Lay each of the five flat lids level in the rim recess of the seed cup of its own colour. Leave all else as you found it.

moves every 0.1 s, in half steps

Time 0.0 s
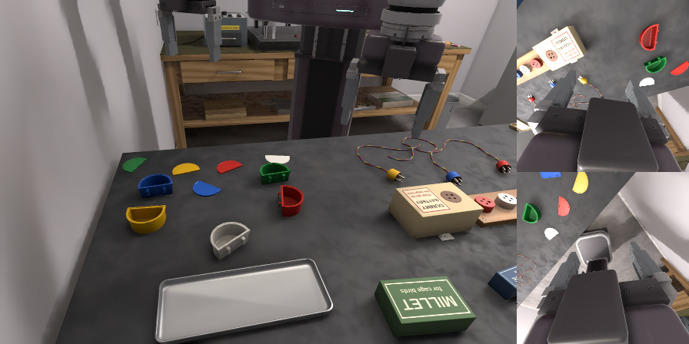C534 R470536410500600499408500539094e486426454 L552548358500600500408500540094e569441403

R501498502500500500473 L501498502500500500460
R505490511 L488498508500502500460
R509480524502500499500 L469498515500508500465
R519490551506500498500 L443506527500514500500
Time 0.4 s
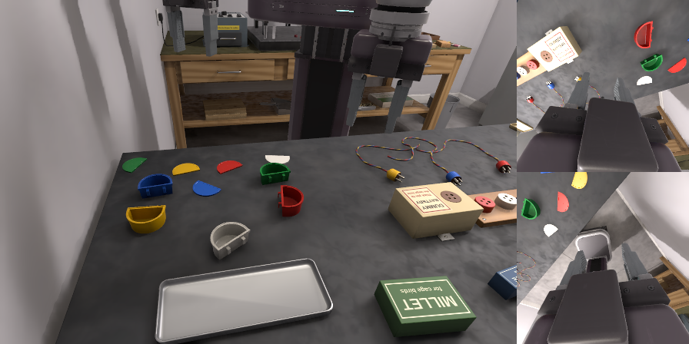C534 R471534413500600501408500539067e487424456 L547548359501600501410500544047e567441404

R529512581507500496500 L417522536500520500500
R534532597509500495500 L404534542500524500500
R535544600509500495500 L400538543500524500500
R536550598509500495500 L400542543501524502500
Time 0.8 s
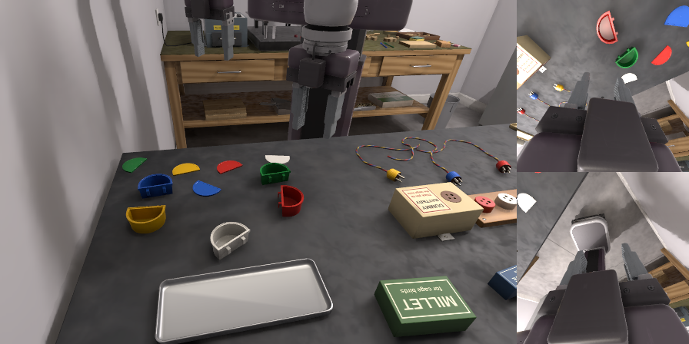C534 R478542434503600507408500539067e489422461 L525556368502600501419501559047e554447407

R535554594509500495500 L404544542499524502500
R531548581510500497500 L405546539499522502500
R523534560506500498500 L407550539501522502500
R515520537503500497500 L407556539501522502500
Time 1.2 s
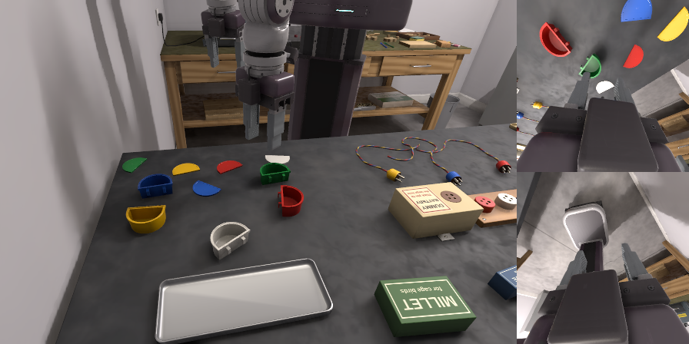C534 R484552450505599512408500539067e488427459 L504567377502600501431501572047e540460411

L411560538499522502500
R501500504 L426558531499518502500
L450552522499512502500
L473538514499508504500
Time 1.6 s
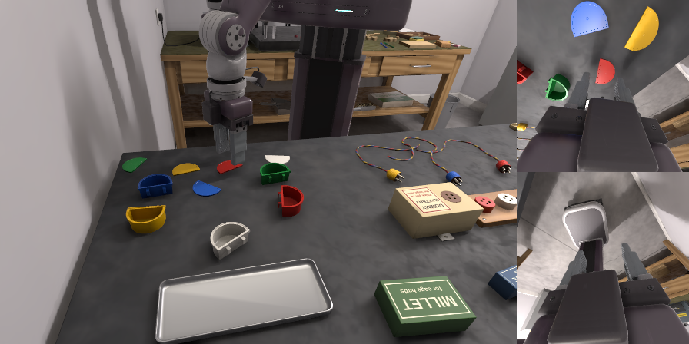C534 R484553451506599512408501539067e487427459 L490579383502600500440501580047e531477416

L489522505
L498510501
hold
L502498501500500500500
hold
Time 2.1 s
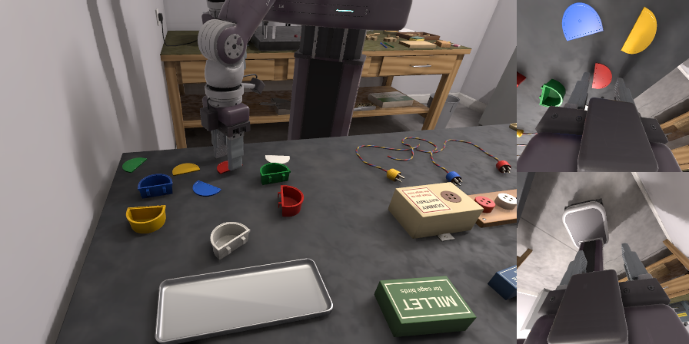C534 R484552451506599512408501539067e487427459 L489582383501600500440500580047e531481417

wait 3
R504498501
L504496501
hold
R502498501
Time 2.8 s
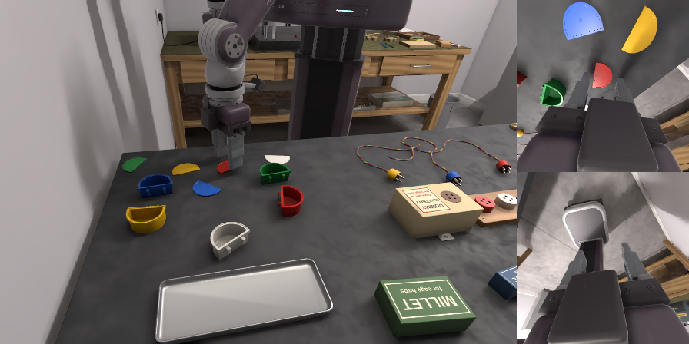C534 R484552451506599512408501539067e487427459 L489581383501600500440500580047e531480417

hold
L501498502500500500497
L500504500
L500510500
L502512499
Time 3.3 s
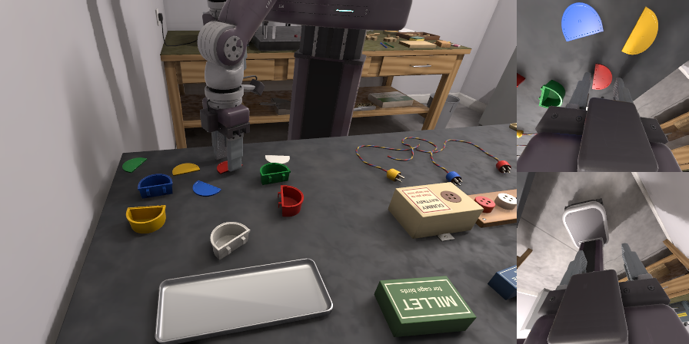C534 R484552451506599512408501539067e487427459 L489583383501600501440500580044e531482417

L502510499
L502506501
hold
R502498501 L502498501498500501496
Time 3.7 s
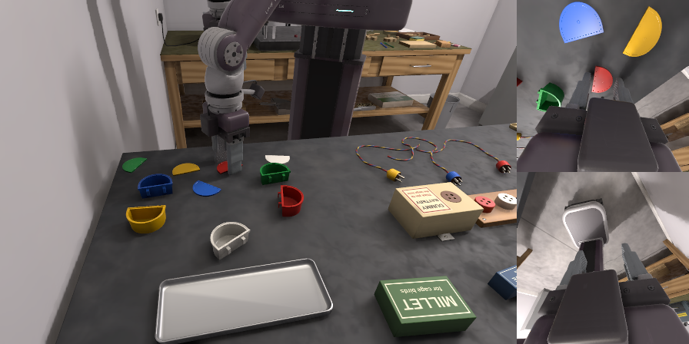C534 R484552451506599512408501539067e487427459 L489584383501600500440500580044e531484417

hold
hold
L501498502500500500492
hold
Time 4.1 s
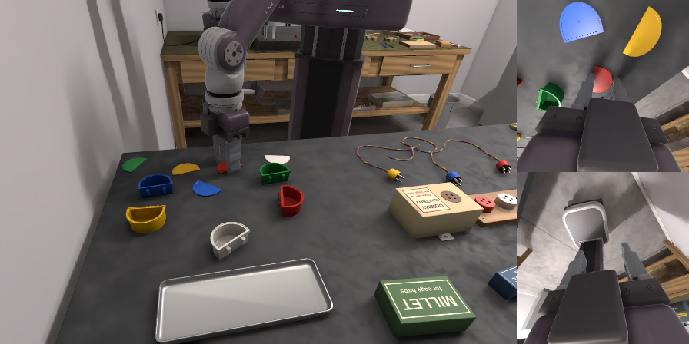C534 R484552451506599512408501539067e487427459 L489584383501600500440501580034e530484417

hold
hold
L510478497500514500500
L516458491500530500500
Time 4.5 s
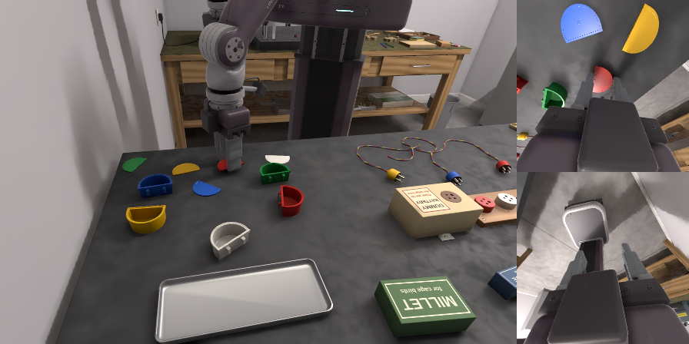C534 R484552451506599512408501539067e487427459 L490581382501600500447501585034e531482416

L526454482500558500500
L539458476500584500500
L542468473502594499500
L544478473502596499500
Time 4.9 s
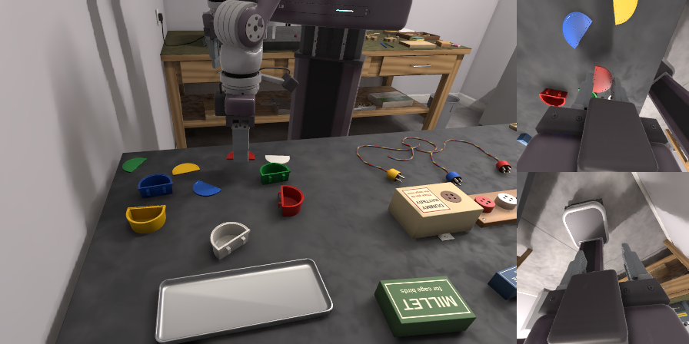C534 R484552451506599512408501539067e487427459 L497574377500600500508500600034e535471413

L544486473500596500500
L544488473498596501500
L542492473498596499500
L542496473499598498500
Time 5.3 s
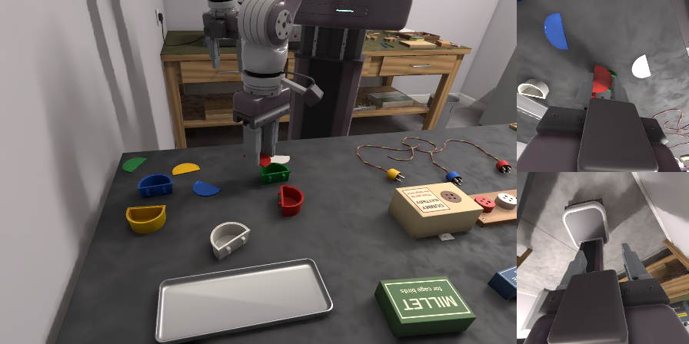C534 R484552451506599512408501539067e487427459 L507572371500600500573500568034e540467409

L542498472500598500500
L542502473500594500500
L535504478498578501500
L527506484498558501500
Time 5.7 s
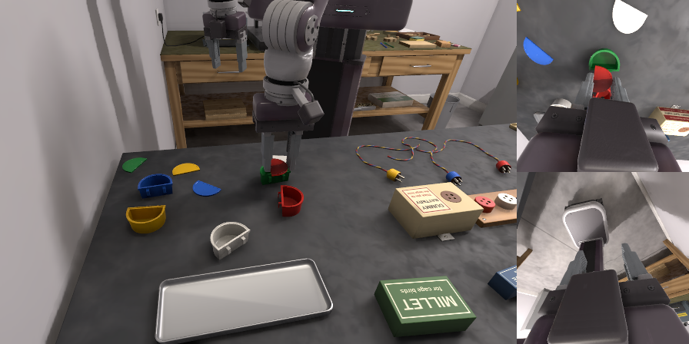C534 R485552451506599512408501539067e487427459 L515573365500600500600500510034e545467405

L516506491499536498500
L508506498499516498500
L504502501500506500500
hold
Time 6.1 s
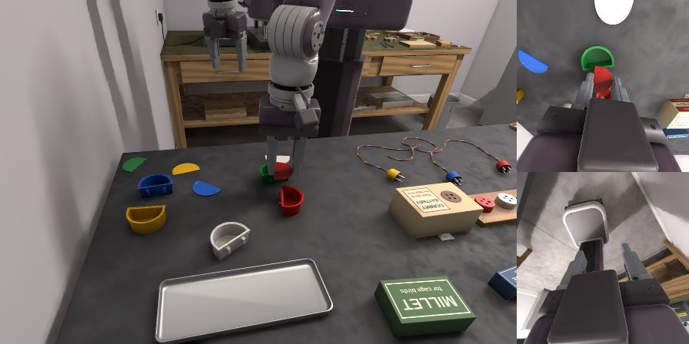C534 R484552451506599512408501539067e487427459 L516574364500600500600500497034e546469404

hold
hold
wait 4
L505500488
L509504473
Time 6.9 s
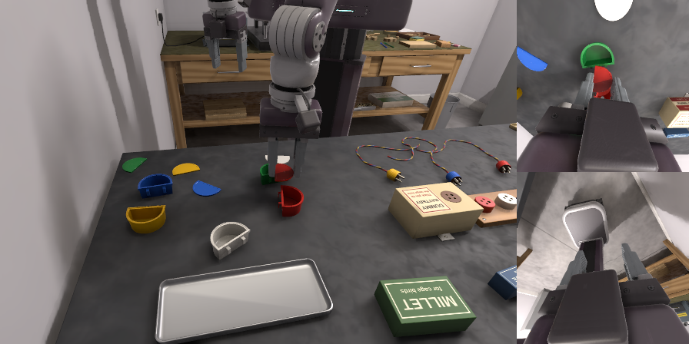C534 R484552451506599512408501539067e487427459 L517574362500600500600500497034e546469403

L513504459
L516504452
L513506459
L509508473498500501500
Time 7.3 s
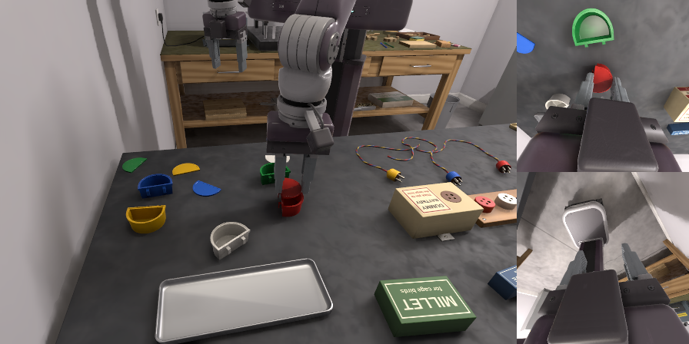C534 R485552451506599512408500539067e487427459 L519576352500600501600500497034e549477400

L504508486
L503506495
L502506499
L502504501
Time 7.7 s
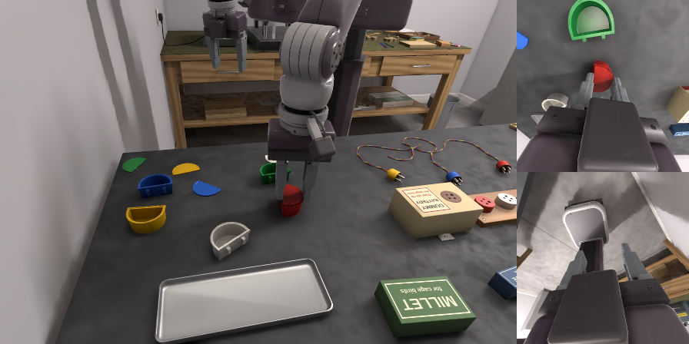C534 R485552451506599512408501539067e487427459 L520578351500600500600500497034e550481399

hold
L501498502500500500503
hold
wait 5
L501498504
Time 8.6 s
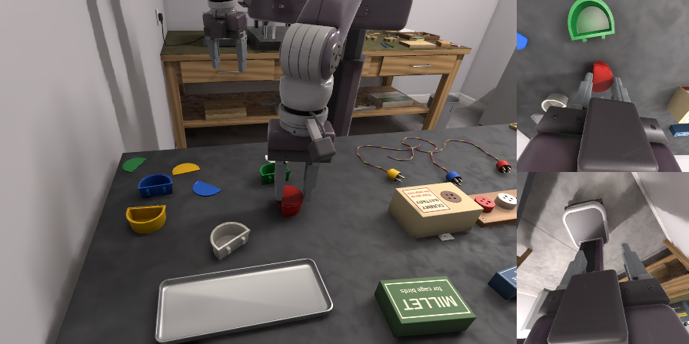C534 R485552451506599512408500539067e487427459 L520578351500600500600500497037e550481399

hold
hold
hold
L501490502500500500504
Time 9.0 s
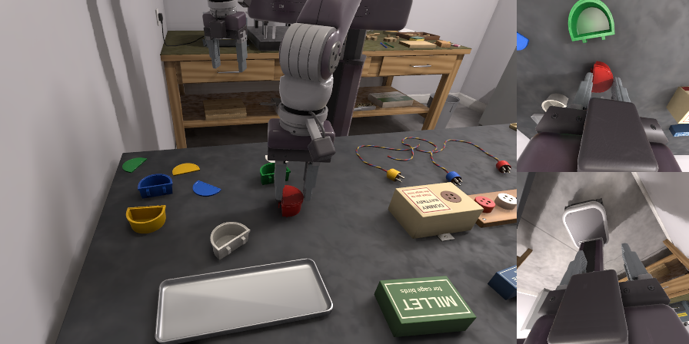C534 R485552451506599512408500539067e487427459 L520578351500600500600500497038e550481399

L501482502
hold
L499496502500500500477
L499500502
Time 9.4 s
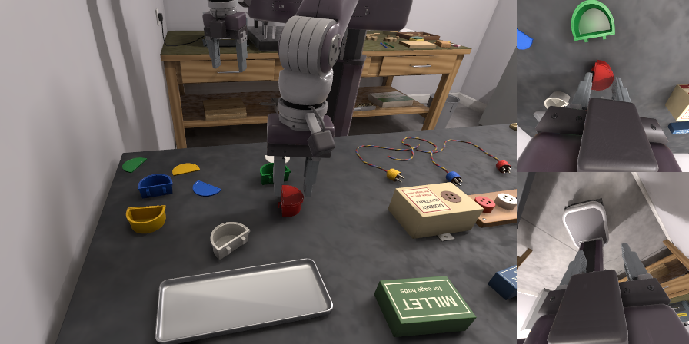C534 R485552451506599512408500539067e487427459 L519576351500600500600500497023e550479399

L501502502
L501502502
L501502502
L501502502
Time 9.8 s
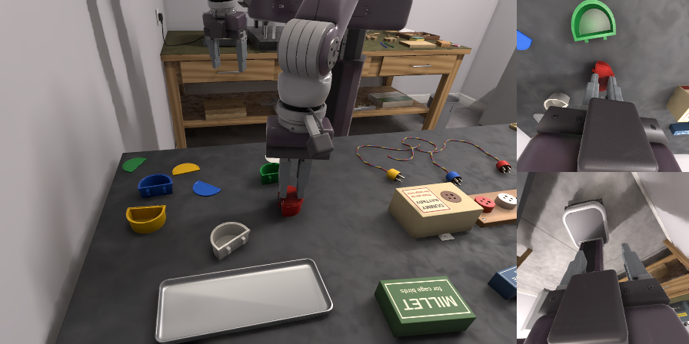C534 R485552451506599512408500539067e487427459 L519577351500600500600500497018e550480399

L502504501
L500502500
hold
L502498499
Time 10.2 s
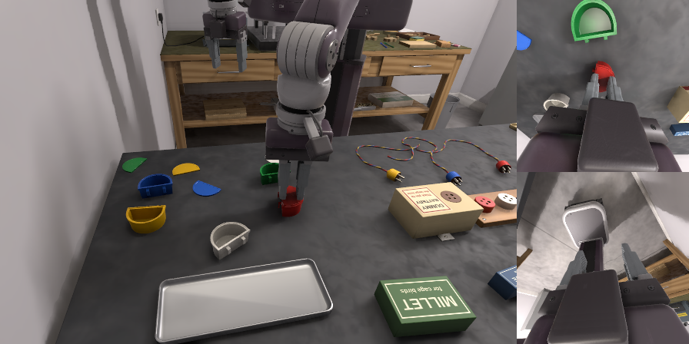C534 R485552451506599512408500539067e487427459 L519578351500600500600500497018e550481399

L504498501
L505498503
L505498505
L504498505
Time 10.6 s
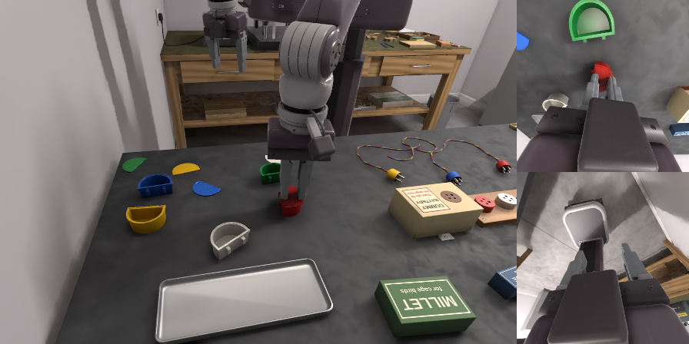C534 R485552451506599512408500539067e487427459 L520578351500600500600500497018e550480399

L500498506
L497498505
L497498503
L498498501
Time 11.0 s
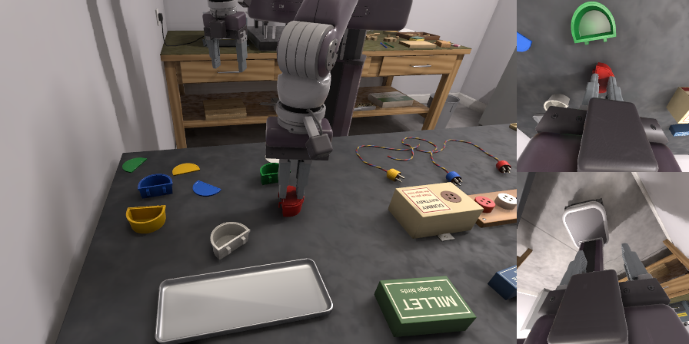C534 R484552451506599512408500539067e487427459 L519577352500600500600500497018e549480399

L499498498
hold
hold
L501498502
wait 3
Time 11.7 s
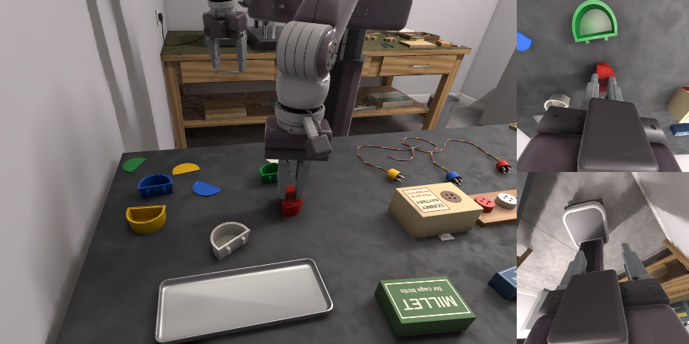C534 R485552451506599512408500539067e487427459 L519578351500600500600500497018e549481399

L501482512500488500500
L499464525500472500500
L497454547500448500500
L496452566500426500529
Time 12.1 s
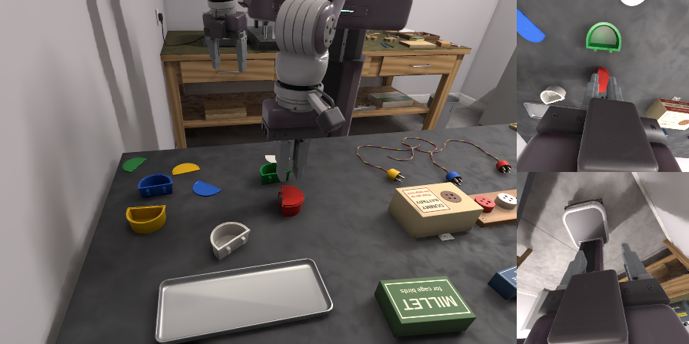C534 R485552451506599512408500539067e487427459 L518570359500600500596500527018e548470401

L496456574500416500500
L496462574502416499500
L495466572502416499500
L495470572502416499500
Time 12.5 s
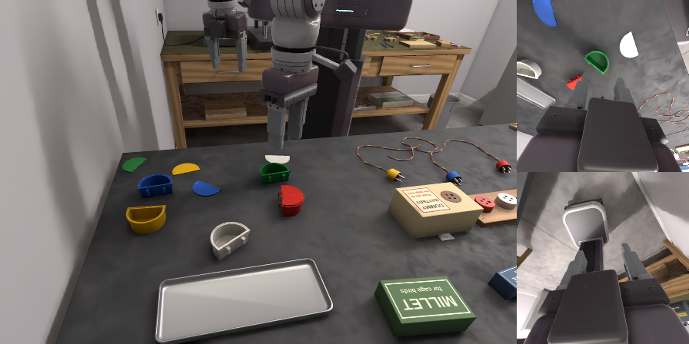C534 R484552451506599512408500539067e487427459 L517562374500600499560501580047e546454409

L494472574502416499500
L495472572502418499500
L498478559502434499500
L499486542502454499500
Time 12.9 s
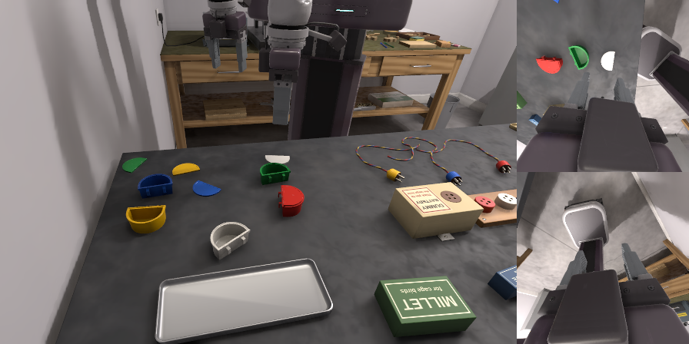C534 R484552451506599512408501539067e487427459 L516557388501600499509501600047e545445418

L500492523502474499500
L500496506
hold
hold
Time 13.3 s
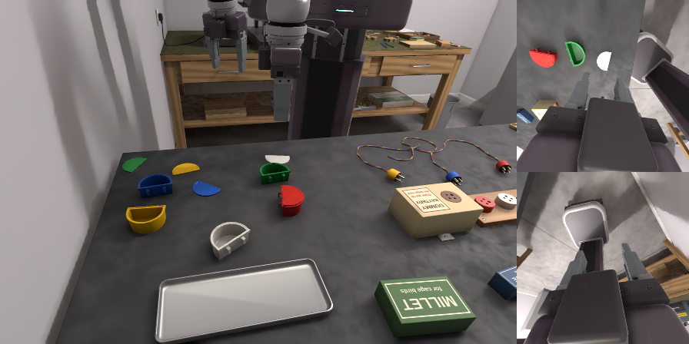C534 R484552451506599512408501539067e487427459 L515557390501600500502500600047e545444419

hold
R502506501e501508498 L502506501e499506496
R502522501e501524498 L502522501e496520495
R501536502e500538494 L501536502e496534495
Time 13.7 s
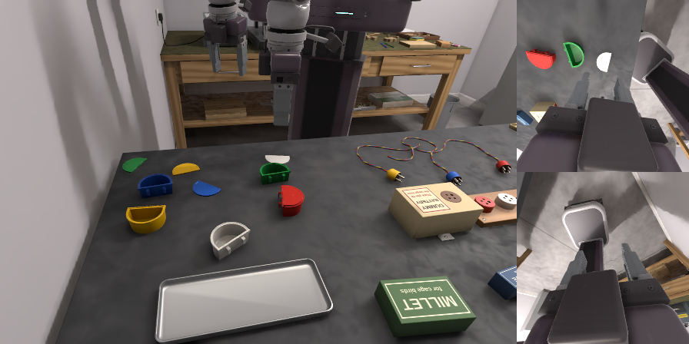C534 R485556451506599512408500539067e487430459 L516561390501600500502500600047e544446418

R500538500e498538492 L501540502e497538497
R502530501e499530496 L500528500e502530499
R502528501e501530498 L502528501e502530499
R501528502e500532500 L502528501e502532499
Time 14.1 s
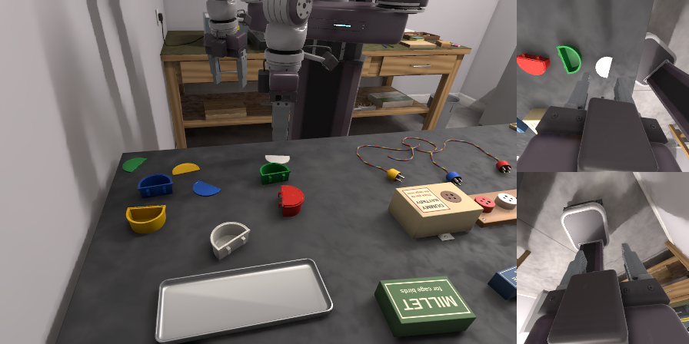C534 R485564451506599512408500539067e487437458 L516568390501600500502500600047e544453418

R501528502e501530502 L502528501e502532499
R502530501e502532499 L502530501e499532498
R502530501e501532498 L501530502e499530498
R500526500e502528499 L501526502e502528499
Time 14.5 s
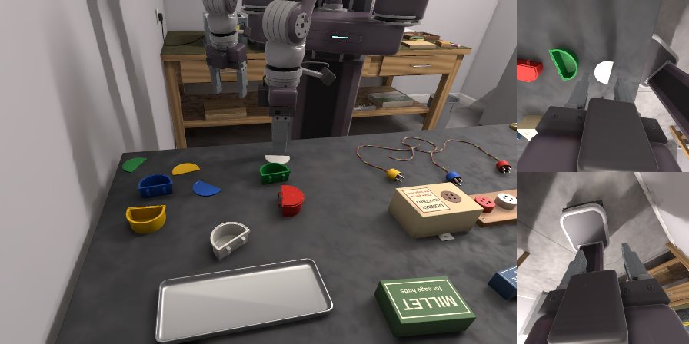C534 R485571451506599512408500539067e487444458 L515575390501600500502500600047e544460418

R501526502e501528502 L502526501e502528499
R502528501e502530499 L502526501e499530498
R502522501e502526501 L501522502e502526499
R501510502e504514507 L500512500e505518503
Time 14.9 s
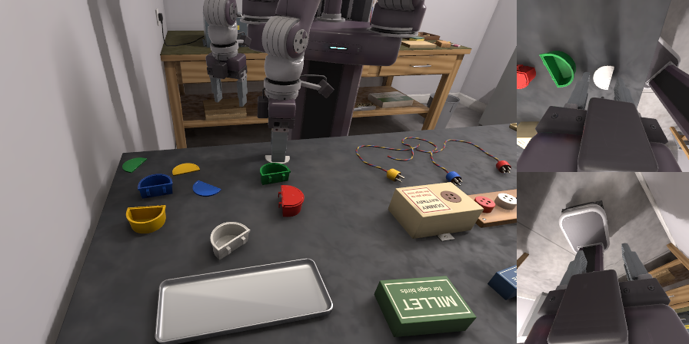C534 R485576451506599512408500539067e487451458 L515581390501600500502500600047e544467418

Le504504501
L502498501
R502500501
hold
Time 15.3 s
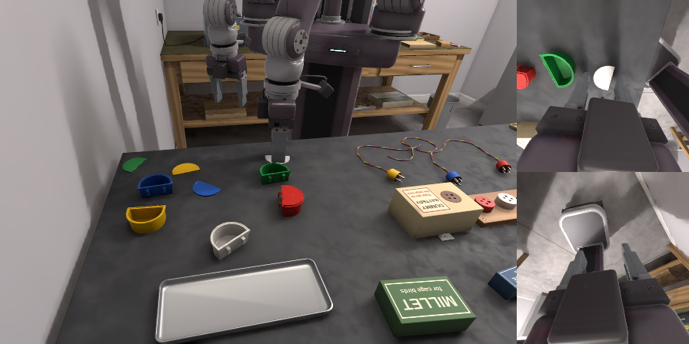C534 R485576451506599512408501539067e487451459 L516581390501600500502500600047e544467419

L501500502501500502497
L502508501
L504518501
L502518501
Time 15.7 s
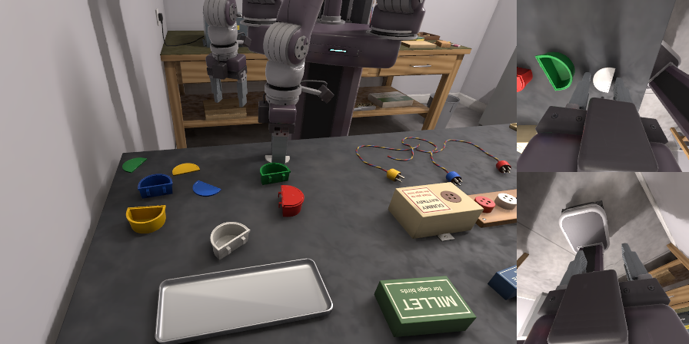C534 R485576451506599512408501539067e487451459 L516583390500600500502500600044e544469418

L500510500
L501504502
hold
hold
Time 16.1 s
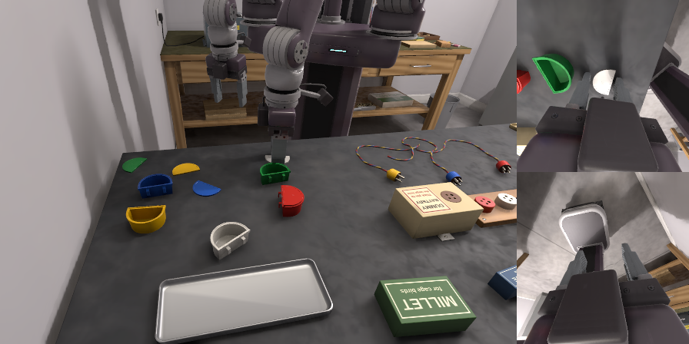C534 R485576451506599512408501539067e487451459 L516584390500600500502500600044e544470418

L502498501500500500496
hold
L502500499500500500492
hold
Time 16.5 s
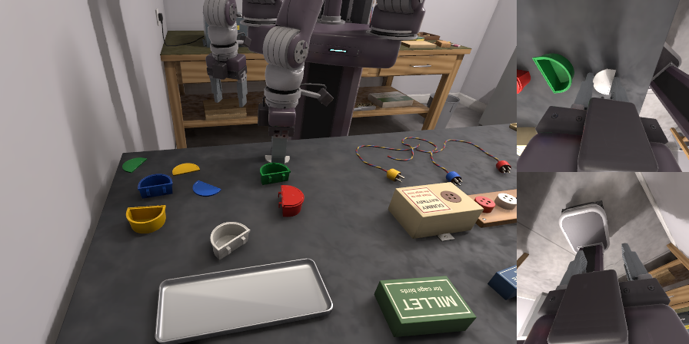C534 R485576451506599512408501539067e487451459 L516584390500600500502500600034e544470417

hold
hold
L501492502500482500500
L501484502500462500500
L502482501500436500500
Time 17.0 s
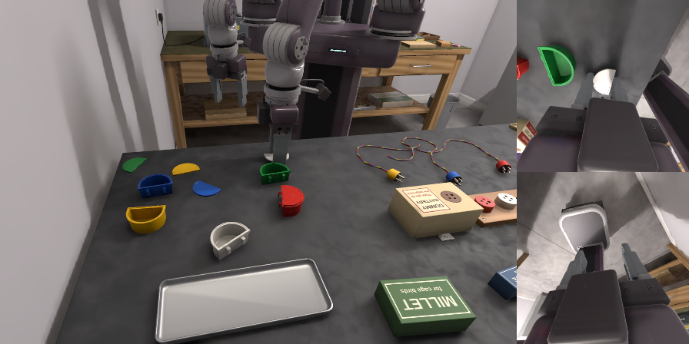C534 R484576451506599512408501539067e487451459 L516583390500600500481500598034e544469418

L502486501500414500500
L500488500500406500500
L501492502500406500500
L502496501501404502500
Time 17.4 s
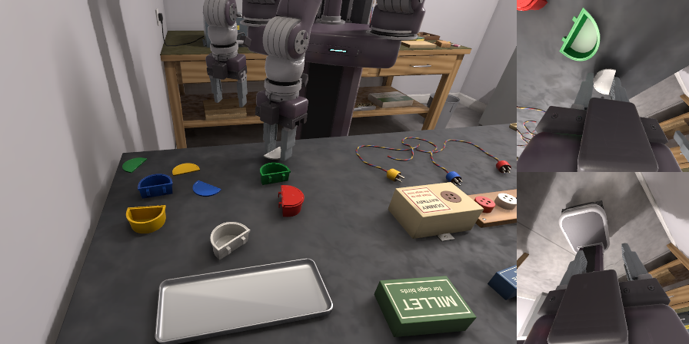C534 R484576451506599512408501539067e487451459 L516581390500600500421500561034e544467419

L502498499501406502500
L500498500500406500500
L501500502500404500500
L502504501500404500500
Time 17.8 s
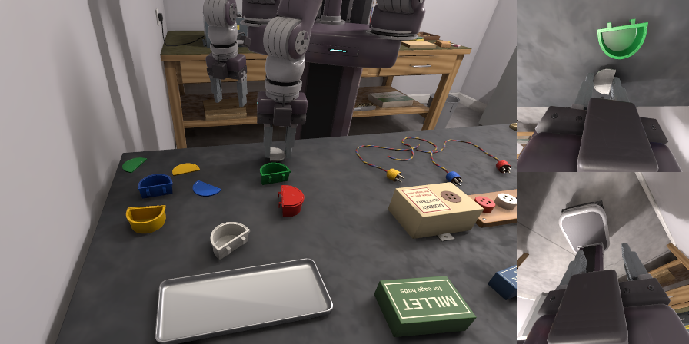C534 R485576451506599512408501539067e487451459 L516581390500600500400500492034e545467419

L502506501500408500500
L501508502501422502500
L501510502501442502500
L502508501500466500500
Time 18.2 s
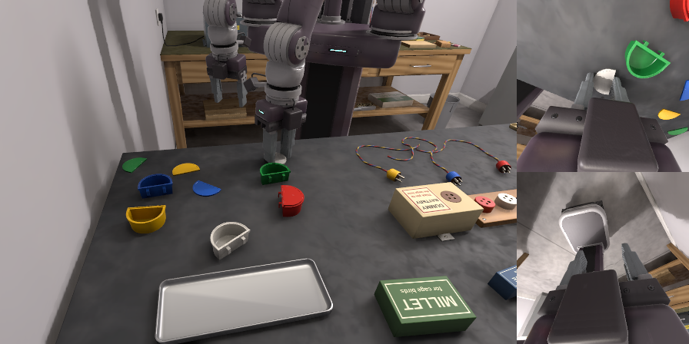C534 R485576451506599512408501539067e487451459 L516583390500600500418500442034e544469418

L502506499500484500500
L500506500498494501500
L501504502
L501502502500500500500
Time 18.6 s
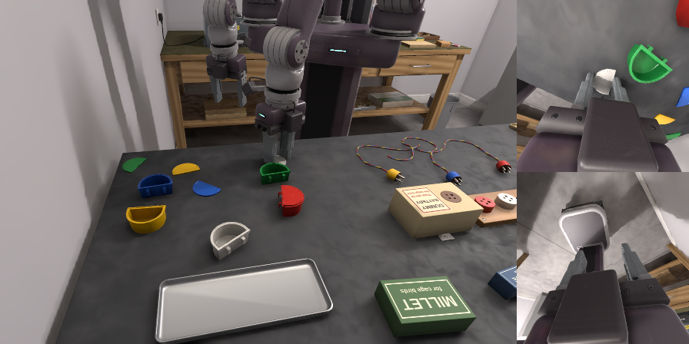C534 R485576451506599512408501539067e487451459 L516584390500600500421500438034e544470418

L502500501
hold
hold
L502500501500500500509
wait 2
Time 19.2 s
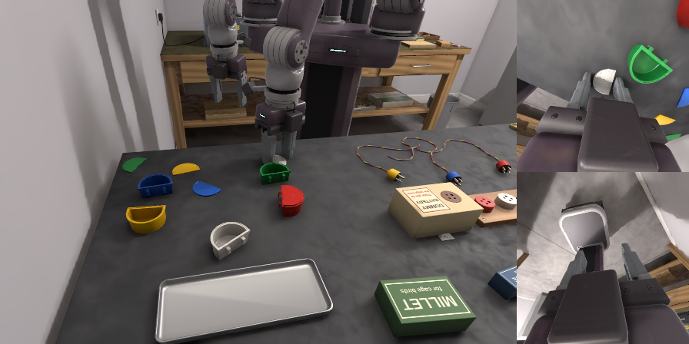C534 R484576451506599512408501539067e487451459 L516584390500600500421500438043e544470418

hold
L501498502500500500508
L501490502
L500482500
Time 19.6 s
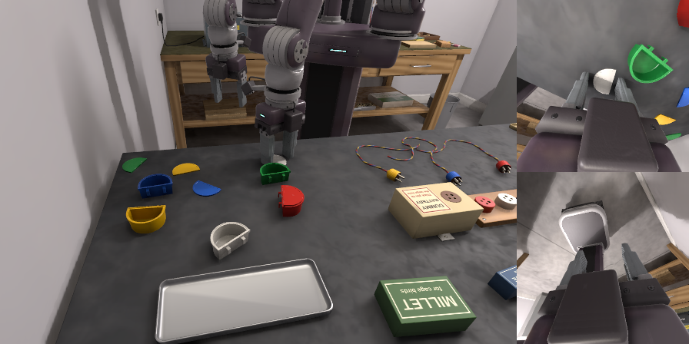C534 R484576451506599512408501539067e487451459 L516584390500600500421500438051e544470418

L502486499
L502494501
hold
hold
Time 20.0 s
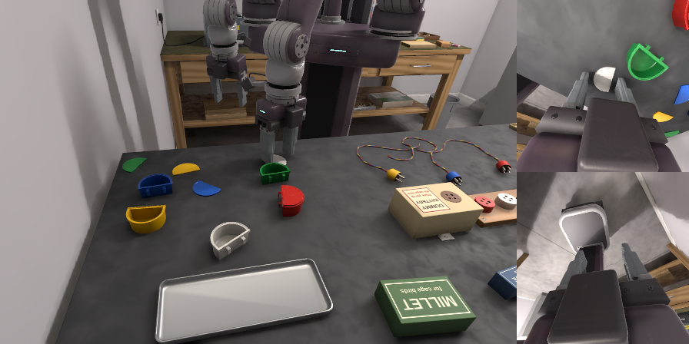C534 R485576451506599512408501539067e487451459 L516582390500600500421500438051e544468418

L501486502506500507496
L499474504516500514500
L498476509532500524500
L494482510545500535500
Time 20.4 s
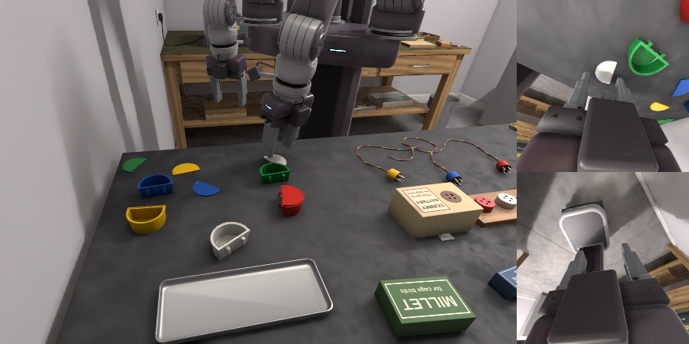C534 R484576451506599512408501539067e487451459 L515578391487598517422501438047e549467415

L494492508545500535500
L493504506538500531500
L495510505522500521500
L499510504509500510500
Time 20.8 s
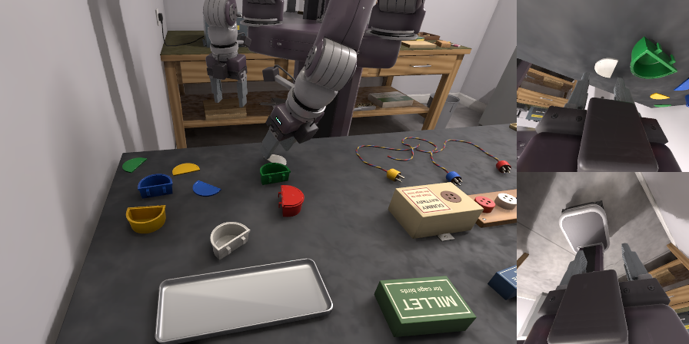C534 R485576451506599512408500539067e487451459 L514579392470587539421500438047e554474406

hold
hold
hold
hold
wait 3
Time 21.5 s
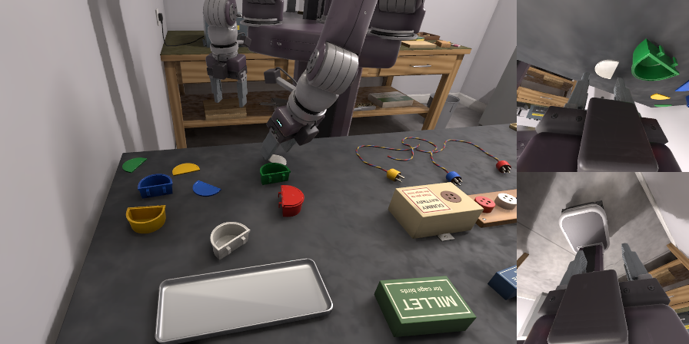C534 R485576451506599512408500539067e487451459 L514580392469587539422500438047e555475406

L500506500500500500497
L500514500500502500500
L501514502
L501510502
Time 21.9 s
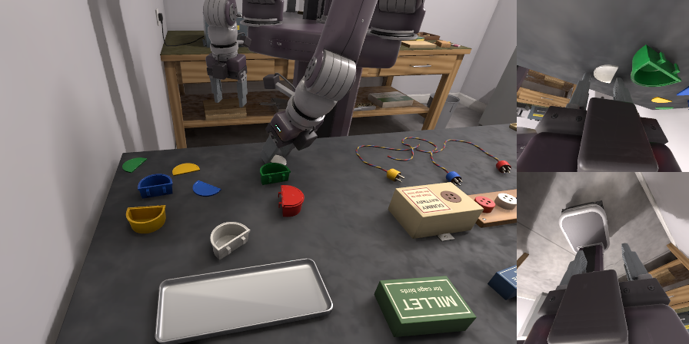C534 R485576451506599512408500539067e487451459 L514582392469586540421500439044e554478405

hold
hold
L501498502500500500496
hold
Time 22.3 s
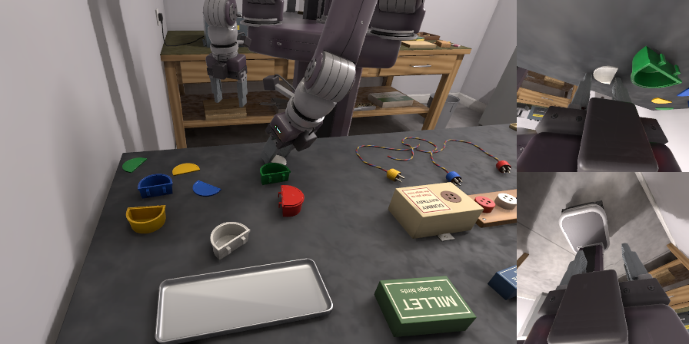C534 R485576451506599512408500539067e487451459 L513583392469587540421500439040e554478405

hold
L502498501500500500492
hold
hold
hold
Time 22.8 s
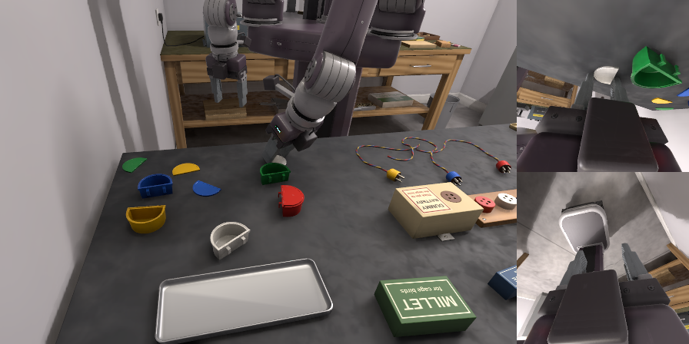C534 R485576451506599512408500539067e487451459 L514583392469586540421500439034e554478405

L499478496499496498500
L496456487497486497500
L486444458495458489500
L476444430491432482500
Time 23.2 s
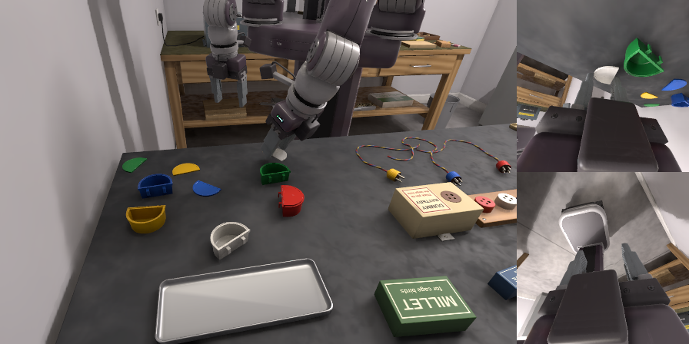C534 R485576451506599512408500539067e487451459 L512575387467589533432502427034e555472407

L472460414491418482500
L469478407490410488500
L469492407490410494500
L469500407490410503500
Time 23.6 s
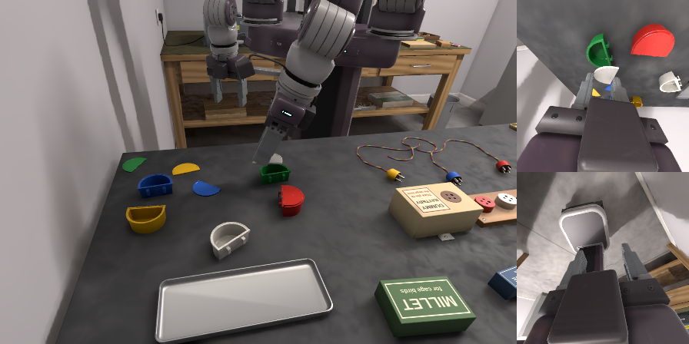C534 R485576451506599512408500539067e487451459 L505569367465594504491501400034e554469408

L469506407491408511500
L471508411490410515500
L475508426490428517500
L482508443492446517500
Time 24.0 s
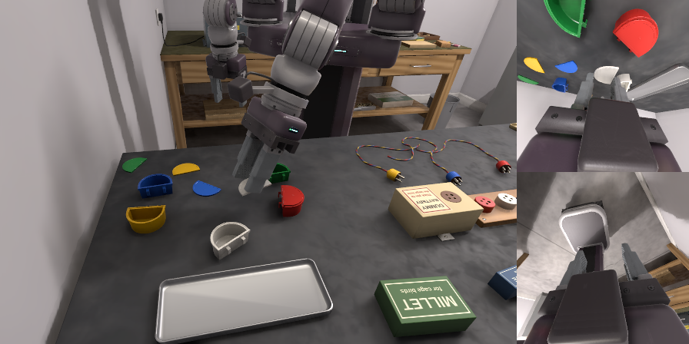C534 R485576451506599512408500539067e487451459 L499571348463589475553498415034e551475406

L490506465495468512500
L496502485496484507500
L498498494497492503500
hold
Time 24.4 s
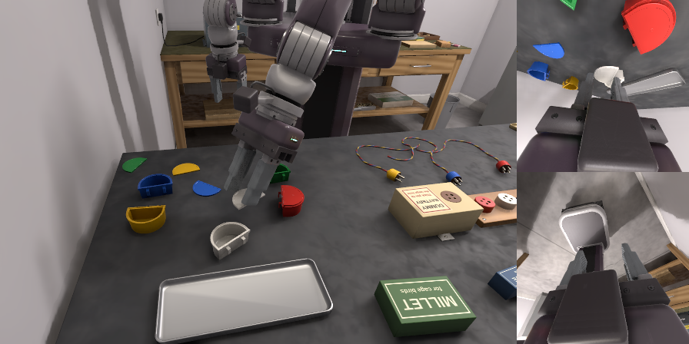C534 R485576451506599512408500539067e487451459 L497572343462587467566500425034e549478405

L501500502
hold
hold
hold
hold
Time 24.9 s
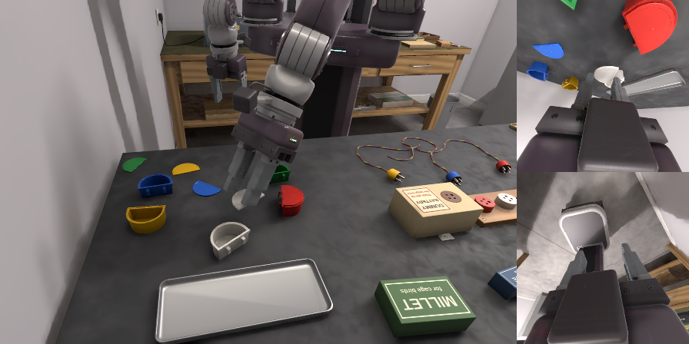C534 R485576451506599512408500539067e487451459 L497573343463586467566500425034e549478405

L496500485
L488502466
L482506451500498500500
L477504442
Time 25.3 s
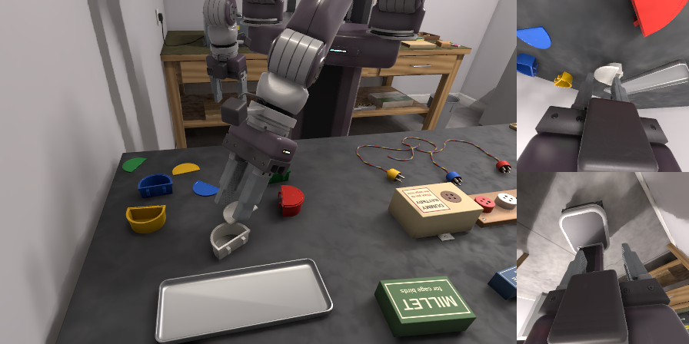C534 R485576451506599512408500539067e487451459 L493574334463587467567500426034e548485402

L481506449
L488508466498498501500
L495506481
L498506492
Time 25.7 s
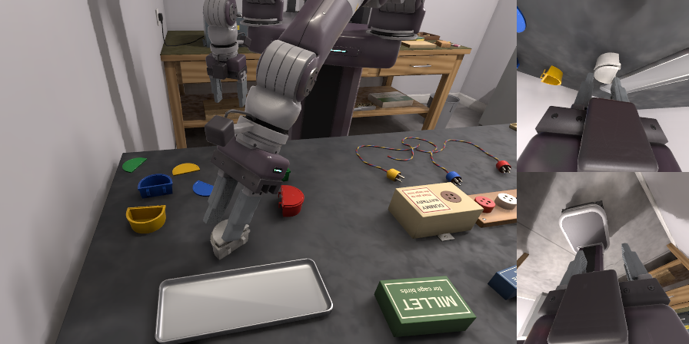C534 R485576451506599512408500539067e487451459 L491576327464587466568500426034e548498400

L499504498
L501504502
hold
L502500501500500500503
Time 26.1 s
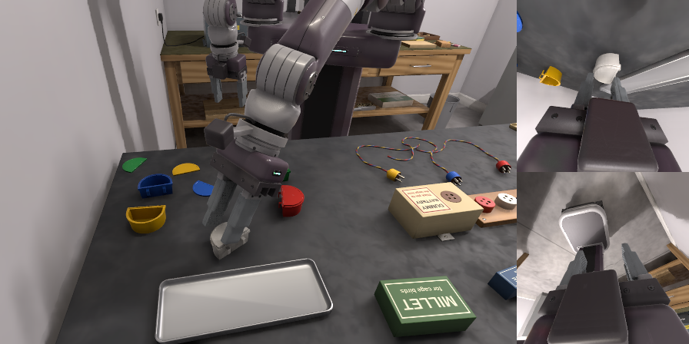C534 R485576451506599512408500539067e487451459 L491576327464587466568499426035e548500400

hold
hold
hold
L501490502500500500504
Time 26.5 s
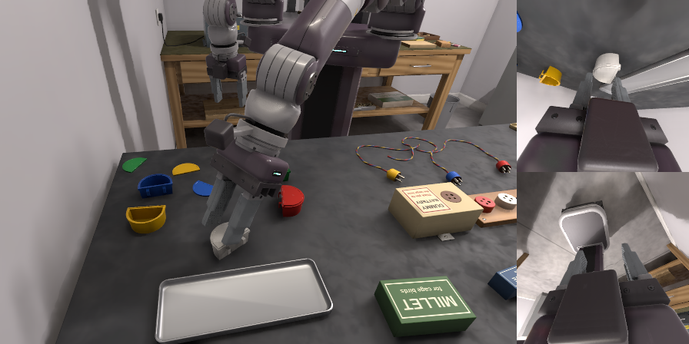C534 R485576451506599512408501539067e487451459 L491576327464587466568500426041e548500399

L502482501
hold
L504496501500500500477
hold
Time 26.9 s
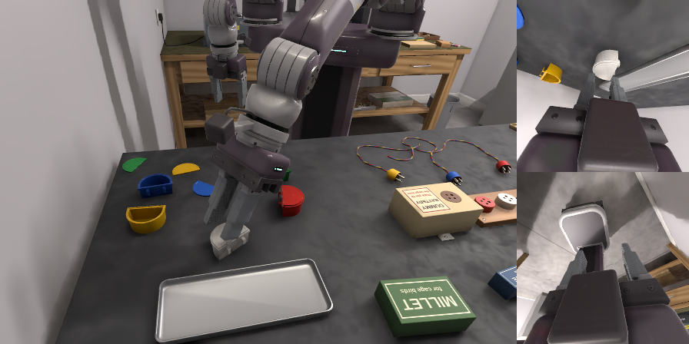C534 R485576451506599512408501539067e487451459 L491575326464587466568500426018e548498399

L502500501
L501502504
L501502504
L502502501
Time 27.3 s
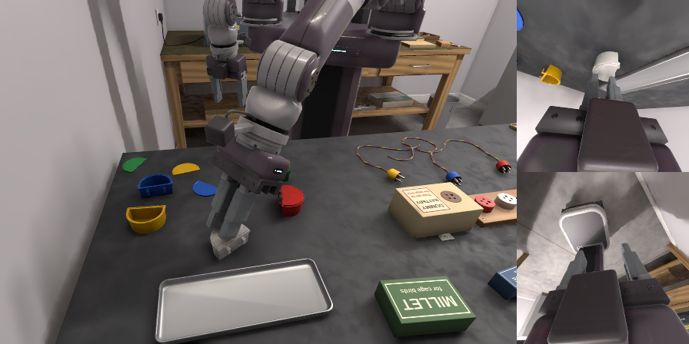C534 R485576451506599512408501539067e487451459 L491576327464587466568500426018e548499399

L502504501
L503502503
L505500503
L503500503
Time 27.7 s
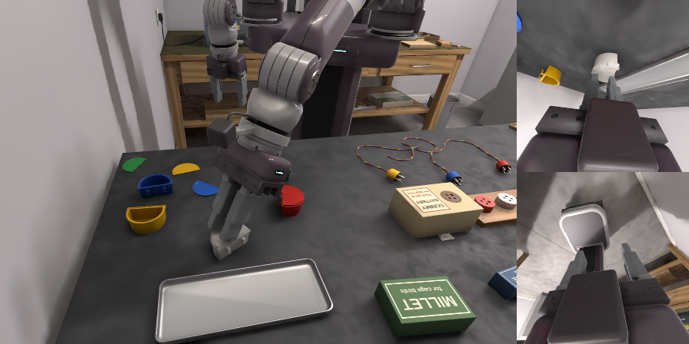C534 R485576451506599512408501539067e487451459 L492576327464587466568500426018e548499399

L500500506
L497500505
hold
L498500501
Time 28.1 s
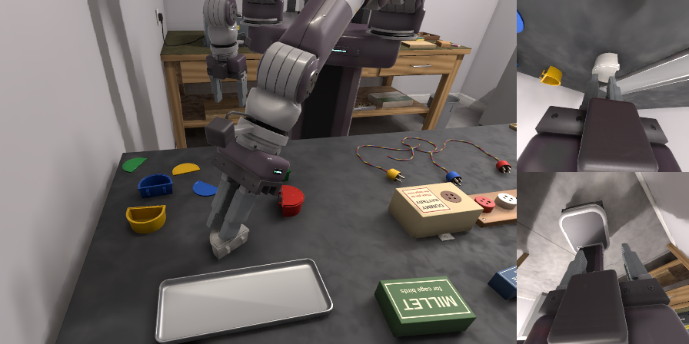C534 R485576451506599512408500539067e487451459 L491576327464587466568499426018e548499400

L499500498
L501500498
L503500497
L506500498
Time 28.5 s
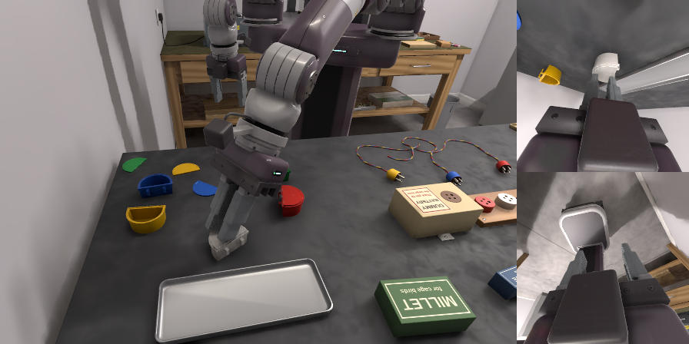C534 R485576451506599512408501539067e487451459 L491576326464587466568500426018e548501399

L507500502
hold
hold
hold
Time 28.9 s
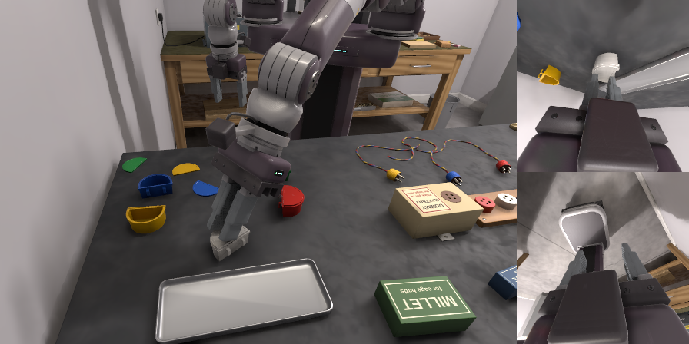C534 R485576451506599512408501539067e487451459 L491576326464587466568500426018e548500399

R500490479498490499480 L512484513499508496500
R500482454495480495500 L527468528497518490500
R499482423489466491500 L548456553495532481500
R498486397484452488500 L568456578494548473540
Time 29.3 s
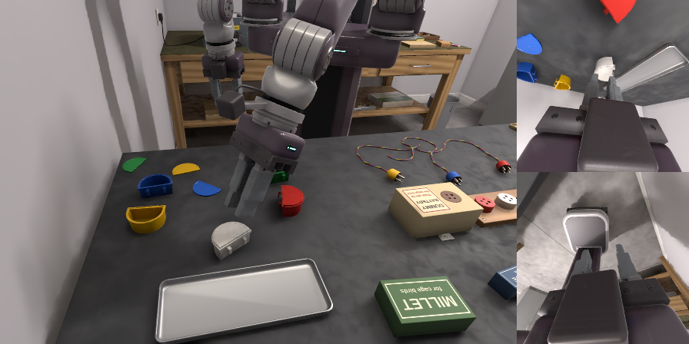C534 R484573437509599508402507519047e488450458 L499570335467589470552491415018e550485401

R498490384484448486500 L577460588494556471540
R497492380482446486500 L581468589496560470540
R495494379478446490500 L582474591500562469515
R495496381476448490500 L582476591500562471500
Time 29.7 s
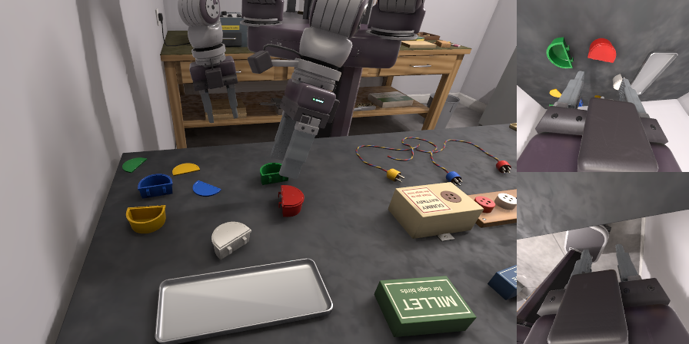C534 R483572411516599500404515477047e487456450 L517563355475595479506480402066e557463409

R497498380477448492500 L582476593501562473500
R495502381475446493500 L583478595503564474500
R495504381475448493500 L582480593506564476500
R495508381474448495500 L582480593506564477500
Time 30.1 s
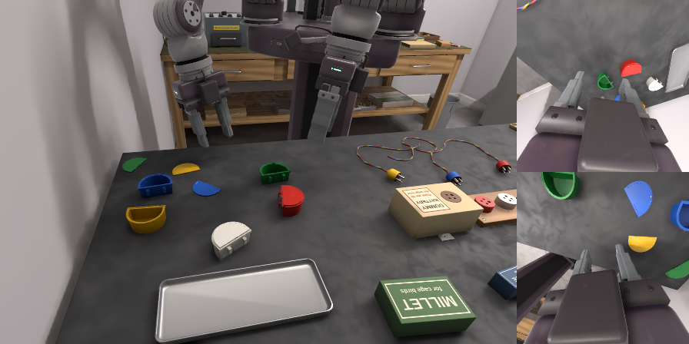C534 R483573384523597492423514438047e485468440 L535559375485598490456484411066e564450418

R496514383472450497500 L581482594509566481500
R497520387472452497500 L582482593510566483500
R497526409477462498500 L582482593512566482500
R497528437481474499500 L583484595512568484500
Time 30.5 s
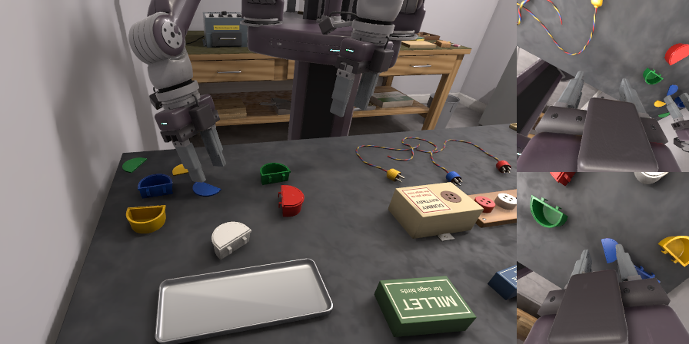C534 R482578362529595486447503415047e483488430 L552555396495600501417497444066e572440427

R497522466488486501500 L581484596515566487500
R499516488 L580484592516564489500
L564488573512552492500
L546492551511536495500
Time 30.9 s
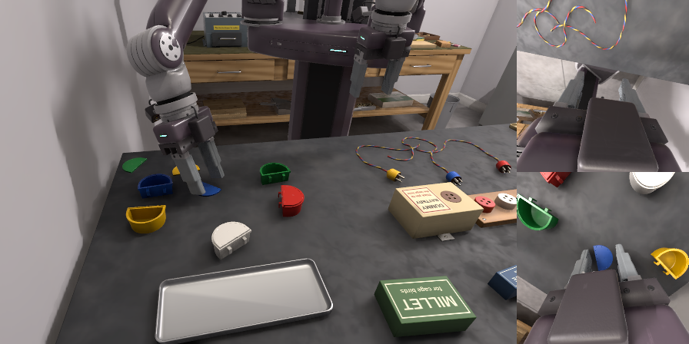C534 R482581359529594483451500413047e483496429 L568553413503599511401505484066e579435436

L525496528507520496500
hold
hold
hold
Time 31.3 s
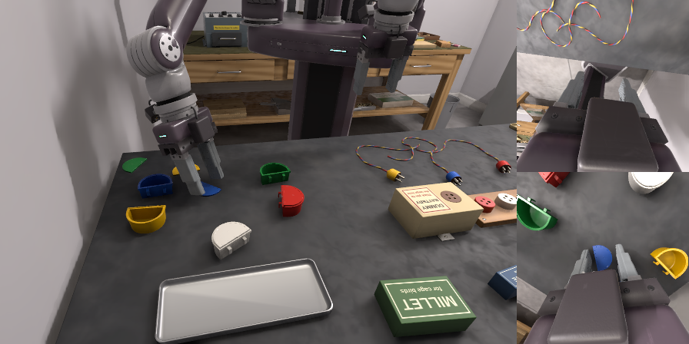C534 R482581359529594483451500413047e483496429 L570553415505599513401506489066e580434438

hold
hold
L501498502
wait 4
R499498502 L501498502
hold
hold
hold
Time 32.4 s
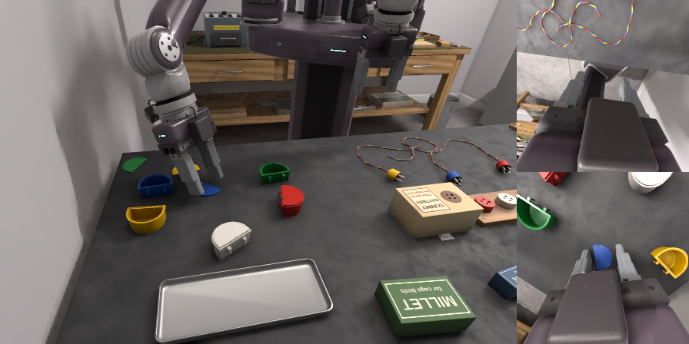C534 R482581359529594483451500413047e482496429 L570552415505599513401507489066e580434438

R501506504499500498497
R501514504498500499497
R501514504
R501508502
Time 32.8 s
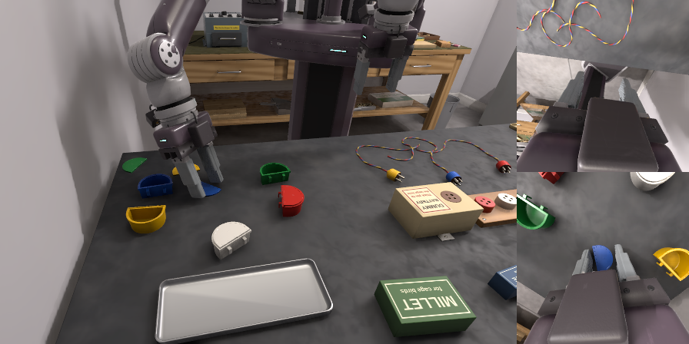C534 R482583359530594482451499413044e482497429 L570552415505599513401507489066e580434438

R501504502
hold
hold
R501498502500500500496
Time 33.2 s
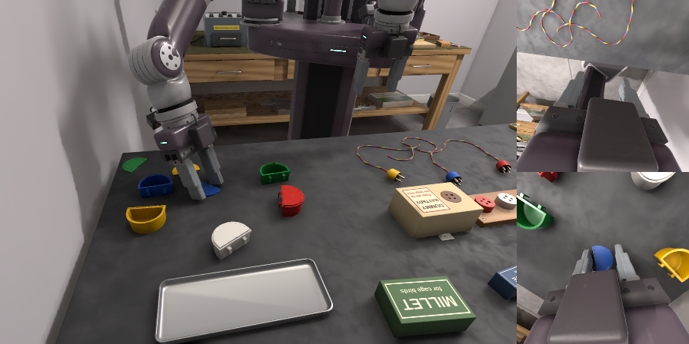C534 R482584359529594482451499413044e482497429 L570552415505599513401507489066e580434438

hold
hold
R501498502500500500493
hold
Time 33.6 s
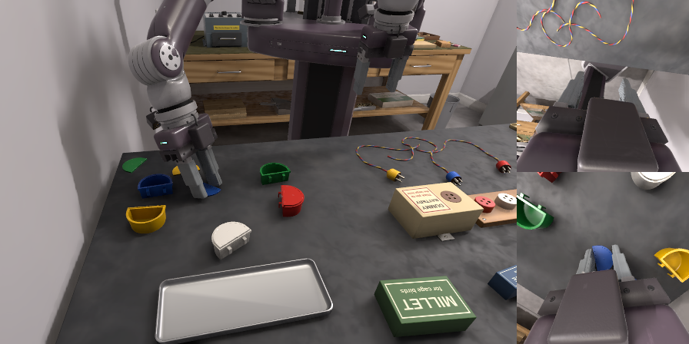C534 R482584359530594483451499413034e482498429 L570552415505599513401507489066e580434438

hold
hold
R495474504504510501500
R485452506509526504500
R471446508517558508500
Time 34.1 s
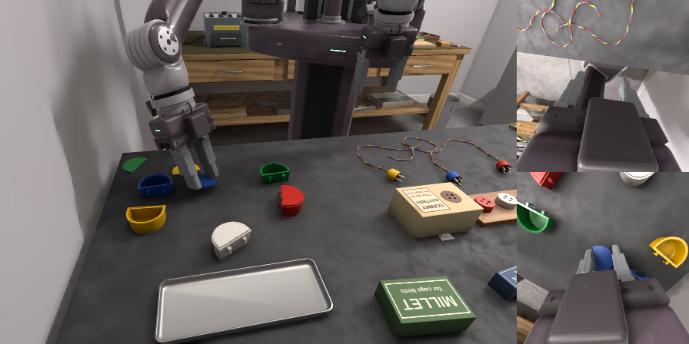C534 R479578360525595483438502422034e482493429 L570552415505599513401507489066e580434438

R457454510522586510500
R449466510520598511500
R446478509516602512500
R448486508512602513500
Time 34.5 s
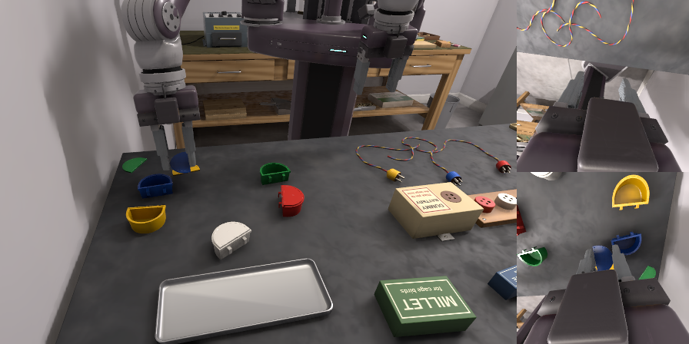C534 R468571361505599485401503486034e483485431 L570552415505599513401507489066e580434438

R448488508506602513500
R449492510500602515500
R449496510494602516500
R448498508488602516500
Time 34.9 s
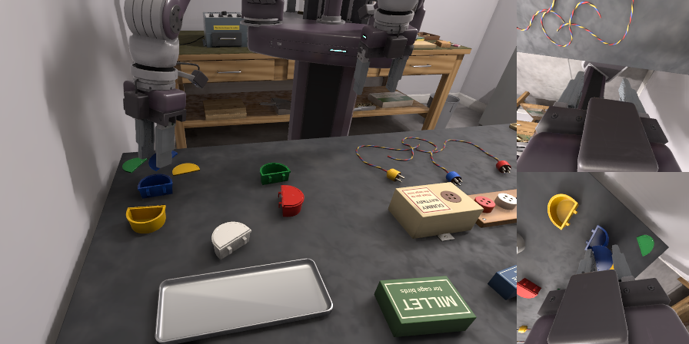C534 R457570363484598487420495560034e484483431 L570552415505599513401507489066e580434438

R448500508484598517500
R457502510483582515500
R469502507485560513500
R480500504490538509500
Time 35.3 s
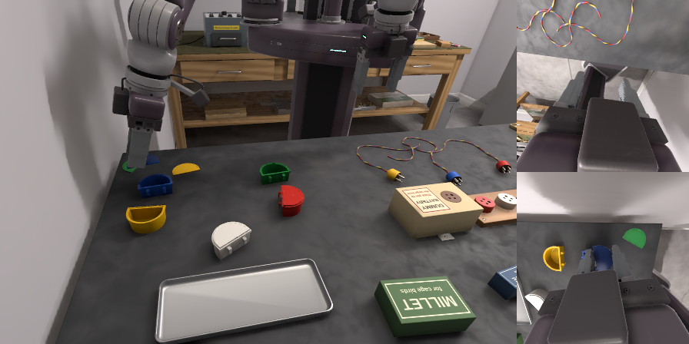C534 R448571364469594489464499593034e484485430 L570552415505599513401507489066e580434438

R491500505493520504500
R497498503
hold
hold
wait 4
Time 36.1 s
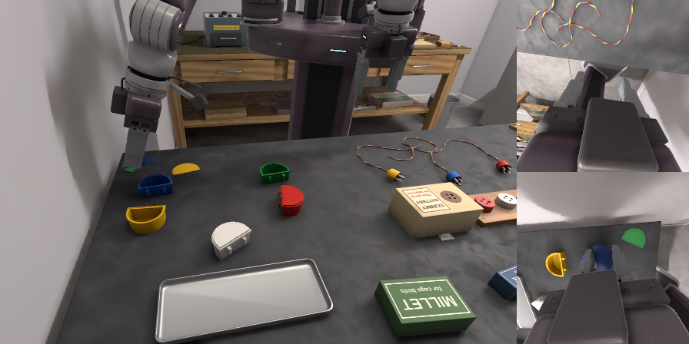C534 R448571364467594489469501595034e484486431 L570552415505599513401507489066e580434438

R516506489
R531516479
R533520478500502500500
R528518480
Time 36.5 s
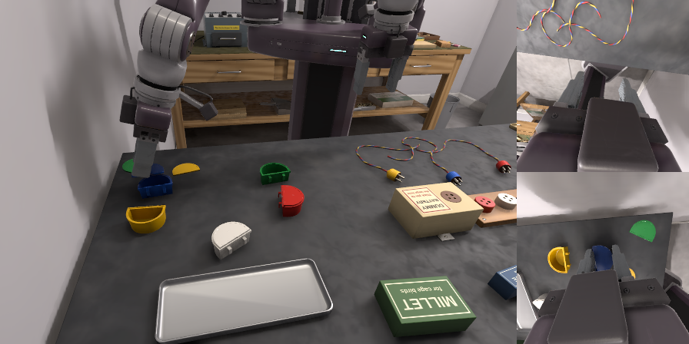C534 R453574361467594489470500595034e487491428 L570552415505599513401507489066e580434438

R520514488
R507510496
R502508501
R501504502
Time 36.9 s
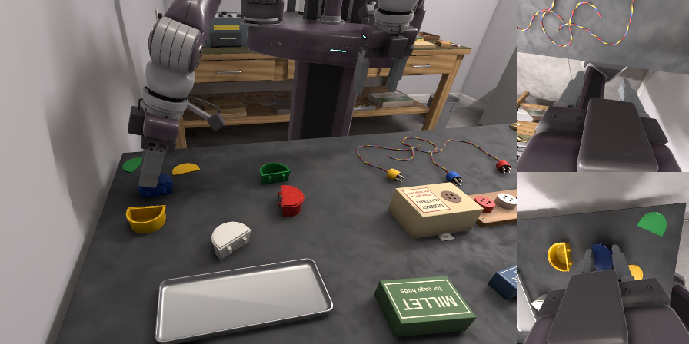C534 R455578359467594489470500596034e488495427 L570552415505599513401507489066e580434438

hold
R501500502500500500503
hold
hold
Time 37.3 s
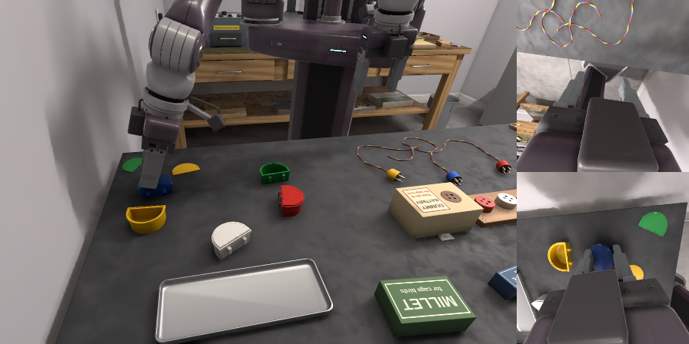C534 R455578359467594489470501595038e488495427 L570552415505599513401507489066e580434438

hold
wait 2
R501490502500500500504
R501482502
R500486500
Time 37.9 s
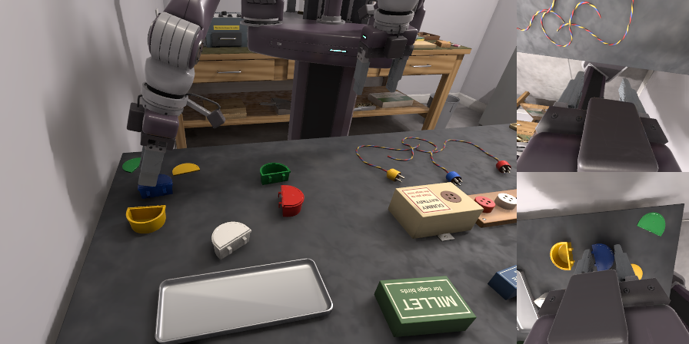C534 R455575358467594489470501595042e488494427 L570552415505599513401507489066e580434438

R500496500500500500476
R500500500
R500502500
hold
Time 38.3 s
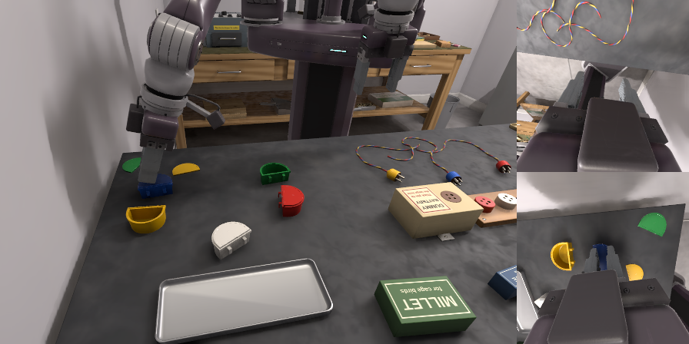C534 R455576358467594489470500596018e488495427 L570552415505599513401507489066e580434438

R501502502
R501504502
R501504502
R503502503
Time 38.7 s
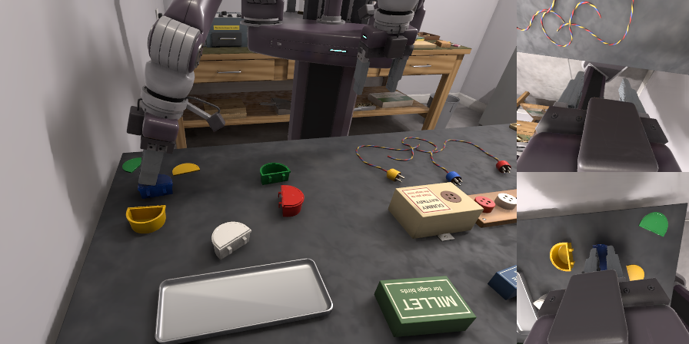C534 R455577358467594489470500596018e488496427 L570552415505599513401507489066e580434438

R505500503
R503500503
R500500506
R498500507
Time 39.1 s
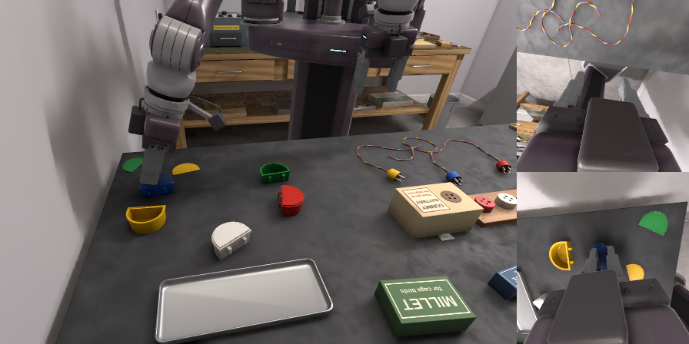C534 R456577358467594489470501595018e488495427 L570552415505599513401507489066e580434438

R495500505
R494500502
R496500499
R498500499
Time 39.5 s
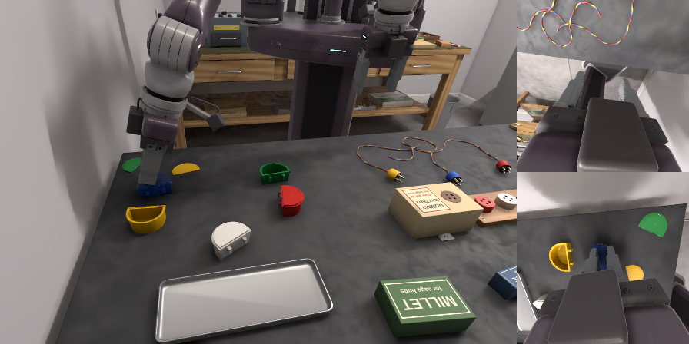C534 R455577358467594489470500595018e488496427 L570552415505599513401507489066e580434438

R499500498
R502500499
R504500501
hold
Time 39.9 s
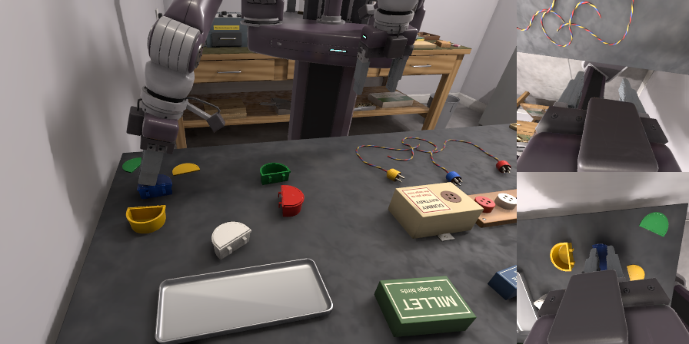C534 R455577358467594489470500595018e488496427 L570552415505599513401507489066e580434438

hold
hold
R501498502500498500500
R504486507504486499500
R510476514512470497500
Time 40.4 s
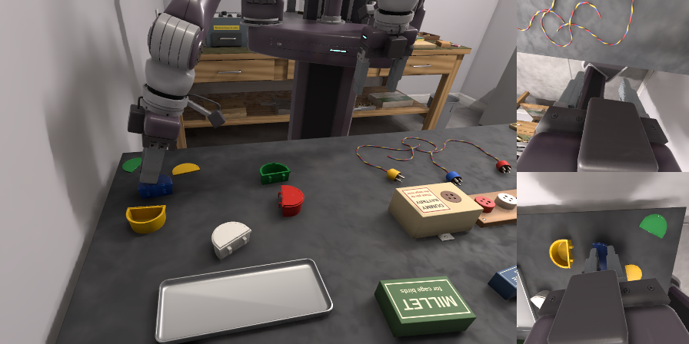C534 R456575358468594489463498593018e488495427 L570552415505599513401507489066e580434438

R517474522519446495500
R521482531526426490540
R522492535528418490540
R522500535524414489532
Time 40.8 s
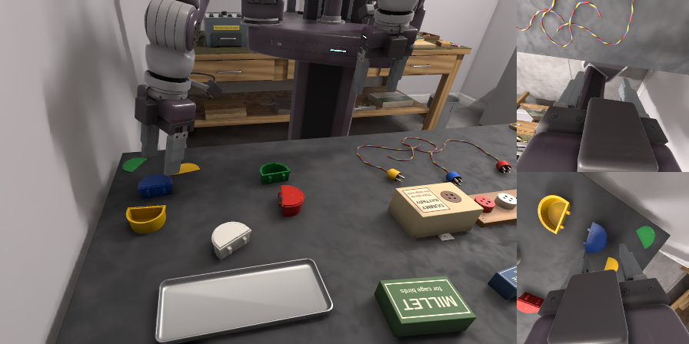C534 R460573365479597492419487557068e487486429 L570552415505599513401507489066e580434438

R522504533521414486500
R524508535519414486500
R524516535517414485500
R522520533515416485500
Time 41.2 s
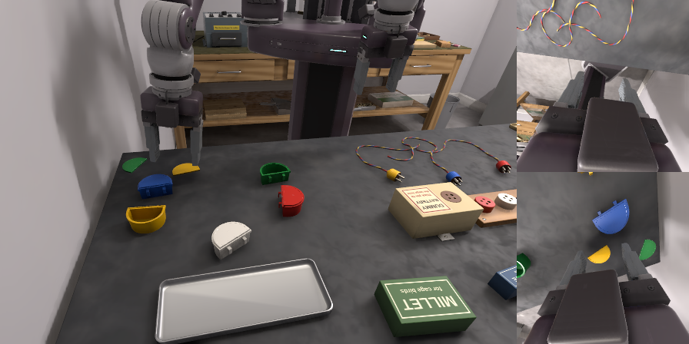C534 R465576372493600497401492493067e485482431 L570552415505599513401507489066e580434438

R518526528509430487500
R514528521506448490500
R508522512503470495500
R504514505501488498500
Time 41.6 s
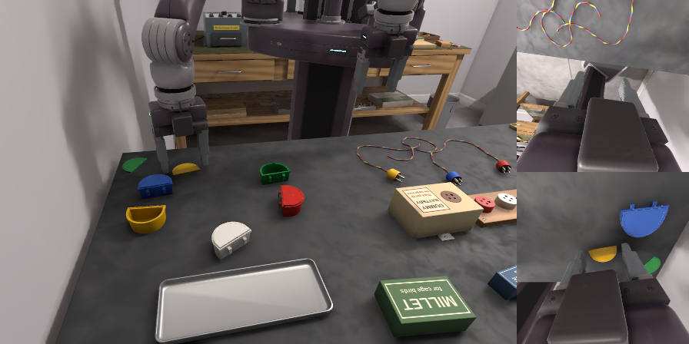C534 R468582375499600499409499460067e484484431 L570552415505599513401507489066e580434438

hold
hold
hold
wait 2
R501506502498500501497
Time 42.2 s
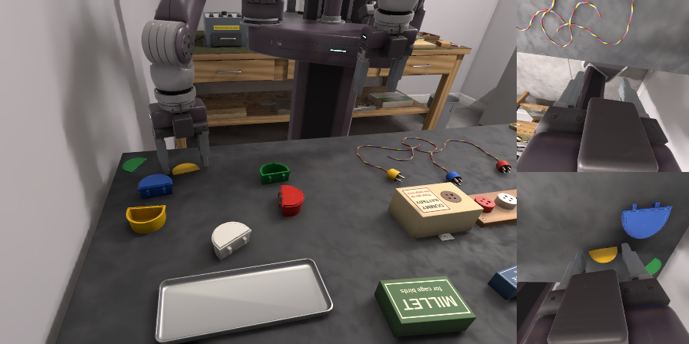C534 R468582375499600500409499459067e484485431 L570552415505599513401507489066e580434438

R501514502
R499514502
R499508502
R501502502
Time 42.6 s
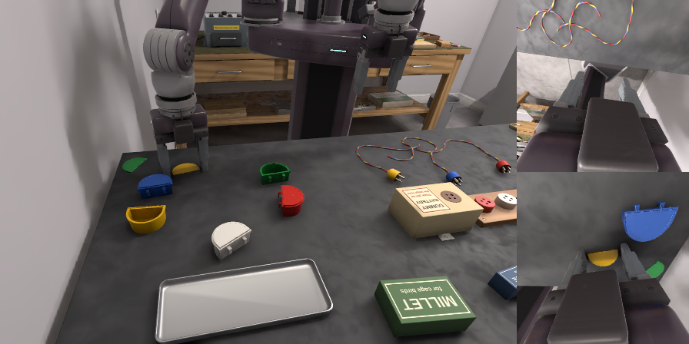C534 R468585375499600499409499459064e484486430 L570552415505599513401507489066e580434438

hold
R501498502500500500495
hold
hold
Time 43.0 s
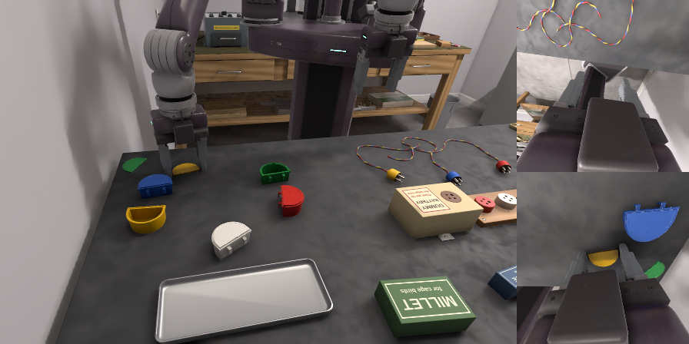C534 R468585376499600499409499459059e484487430 L570552415505599513401507489066e580434438

hold
R501498502500500500493
hold
hold
hold
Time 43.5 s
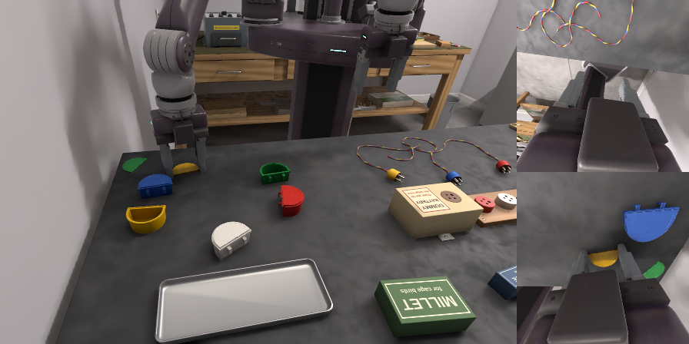C534 R468585375499600499409499459054e484487430 L570552415505599513401507489066e580434438

R504490499500518500500
R506484498500540500500
R509482495500564500500
R511486495499584498500
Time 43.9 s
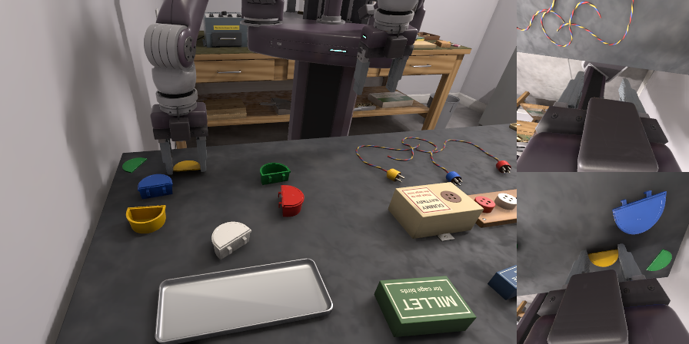C534 R469583375499600499401499488054e485485430 L570552415505599513401507489066e580434438

R513490494499592498500
R513494494500596500500
R511496495500596500500
R510496493500596500500
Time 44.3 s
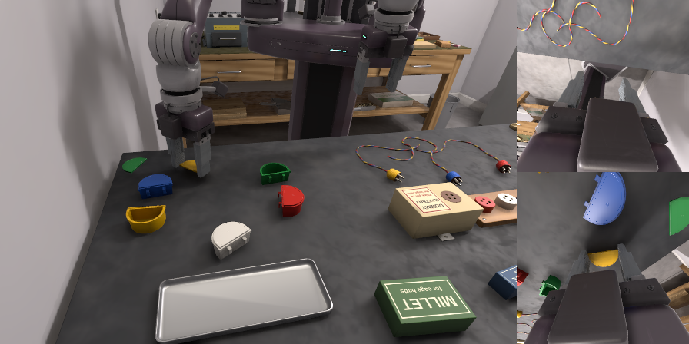C534 R472581373500600499418500557054e486485430 L570552415505599513401507489066e580434438

R512496492500594500500
R512498492499594498500
R513500494499594498500
R513502494500594500500
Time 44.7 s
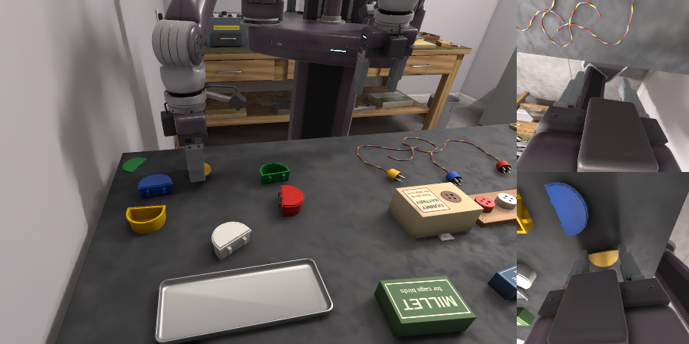C534 R474581371500600500478501598054e487487429 L570552415505599513401507489066e580434438

R513502494500594500500
R510504493500592500500
R509508495500576500500
R508510498500556500500
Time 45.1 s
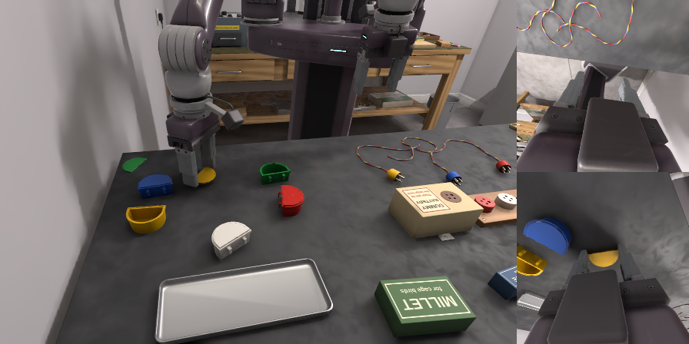C534 R477583369500600500544500590054e489489428 L570552415505599513401507489066e580434438

R504506499498534501500
R502506499498518501500
R502506499
R501504502
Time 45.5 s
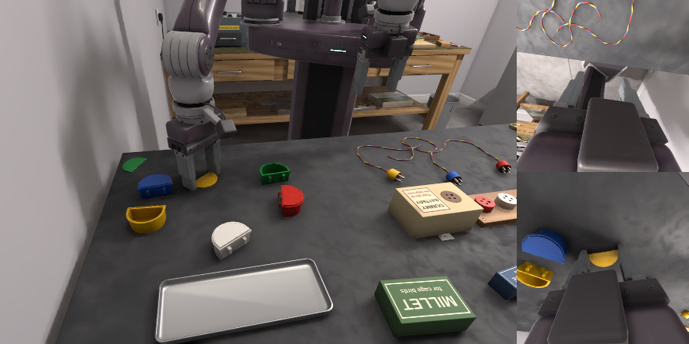C534 R477585369500600499559500581054e489491428 L570552415505599513401507489066e580434438

R499500502500500500500
hold
R501498502
hold
hold
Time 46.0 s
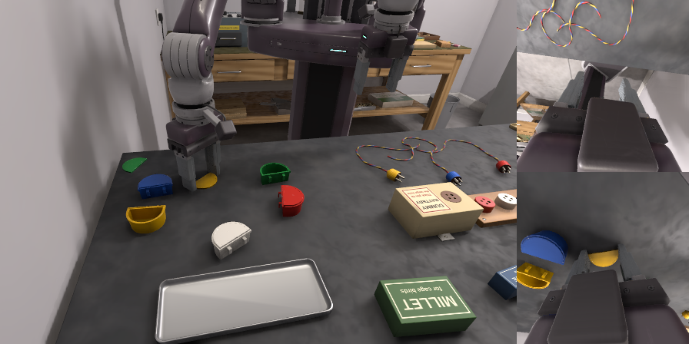C534 R477585369500600499559500581054e489491428 L570552415505599513401507489066e580434438

R501498502500500500509
hold
hold
hold
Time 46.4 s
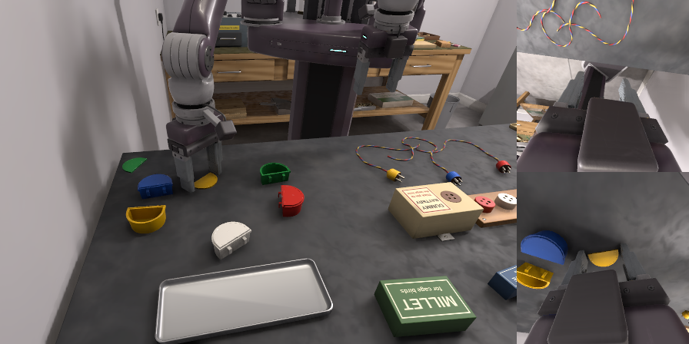C534 R477585369500600500559500581063e489491427 L570552415505599513401507489066e580434438

R501494502500500500508
R501484502
R501482502
hold
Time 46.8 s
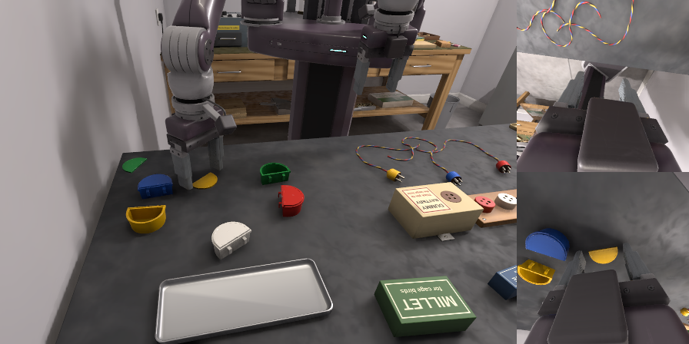C534 R477583369500600499559500581071e489490428 L570552415505599513401507489066e580434438

hold
hold
R502484501491500490496
R504472501481500476500
R506474500472500458500
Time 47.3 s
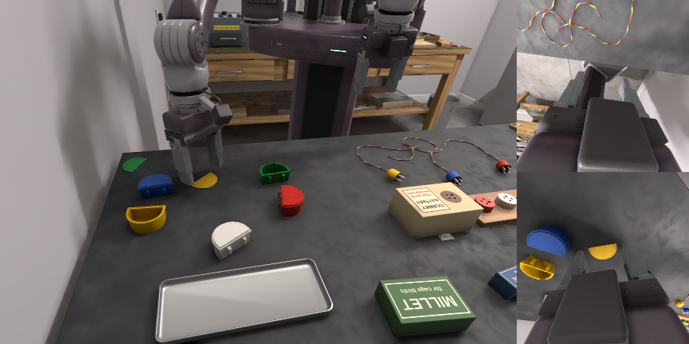C534 R478580369508599493559501581067e487485430 L570552415505599513401507489066e580434438

R507482496462500446500
R503492495464500452500
R501502496471502463500
R502508499481502476500
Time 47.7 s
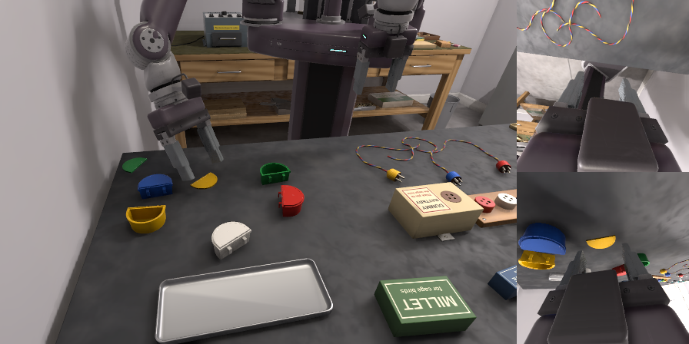C534 R479579368540586470559500580067e476485435 L570552415505599513401507489066e580434438

R502510499491500490500
hold
R501500504499500498500
R501498504
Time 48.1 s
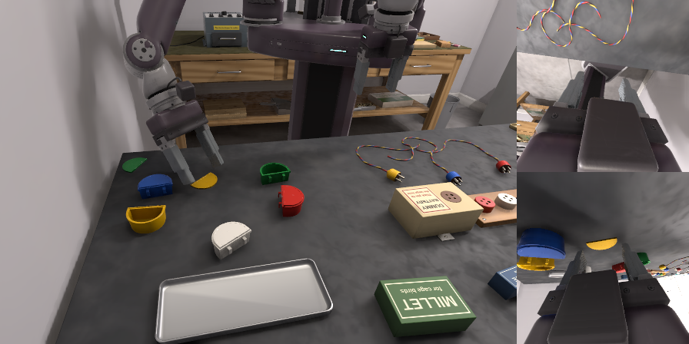C534 R479580368544583467559501581067e474487436 L570552415505599513401507489066e580434438

hold
hold
hold
R501506502500500500497
R501514502
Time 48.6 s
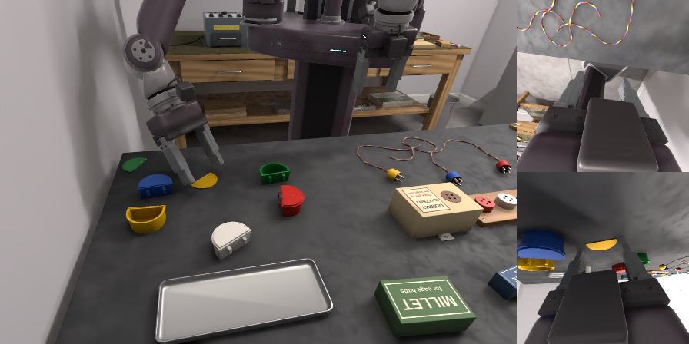C534 R479581368544583467559500580067e474487435 L570552415505599513401507489066e580434438

R500514500
R500508500
R502502501
hold
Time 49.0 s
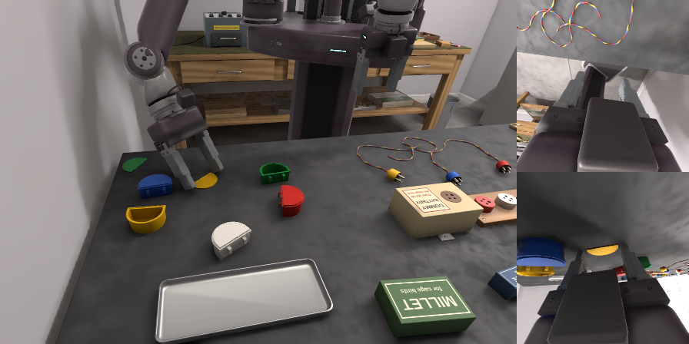C534 R479583367545583467559500580064e474489435 L570552415505599513401507489066e580434438

R501498502
R501498502500500500496
hold
hold
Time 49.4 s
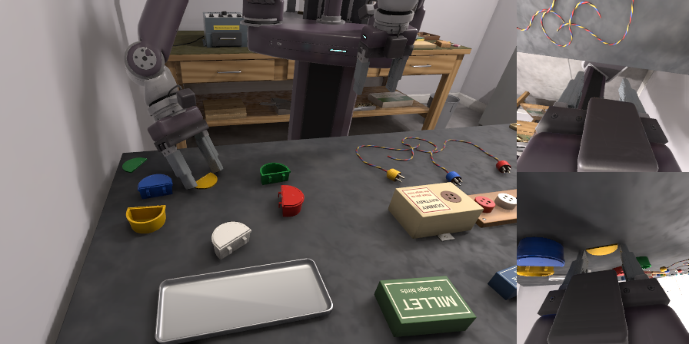C534 R479583368545583467559500580060e474489435 L570552415505599513401507489066e580434438

hold
R501498502500500500492
hold
hold
hold
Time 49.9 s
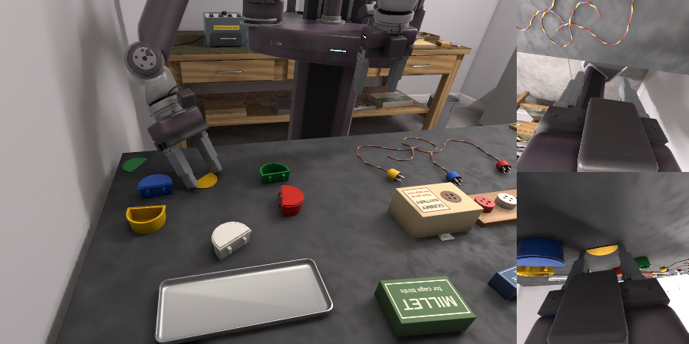C534 R479583368545583467559500580054e474489435 L570552415505599513401507489066e580434438

R498480499501504502500
R492460494501512502500
R475448476503534503500
R457446458505558505500
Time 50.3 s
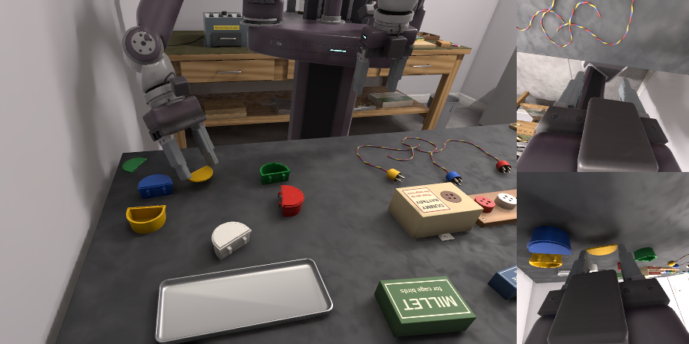C534 R476576365539584462570500572054e475483436 L570552415505599513401507489066e580434438

R448460448503572503500
R445480445499576502500
R454498455496564499500
R466504468493548498500
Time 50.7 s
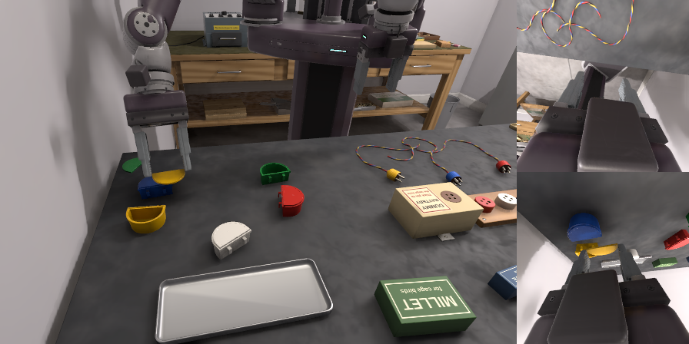C534 R465571353514584448596500527054e477480435 L570552415505599513401507489066e580434438

R478506481494528500500
R490508493496512501500
hold
R501502502500502500500
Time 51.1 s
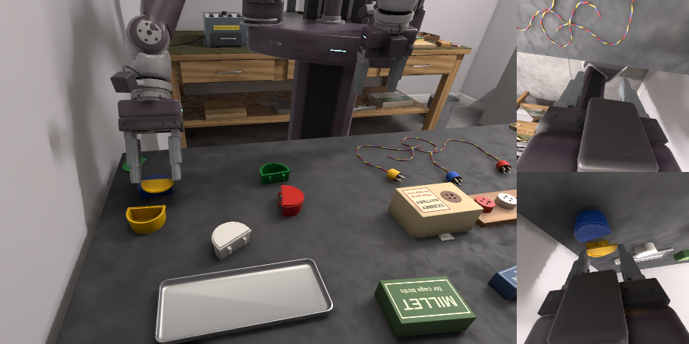C534 R462573350508583444599500514054e478482434 L570552415505599513401507489066e580434438

hold
hold
hold
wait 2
R499500488
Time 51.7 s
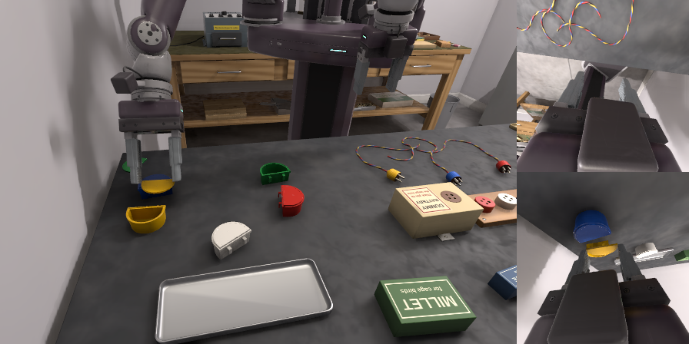C534 R462573350507583445599500513054e478482434 L570552415505599513401507489066e580434438

R496502472
R494502458
R494504450
R494506458
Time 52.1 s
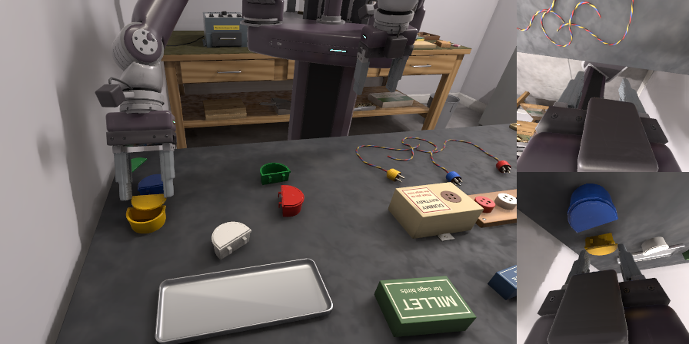C534 R461575340508583445599500514054e477491430 L570552415505599513401507489066e580434438

R496506472
R498504486
R499504496
R500506500
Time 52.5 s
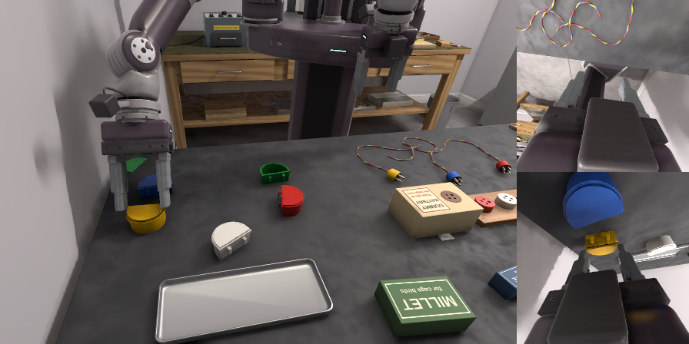C534 R460576337508583445599500514054e477498429 L570552415505599513401507489066e580434438

R501504502498500501500
R501500502
R501500502500500500503
hold
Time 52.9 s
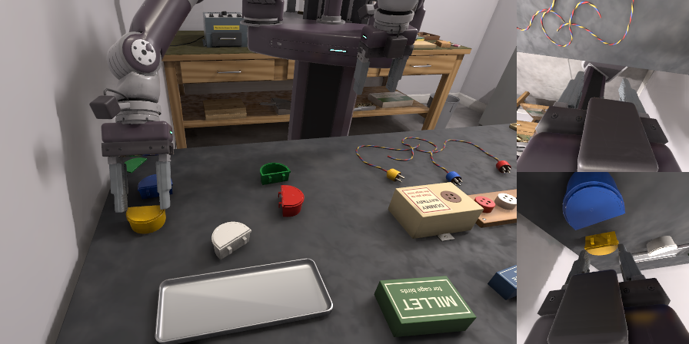C534 R460577337507583444599500514057e477499429 L570552415505599513401507489066e580434438

hold
hold
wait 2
R501490504500500500504
R502482501
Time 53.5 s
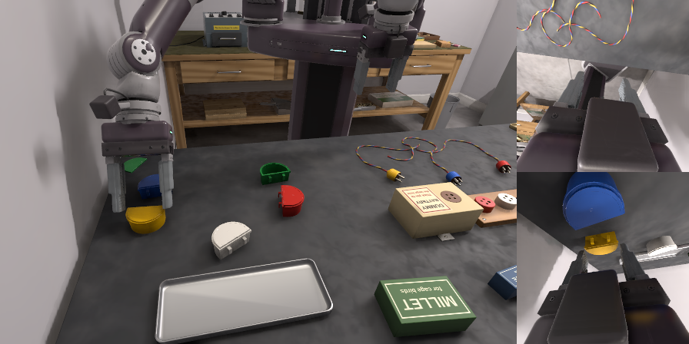C534 R460576337508583444599500514061e477498429 L570552415505599513401507489066e580434438

R503484489
R503496482500500500460
R501502489500500500460
R501502498498500501462
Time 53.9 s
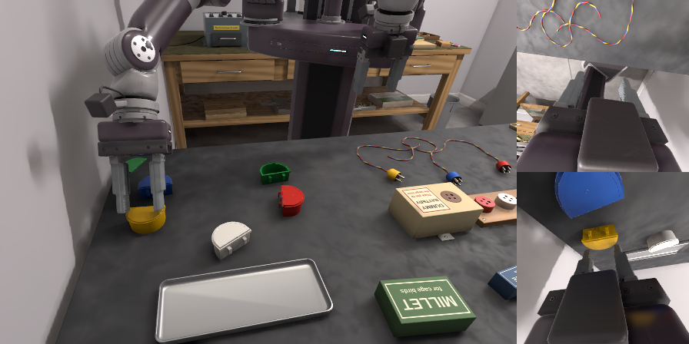C534 R461575335508583445599500514025e478502428 L570552415505599513401507489066e580434438

R501500502
R501500502
R501502502
R501504502
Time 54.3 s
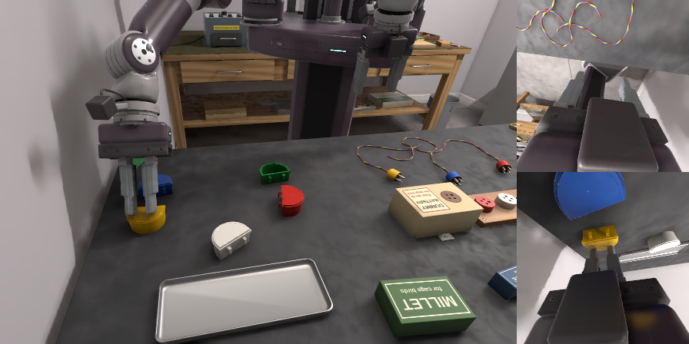C534 R461576334507582444599500514018e478503428 L570552415505599513401507489066e580434438

R499502502
R497500505
R499500502
R500500500
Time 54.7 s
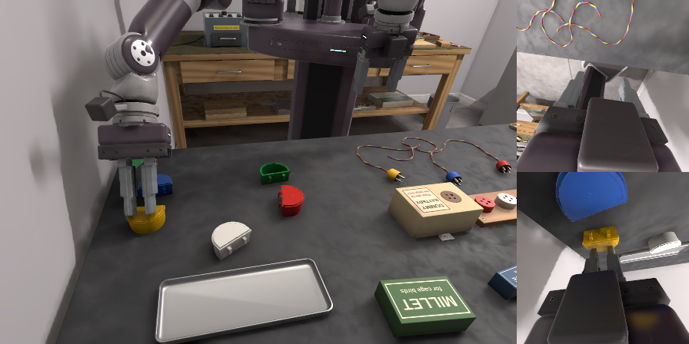C534 R460576334507582444599500514018e478504428 L570552415505599513401507489066e580434438

R502500499
R504500501
R507500502
R505500505
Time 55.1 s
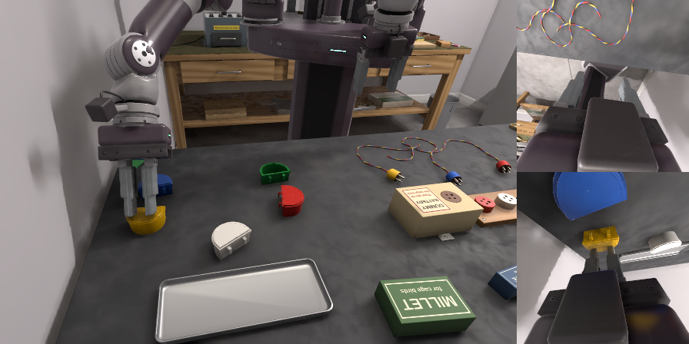C534 R461576334507582444599500514018e478504428 L570552415505599513401507489066e580434438

R504500507
R502500508
R500500506
R497500505
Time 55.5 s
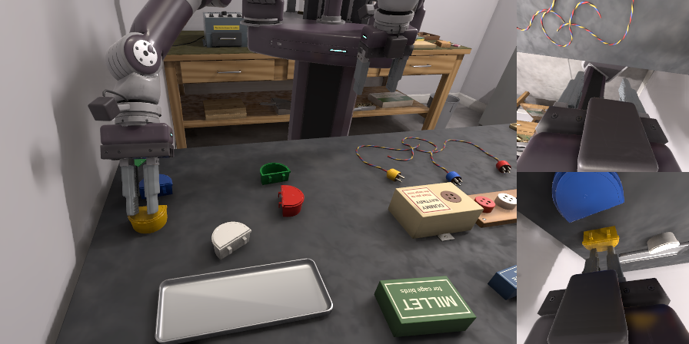C534 R461576335507582444599501514018e478502428 L570552415505599513401507489066e580434438

hold
hold
hold
R501494504
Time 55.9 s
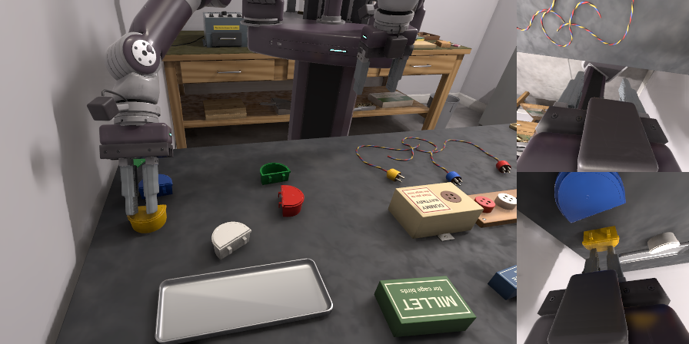C534 R461576335507582444599500514018e478502428 L570552415505599513401507489066e580434438

R500490506502498501500
R497480518506490507500
R494476537511480516540
R485478571520458528540
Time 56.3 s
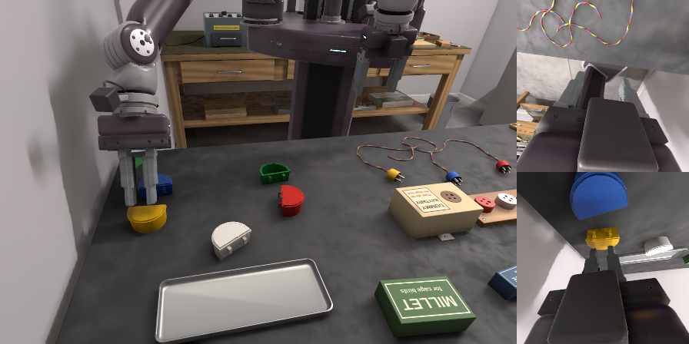C534 R460573339507585448598505522033e478496429 L570552415505599513401507489066e580434438

R474482601531436537534
R466490614537426535500
R458502616540422530500
R453518613541420526500
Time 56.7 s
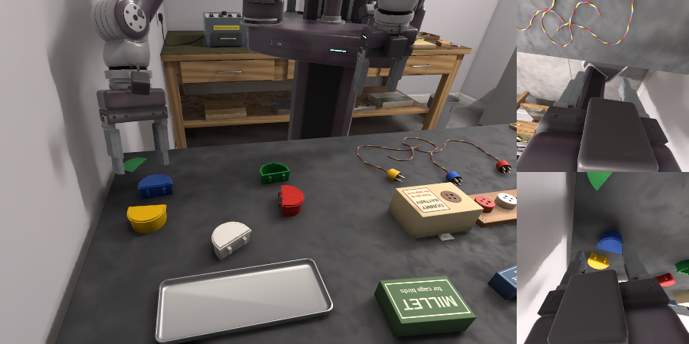C534 R452572361503596474569517570067e474483433 L570552415505599513401507489066e580434438

R451528605541424520500
R458536580532442512500
R472538554523462506500
R483528530511480503500
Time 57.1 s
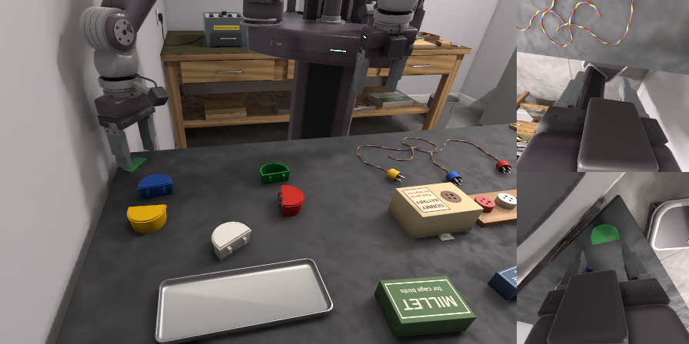C534 R443580379500600497529503596067e470487434 L570552415505599513401507489066e580434438

R495516512504494501500
hold
hold
hold
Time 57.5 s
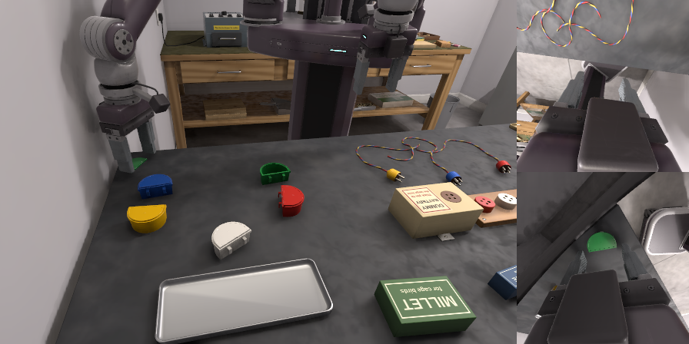C534 R443582380499600500527501596067e470489434 L570552415505599513401507489066e580434438

hold
hold
R500506500500498500497
R500514500
R502514501
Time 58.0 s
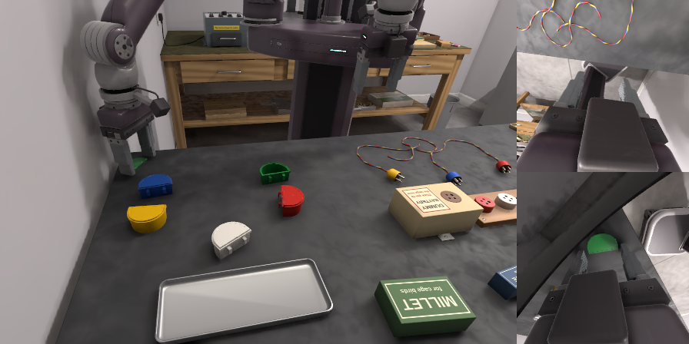C534 R442584380500600500526500597064e470491434 L570552415505599513401507489066e580434438

R502508501
R501502502
hold
hold
R501498502500500500496
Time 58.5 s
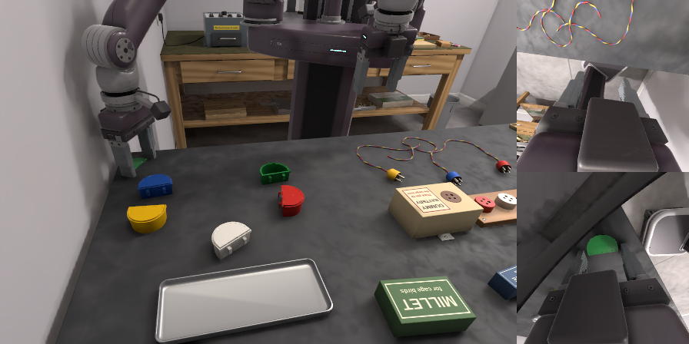C534 R443585380499600500526500597064e470491434 L570552415505599513401507489066e580434438

hold
hold
R502498501498500501493
hold
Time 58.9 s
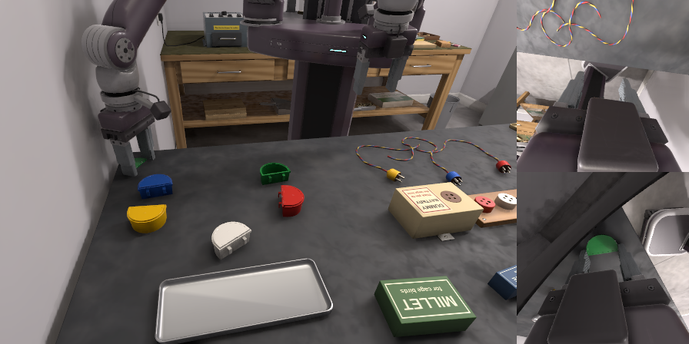C534 R443585380499600499526501597054e470491434 L570552415505599513401507489066e580434438

hold
hold
R511478503500506500500
R530460502500514500500
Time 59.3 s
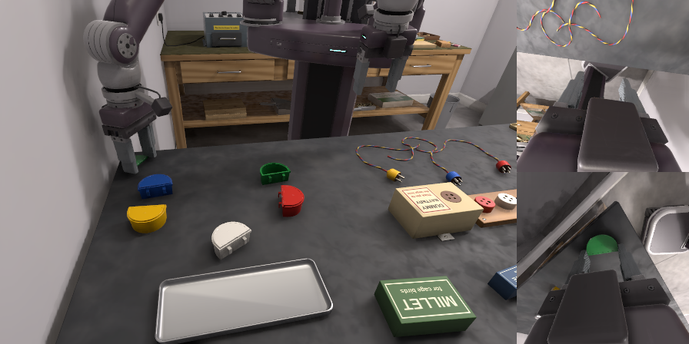C534 R443583380499600499528501596054e470489434 L570552415505599513401507489066e580434438

R565454500500528500500
R597456497500542500500
R615464496502550499500
R620476497502554499500
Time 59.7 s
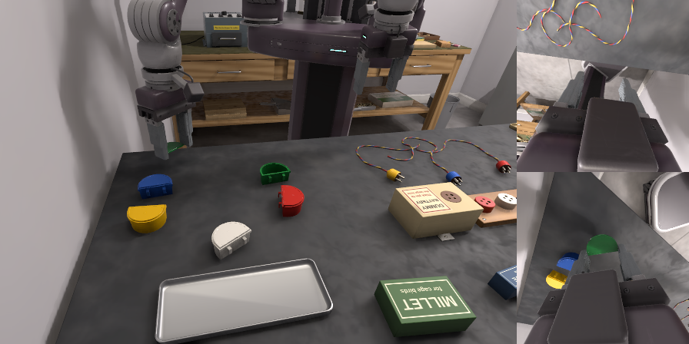C534 R466574379499600499559501581054e481476434 L570552415505599513401507489066e580434438

R620486497500554500500
R620490499499554498500
R620496497499554498500
R618502498499552498500
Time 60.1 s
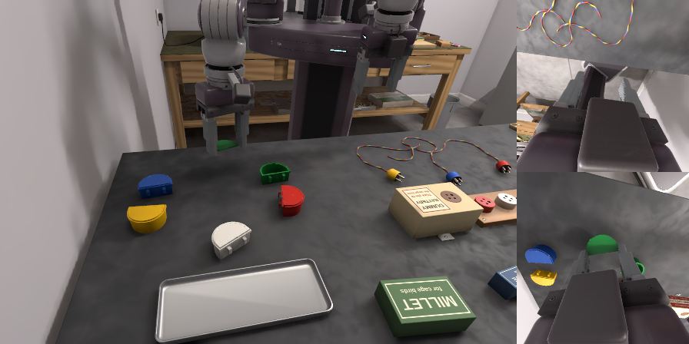C534 R492573378499600499586502550054e496471433 L570552415505599513401507489066e580434438

R598504499499544498500
R573506500500532500500
R542508501500518500500
R519506501499508498500
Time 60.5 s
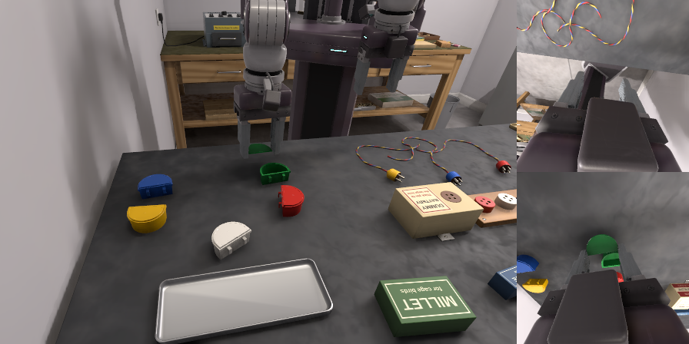C534 R506574378498600499595502531054e506471432 L570552415505599513401507489066e580434438

R506504500499504498500
R501500502
hold
hold
hold
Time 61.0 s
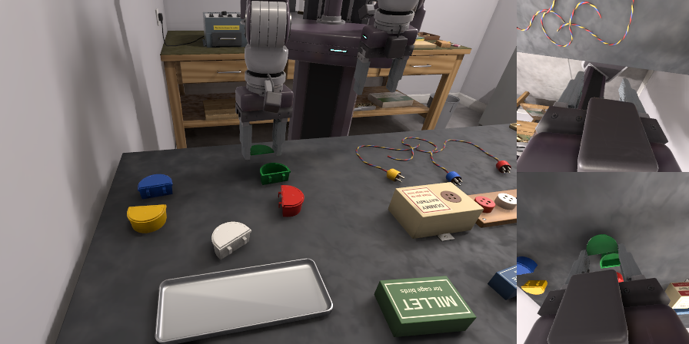C534 R507575378499600499595501530054e506472432 L570552415505599513401507489066e580434438

hold
hold
R507500490
R516502477
R524504466
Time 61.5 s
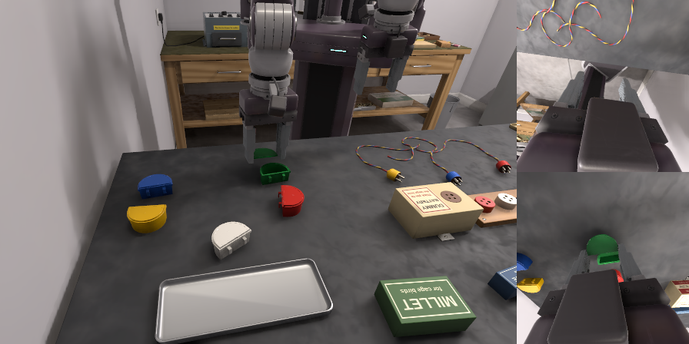C534 R509575375499600499595501530054e507474431 L570552415505599513401507489066e580434438

R528506461500498500500
R526508468
R517508479
R507506490
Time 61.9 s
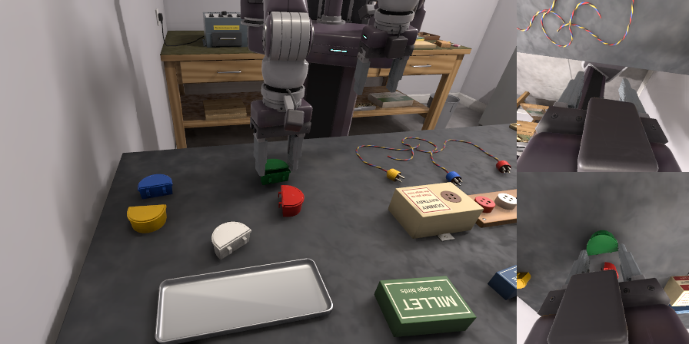C534 R514577368499600499595501531054e510482427 L570552415505599513401507489066e580434438

R503506497
R500506500
R500504500
hold
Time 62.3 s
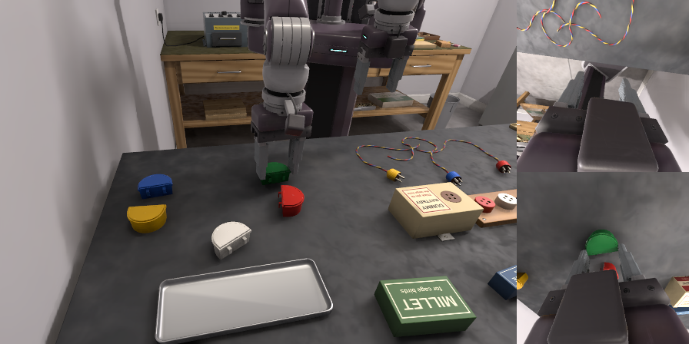C534 R514579367499600499595501531054e510484427 L570552415505599513401507489066e580434438

R499500504500500500503
hold
hold
hold
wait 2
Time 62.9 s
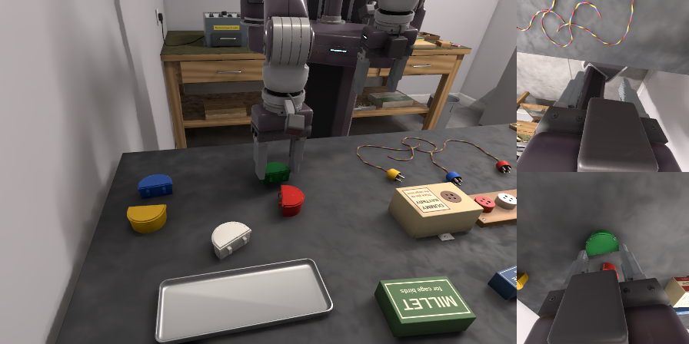C534 R514579367499600499595501531057e510484427 L570552415505599513401507489066e580434438

R501490502498500501504
R499482504
R494486516500500500500
R490498530500500500460
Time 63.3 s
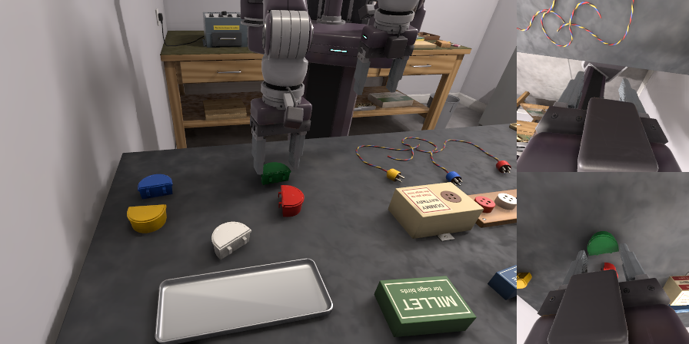C534 R514577370499600499595501531061e510481428 L570552415505599513401507489066e580434438

R493500521500500500460
R498500509500500500465
R499502502
hold
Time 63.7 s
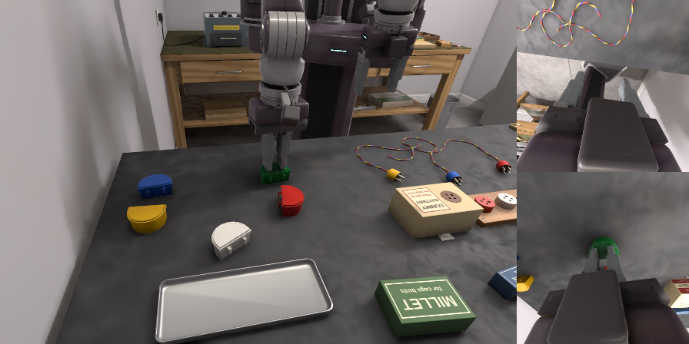C534 R513578371499600499595501531018e510479429 L570552415505599513401507489066e580434438

R499502502
R501504502
R502502501
R502500501
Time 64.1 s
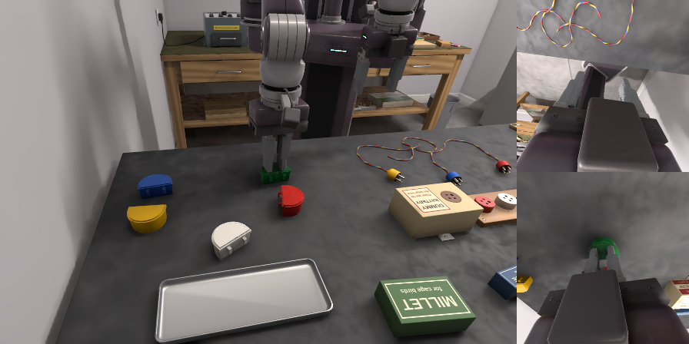C534 R513578371499600499595501531018e510480428 L570552415505599513401507489066e580434438

R501500504
hold
R497500505
R495500505
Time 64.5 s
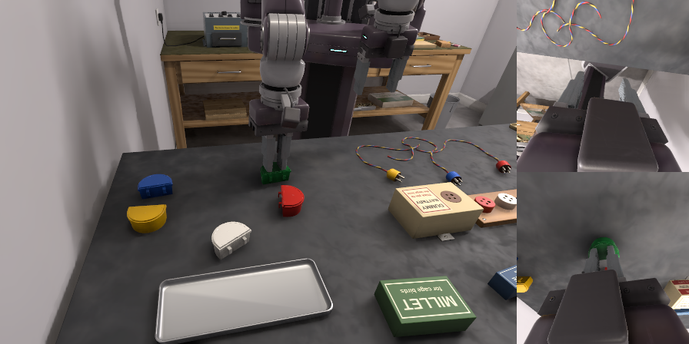C534 R513578372499600498595501531018e510479429 L570552415505599513401507489066e580434438

R495500504
R496500499
hold
R499500498
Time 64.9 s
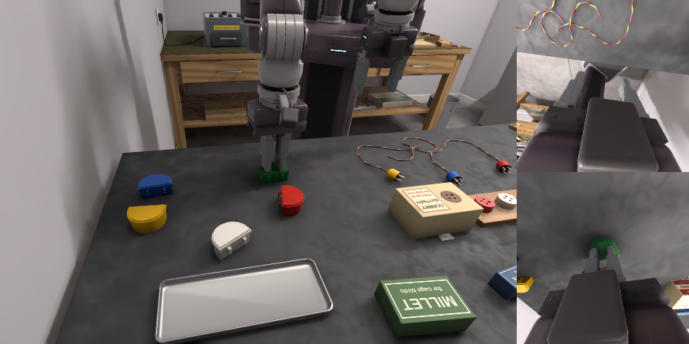C534 R513578371499600499595501531018e509479428 L570552415505599513401507489066e580434438

R501500498
R504500499
hold
hold
hold
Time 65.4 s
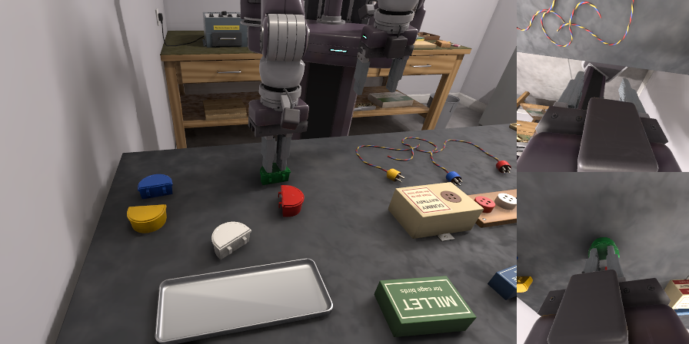C534 R513578371499600499595501531018e510480428 L570552415505599513401507489066e580434438

R500494500
R499488502500498500500
R494472508500490500500
R486456516500476500540
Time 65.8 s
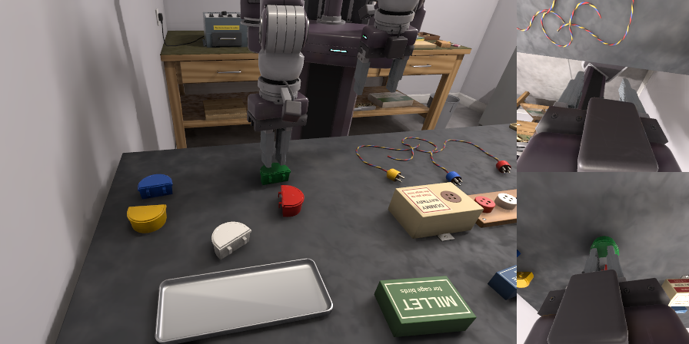C534 R512574372499600499593501536020e509477429 L570552415505599513401507489066e580434438

R468436534500444500540
R452424551502418499531
R453436549502424499500
R465458537502442499500
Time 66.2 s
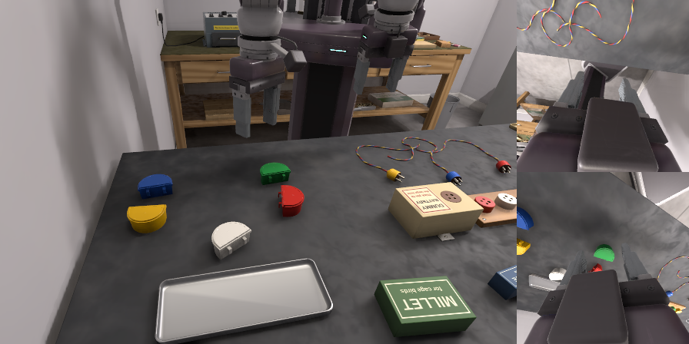C534 R503560381500600498562502579067e504462437 L570552415505599513401507489066e580434438

R483480519502468499500
R496494507
hold
hold
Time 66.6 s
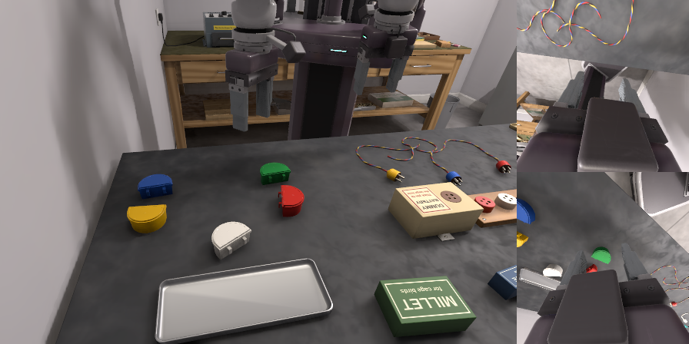C534 R502559382500600499555501584067e503460439 L570552415505599513401507489066e580434437

hold
hold
hold
hold
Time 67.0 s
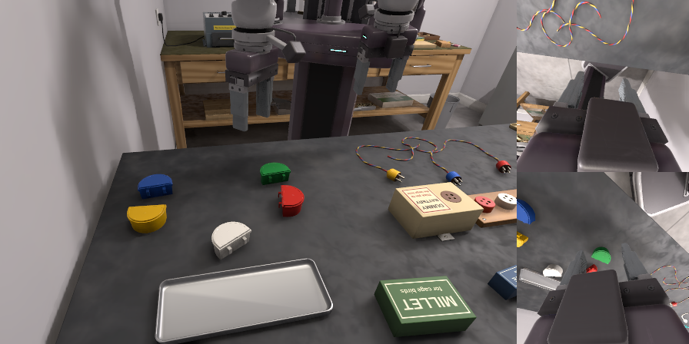C534 R502559382500600499555501583067e503460439 L570552415505599513401507489066e580434438

hold
hold
hold
hold
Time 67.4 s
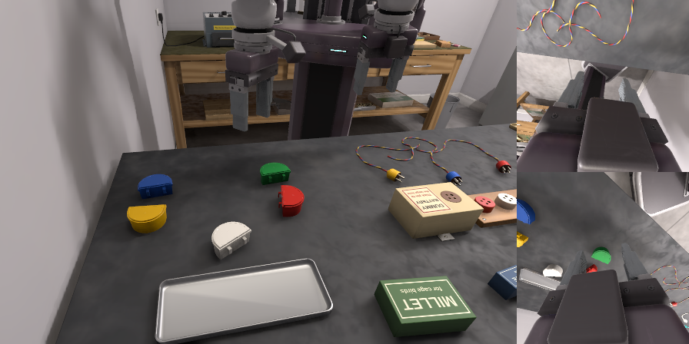C534 R502559382500600499555501583067e503460439 L570552415505599513401507489066e580434438

done
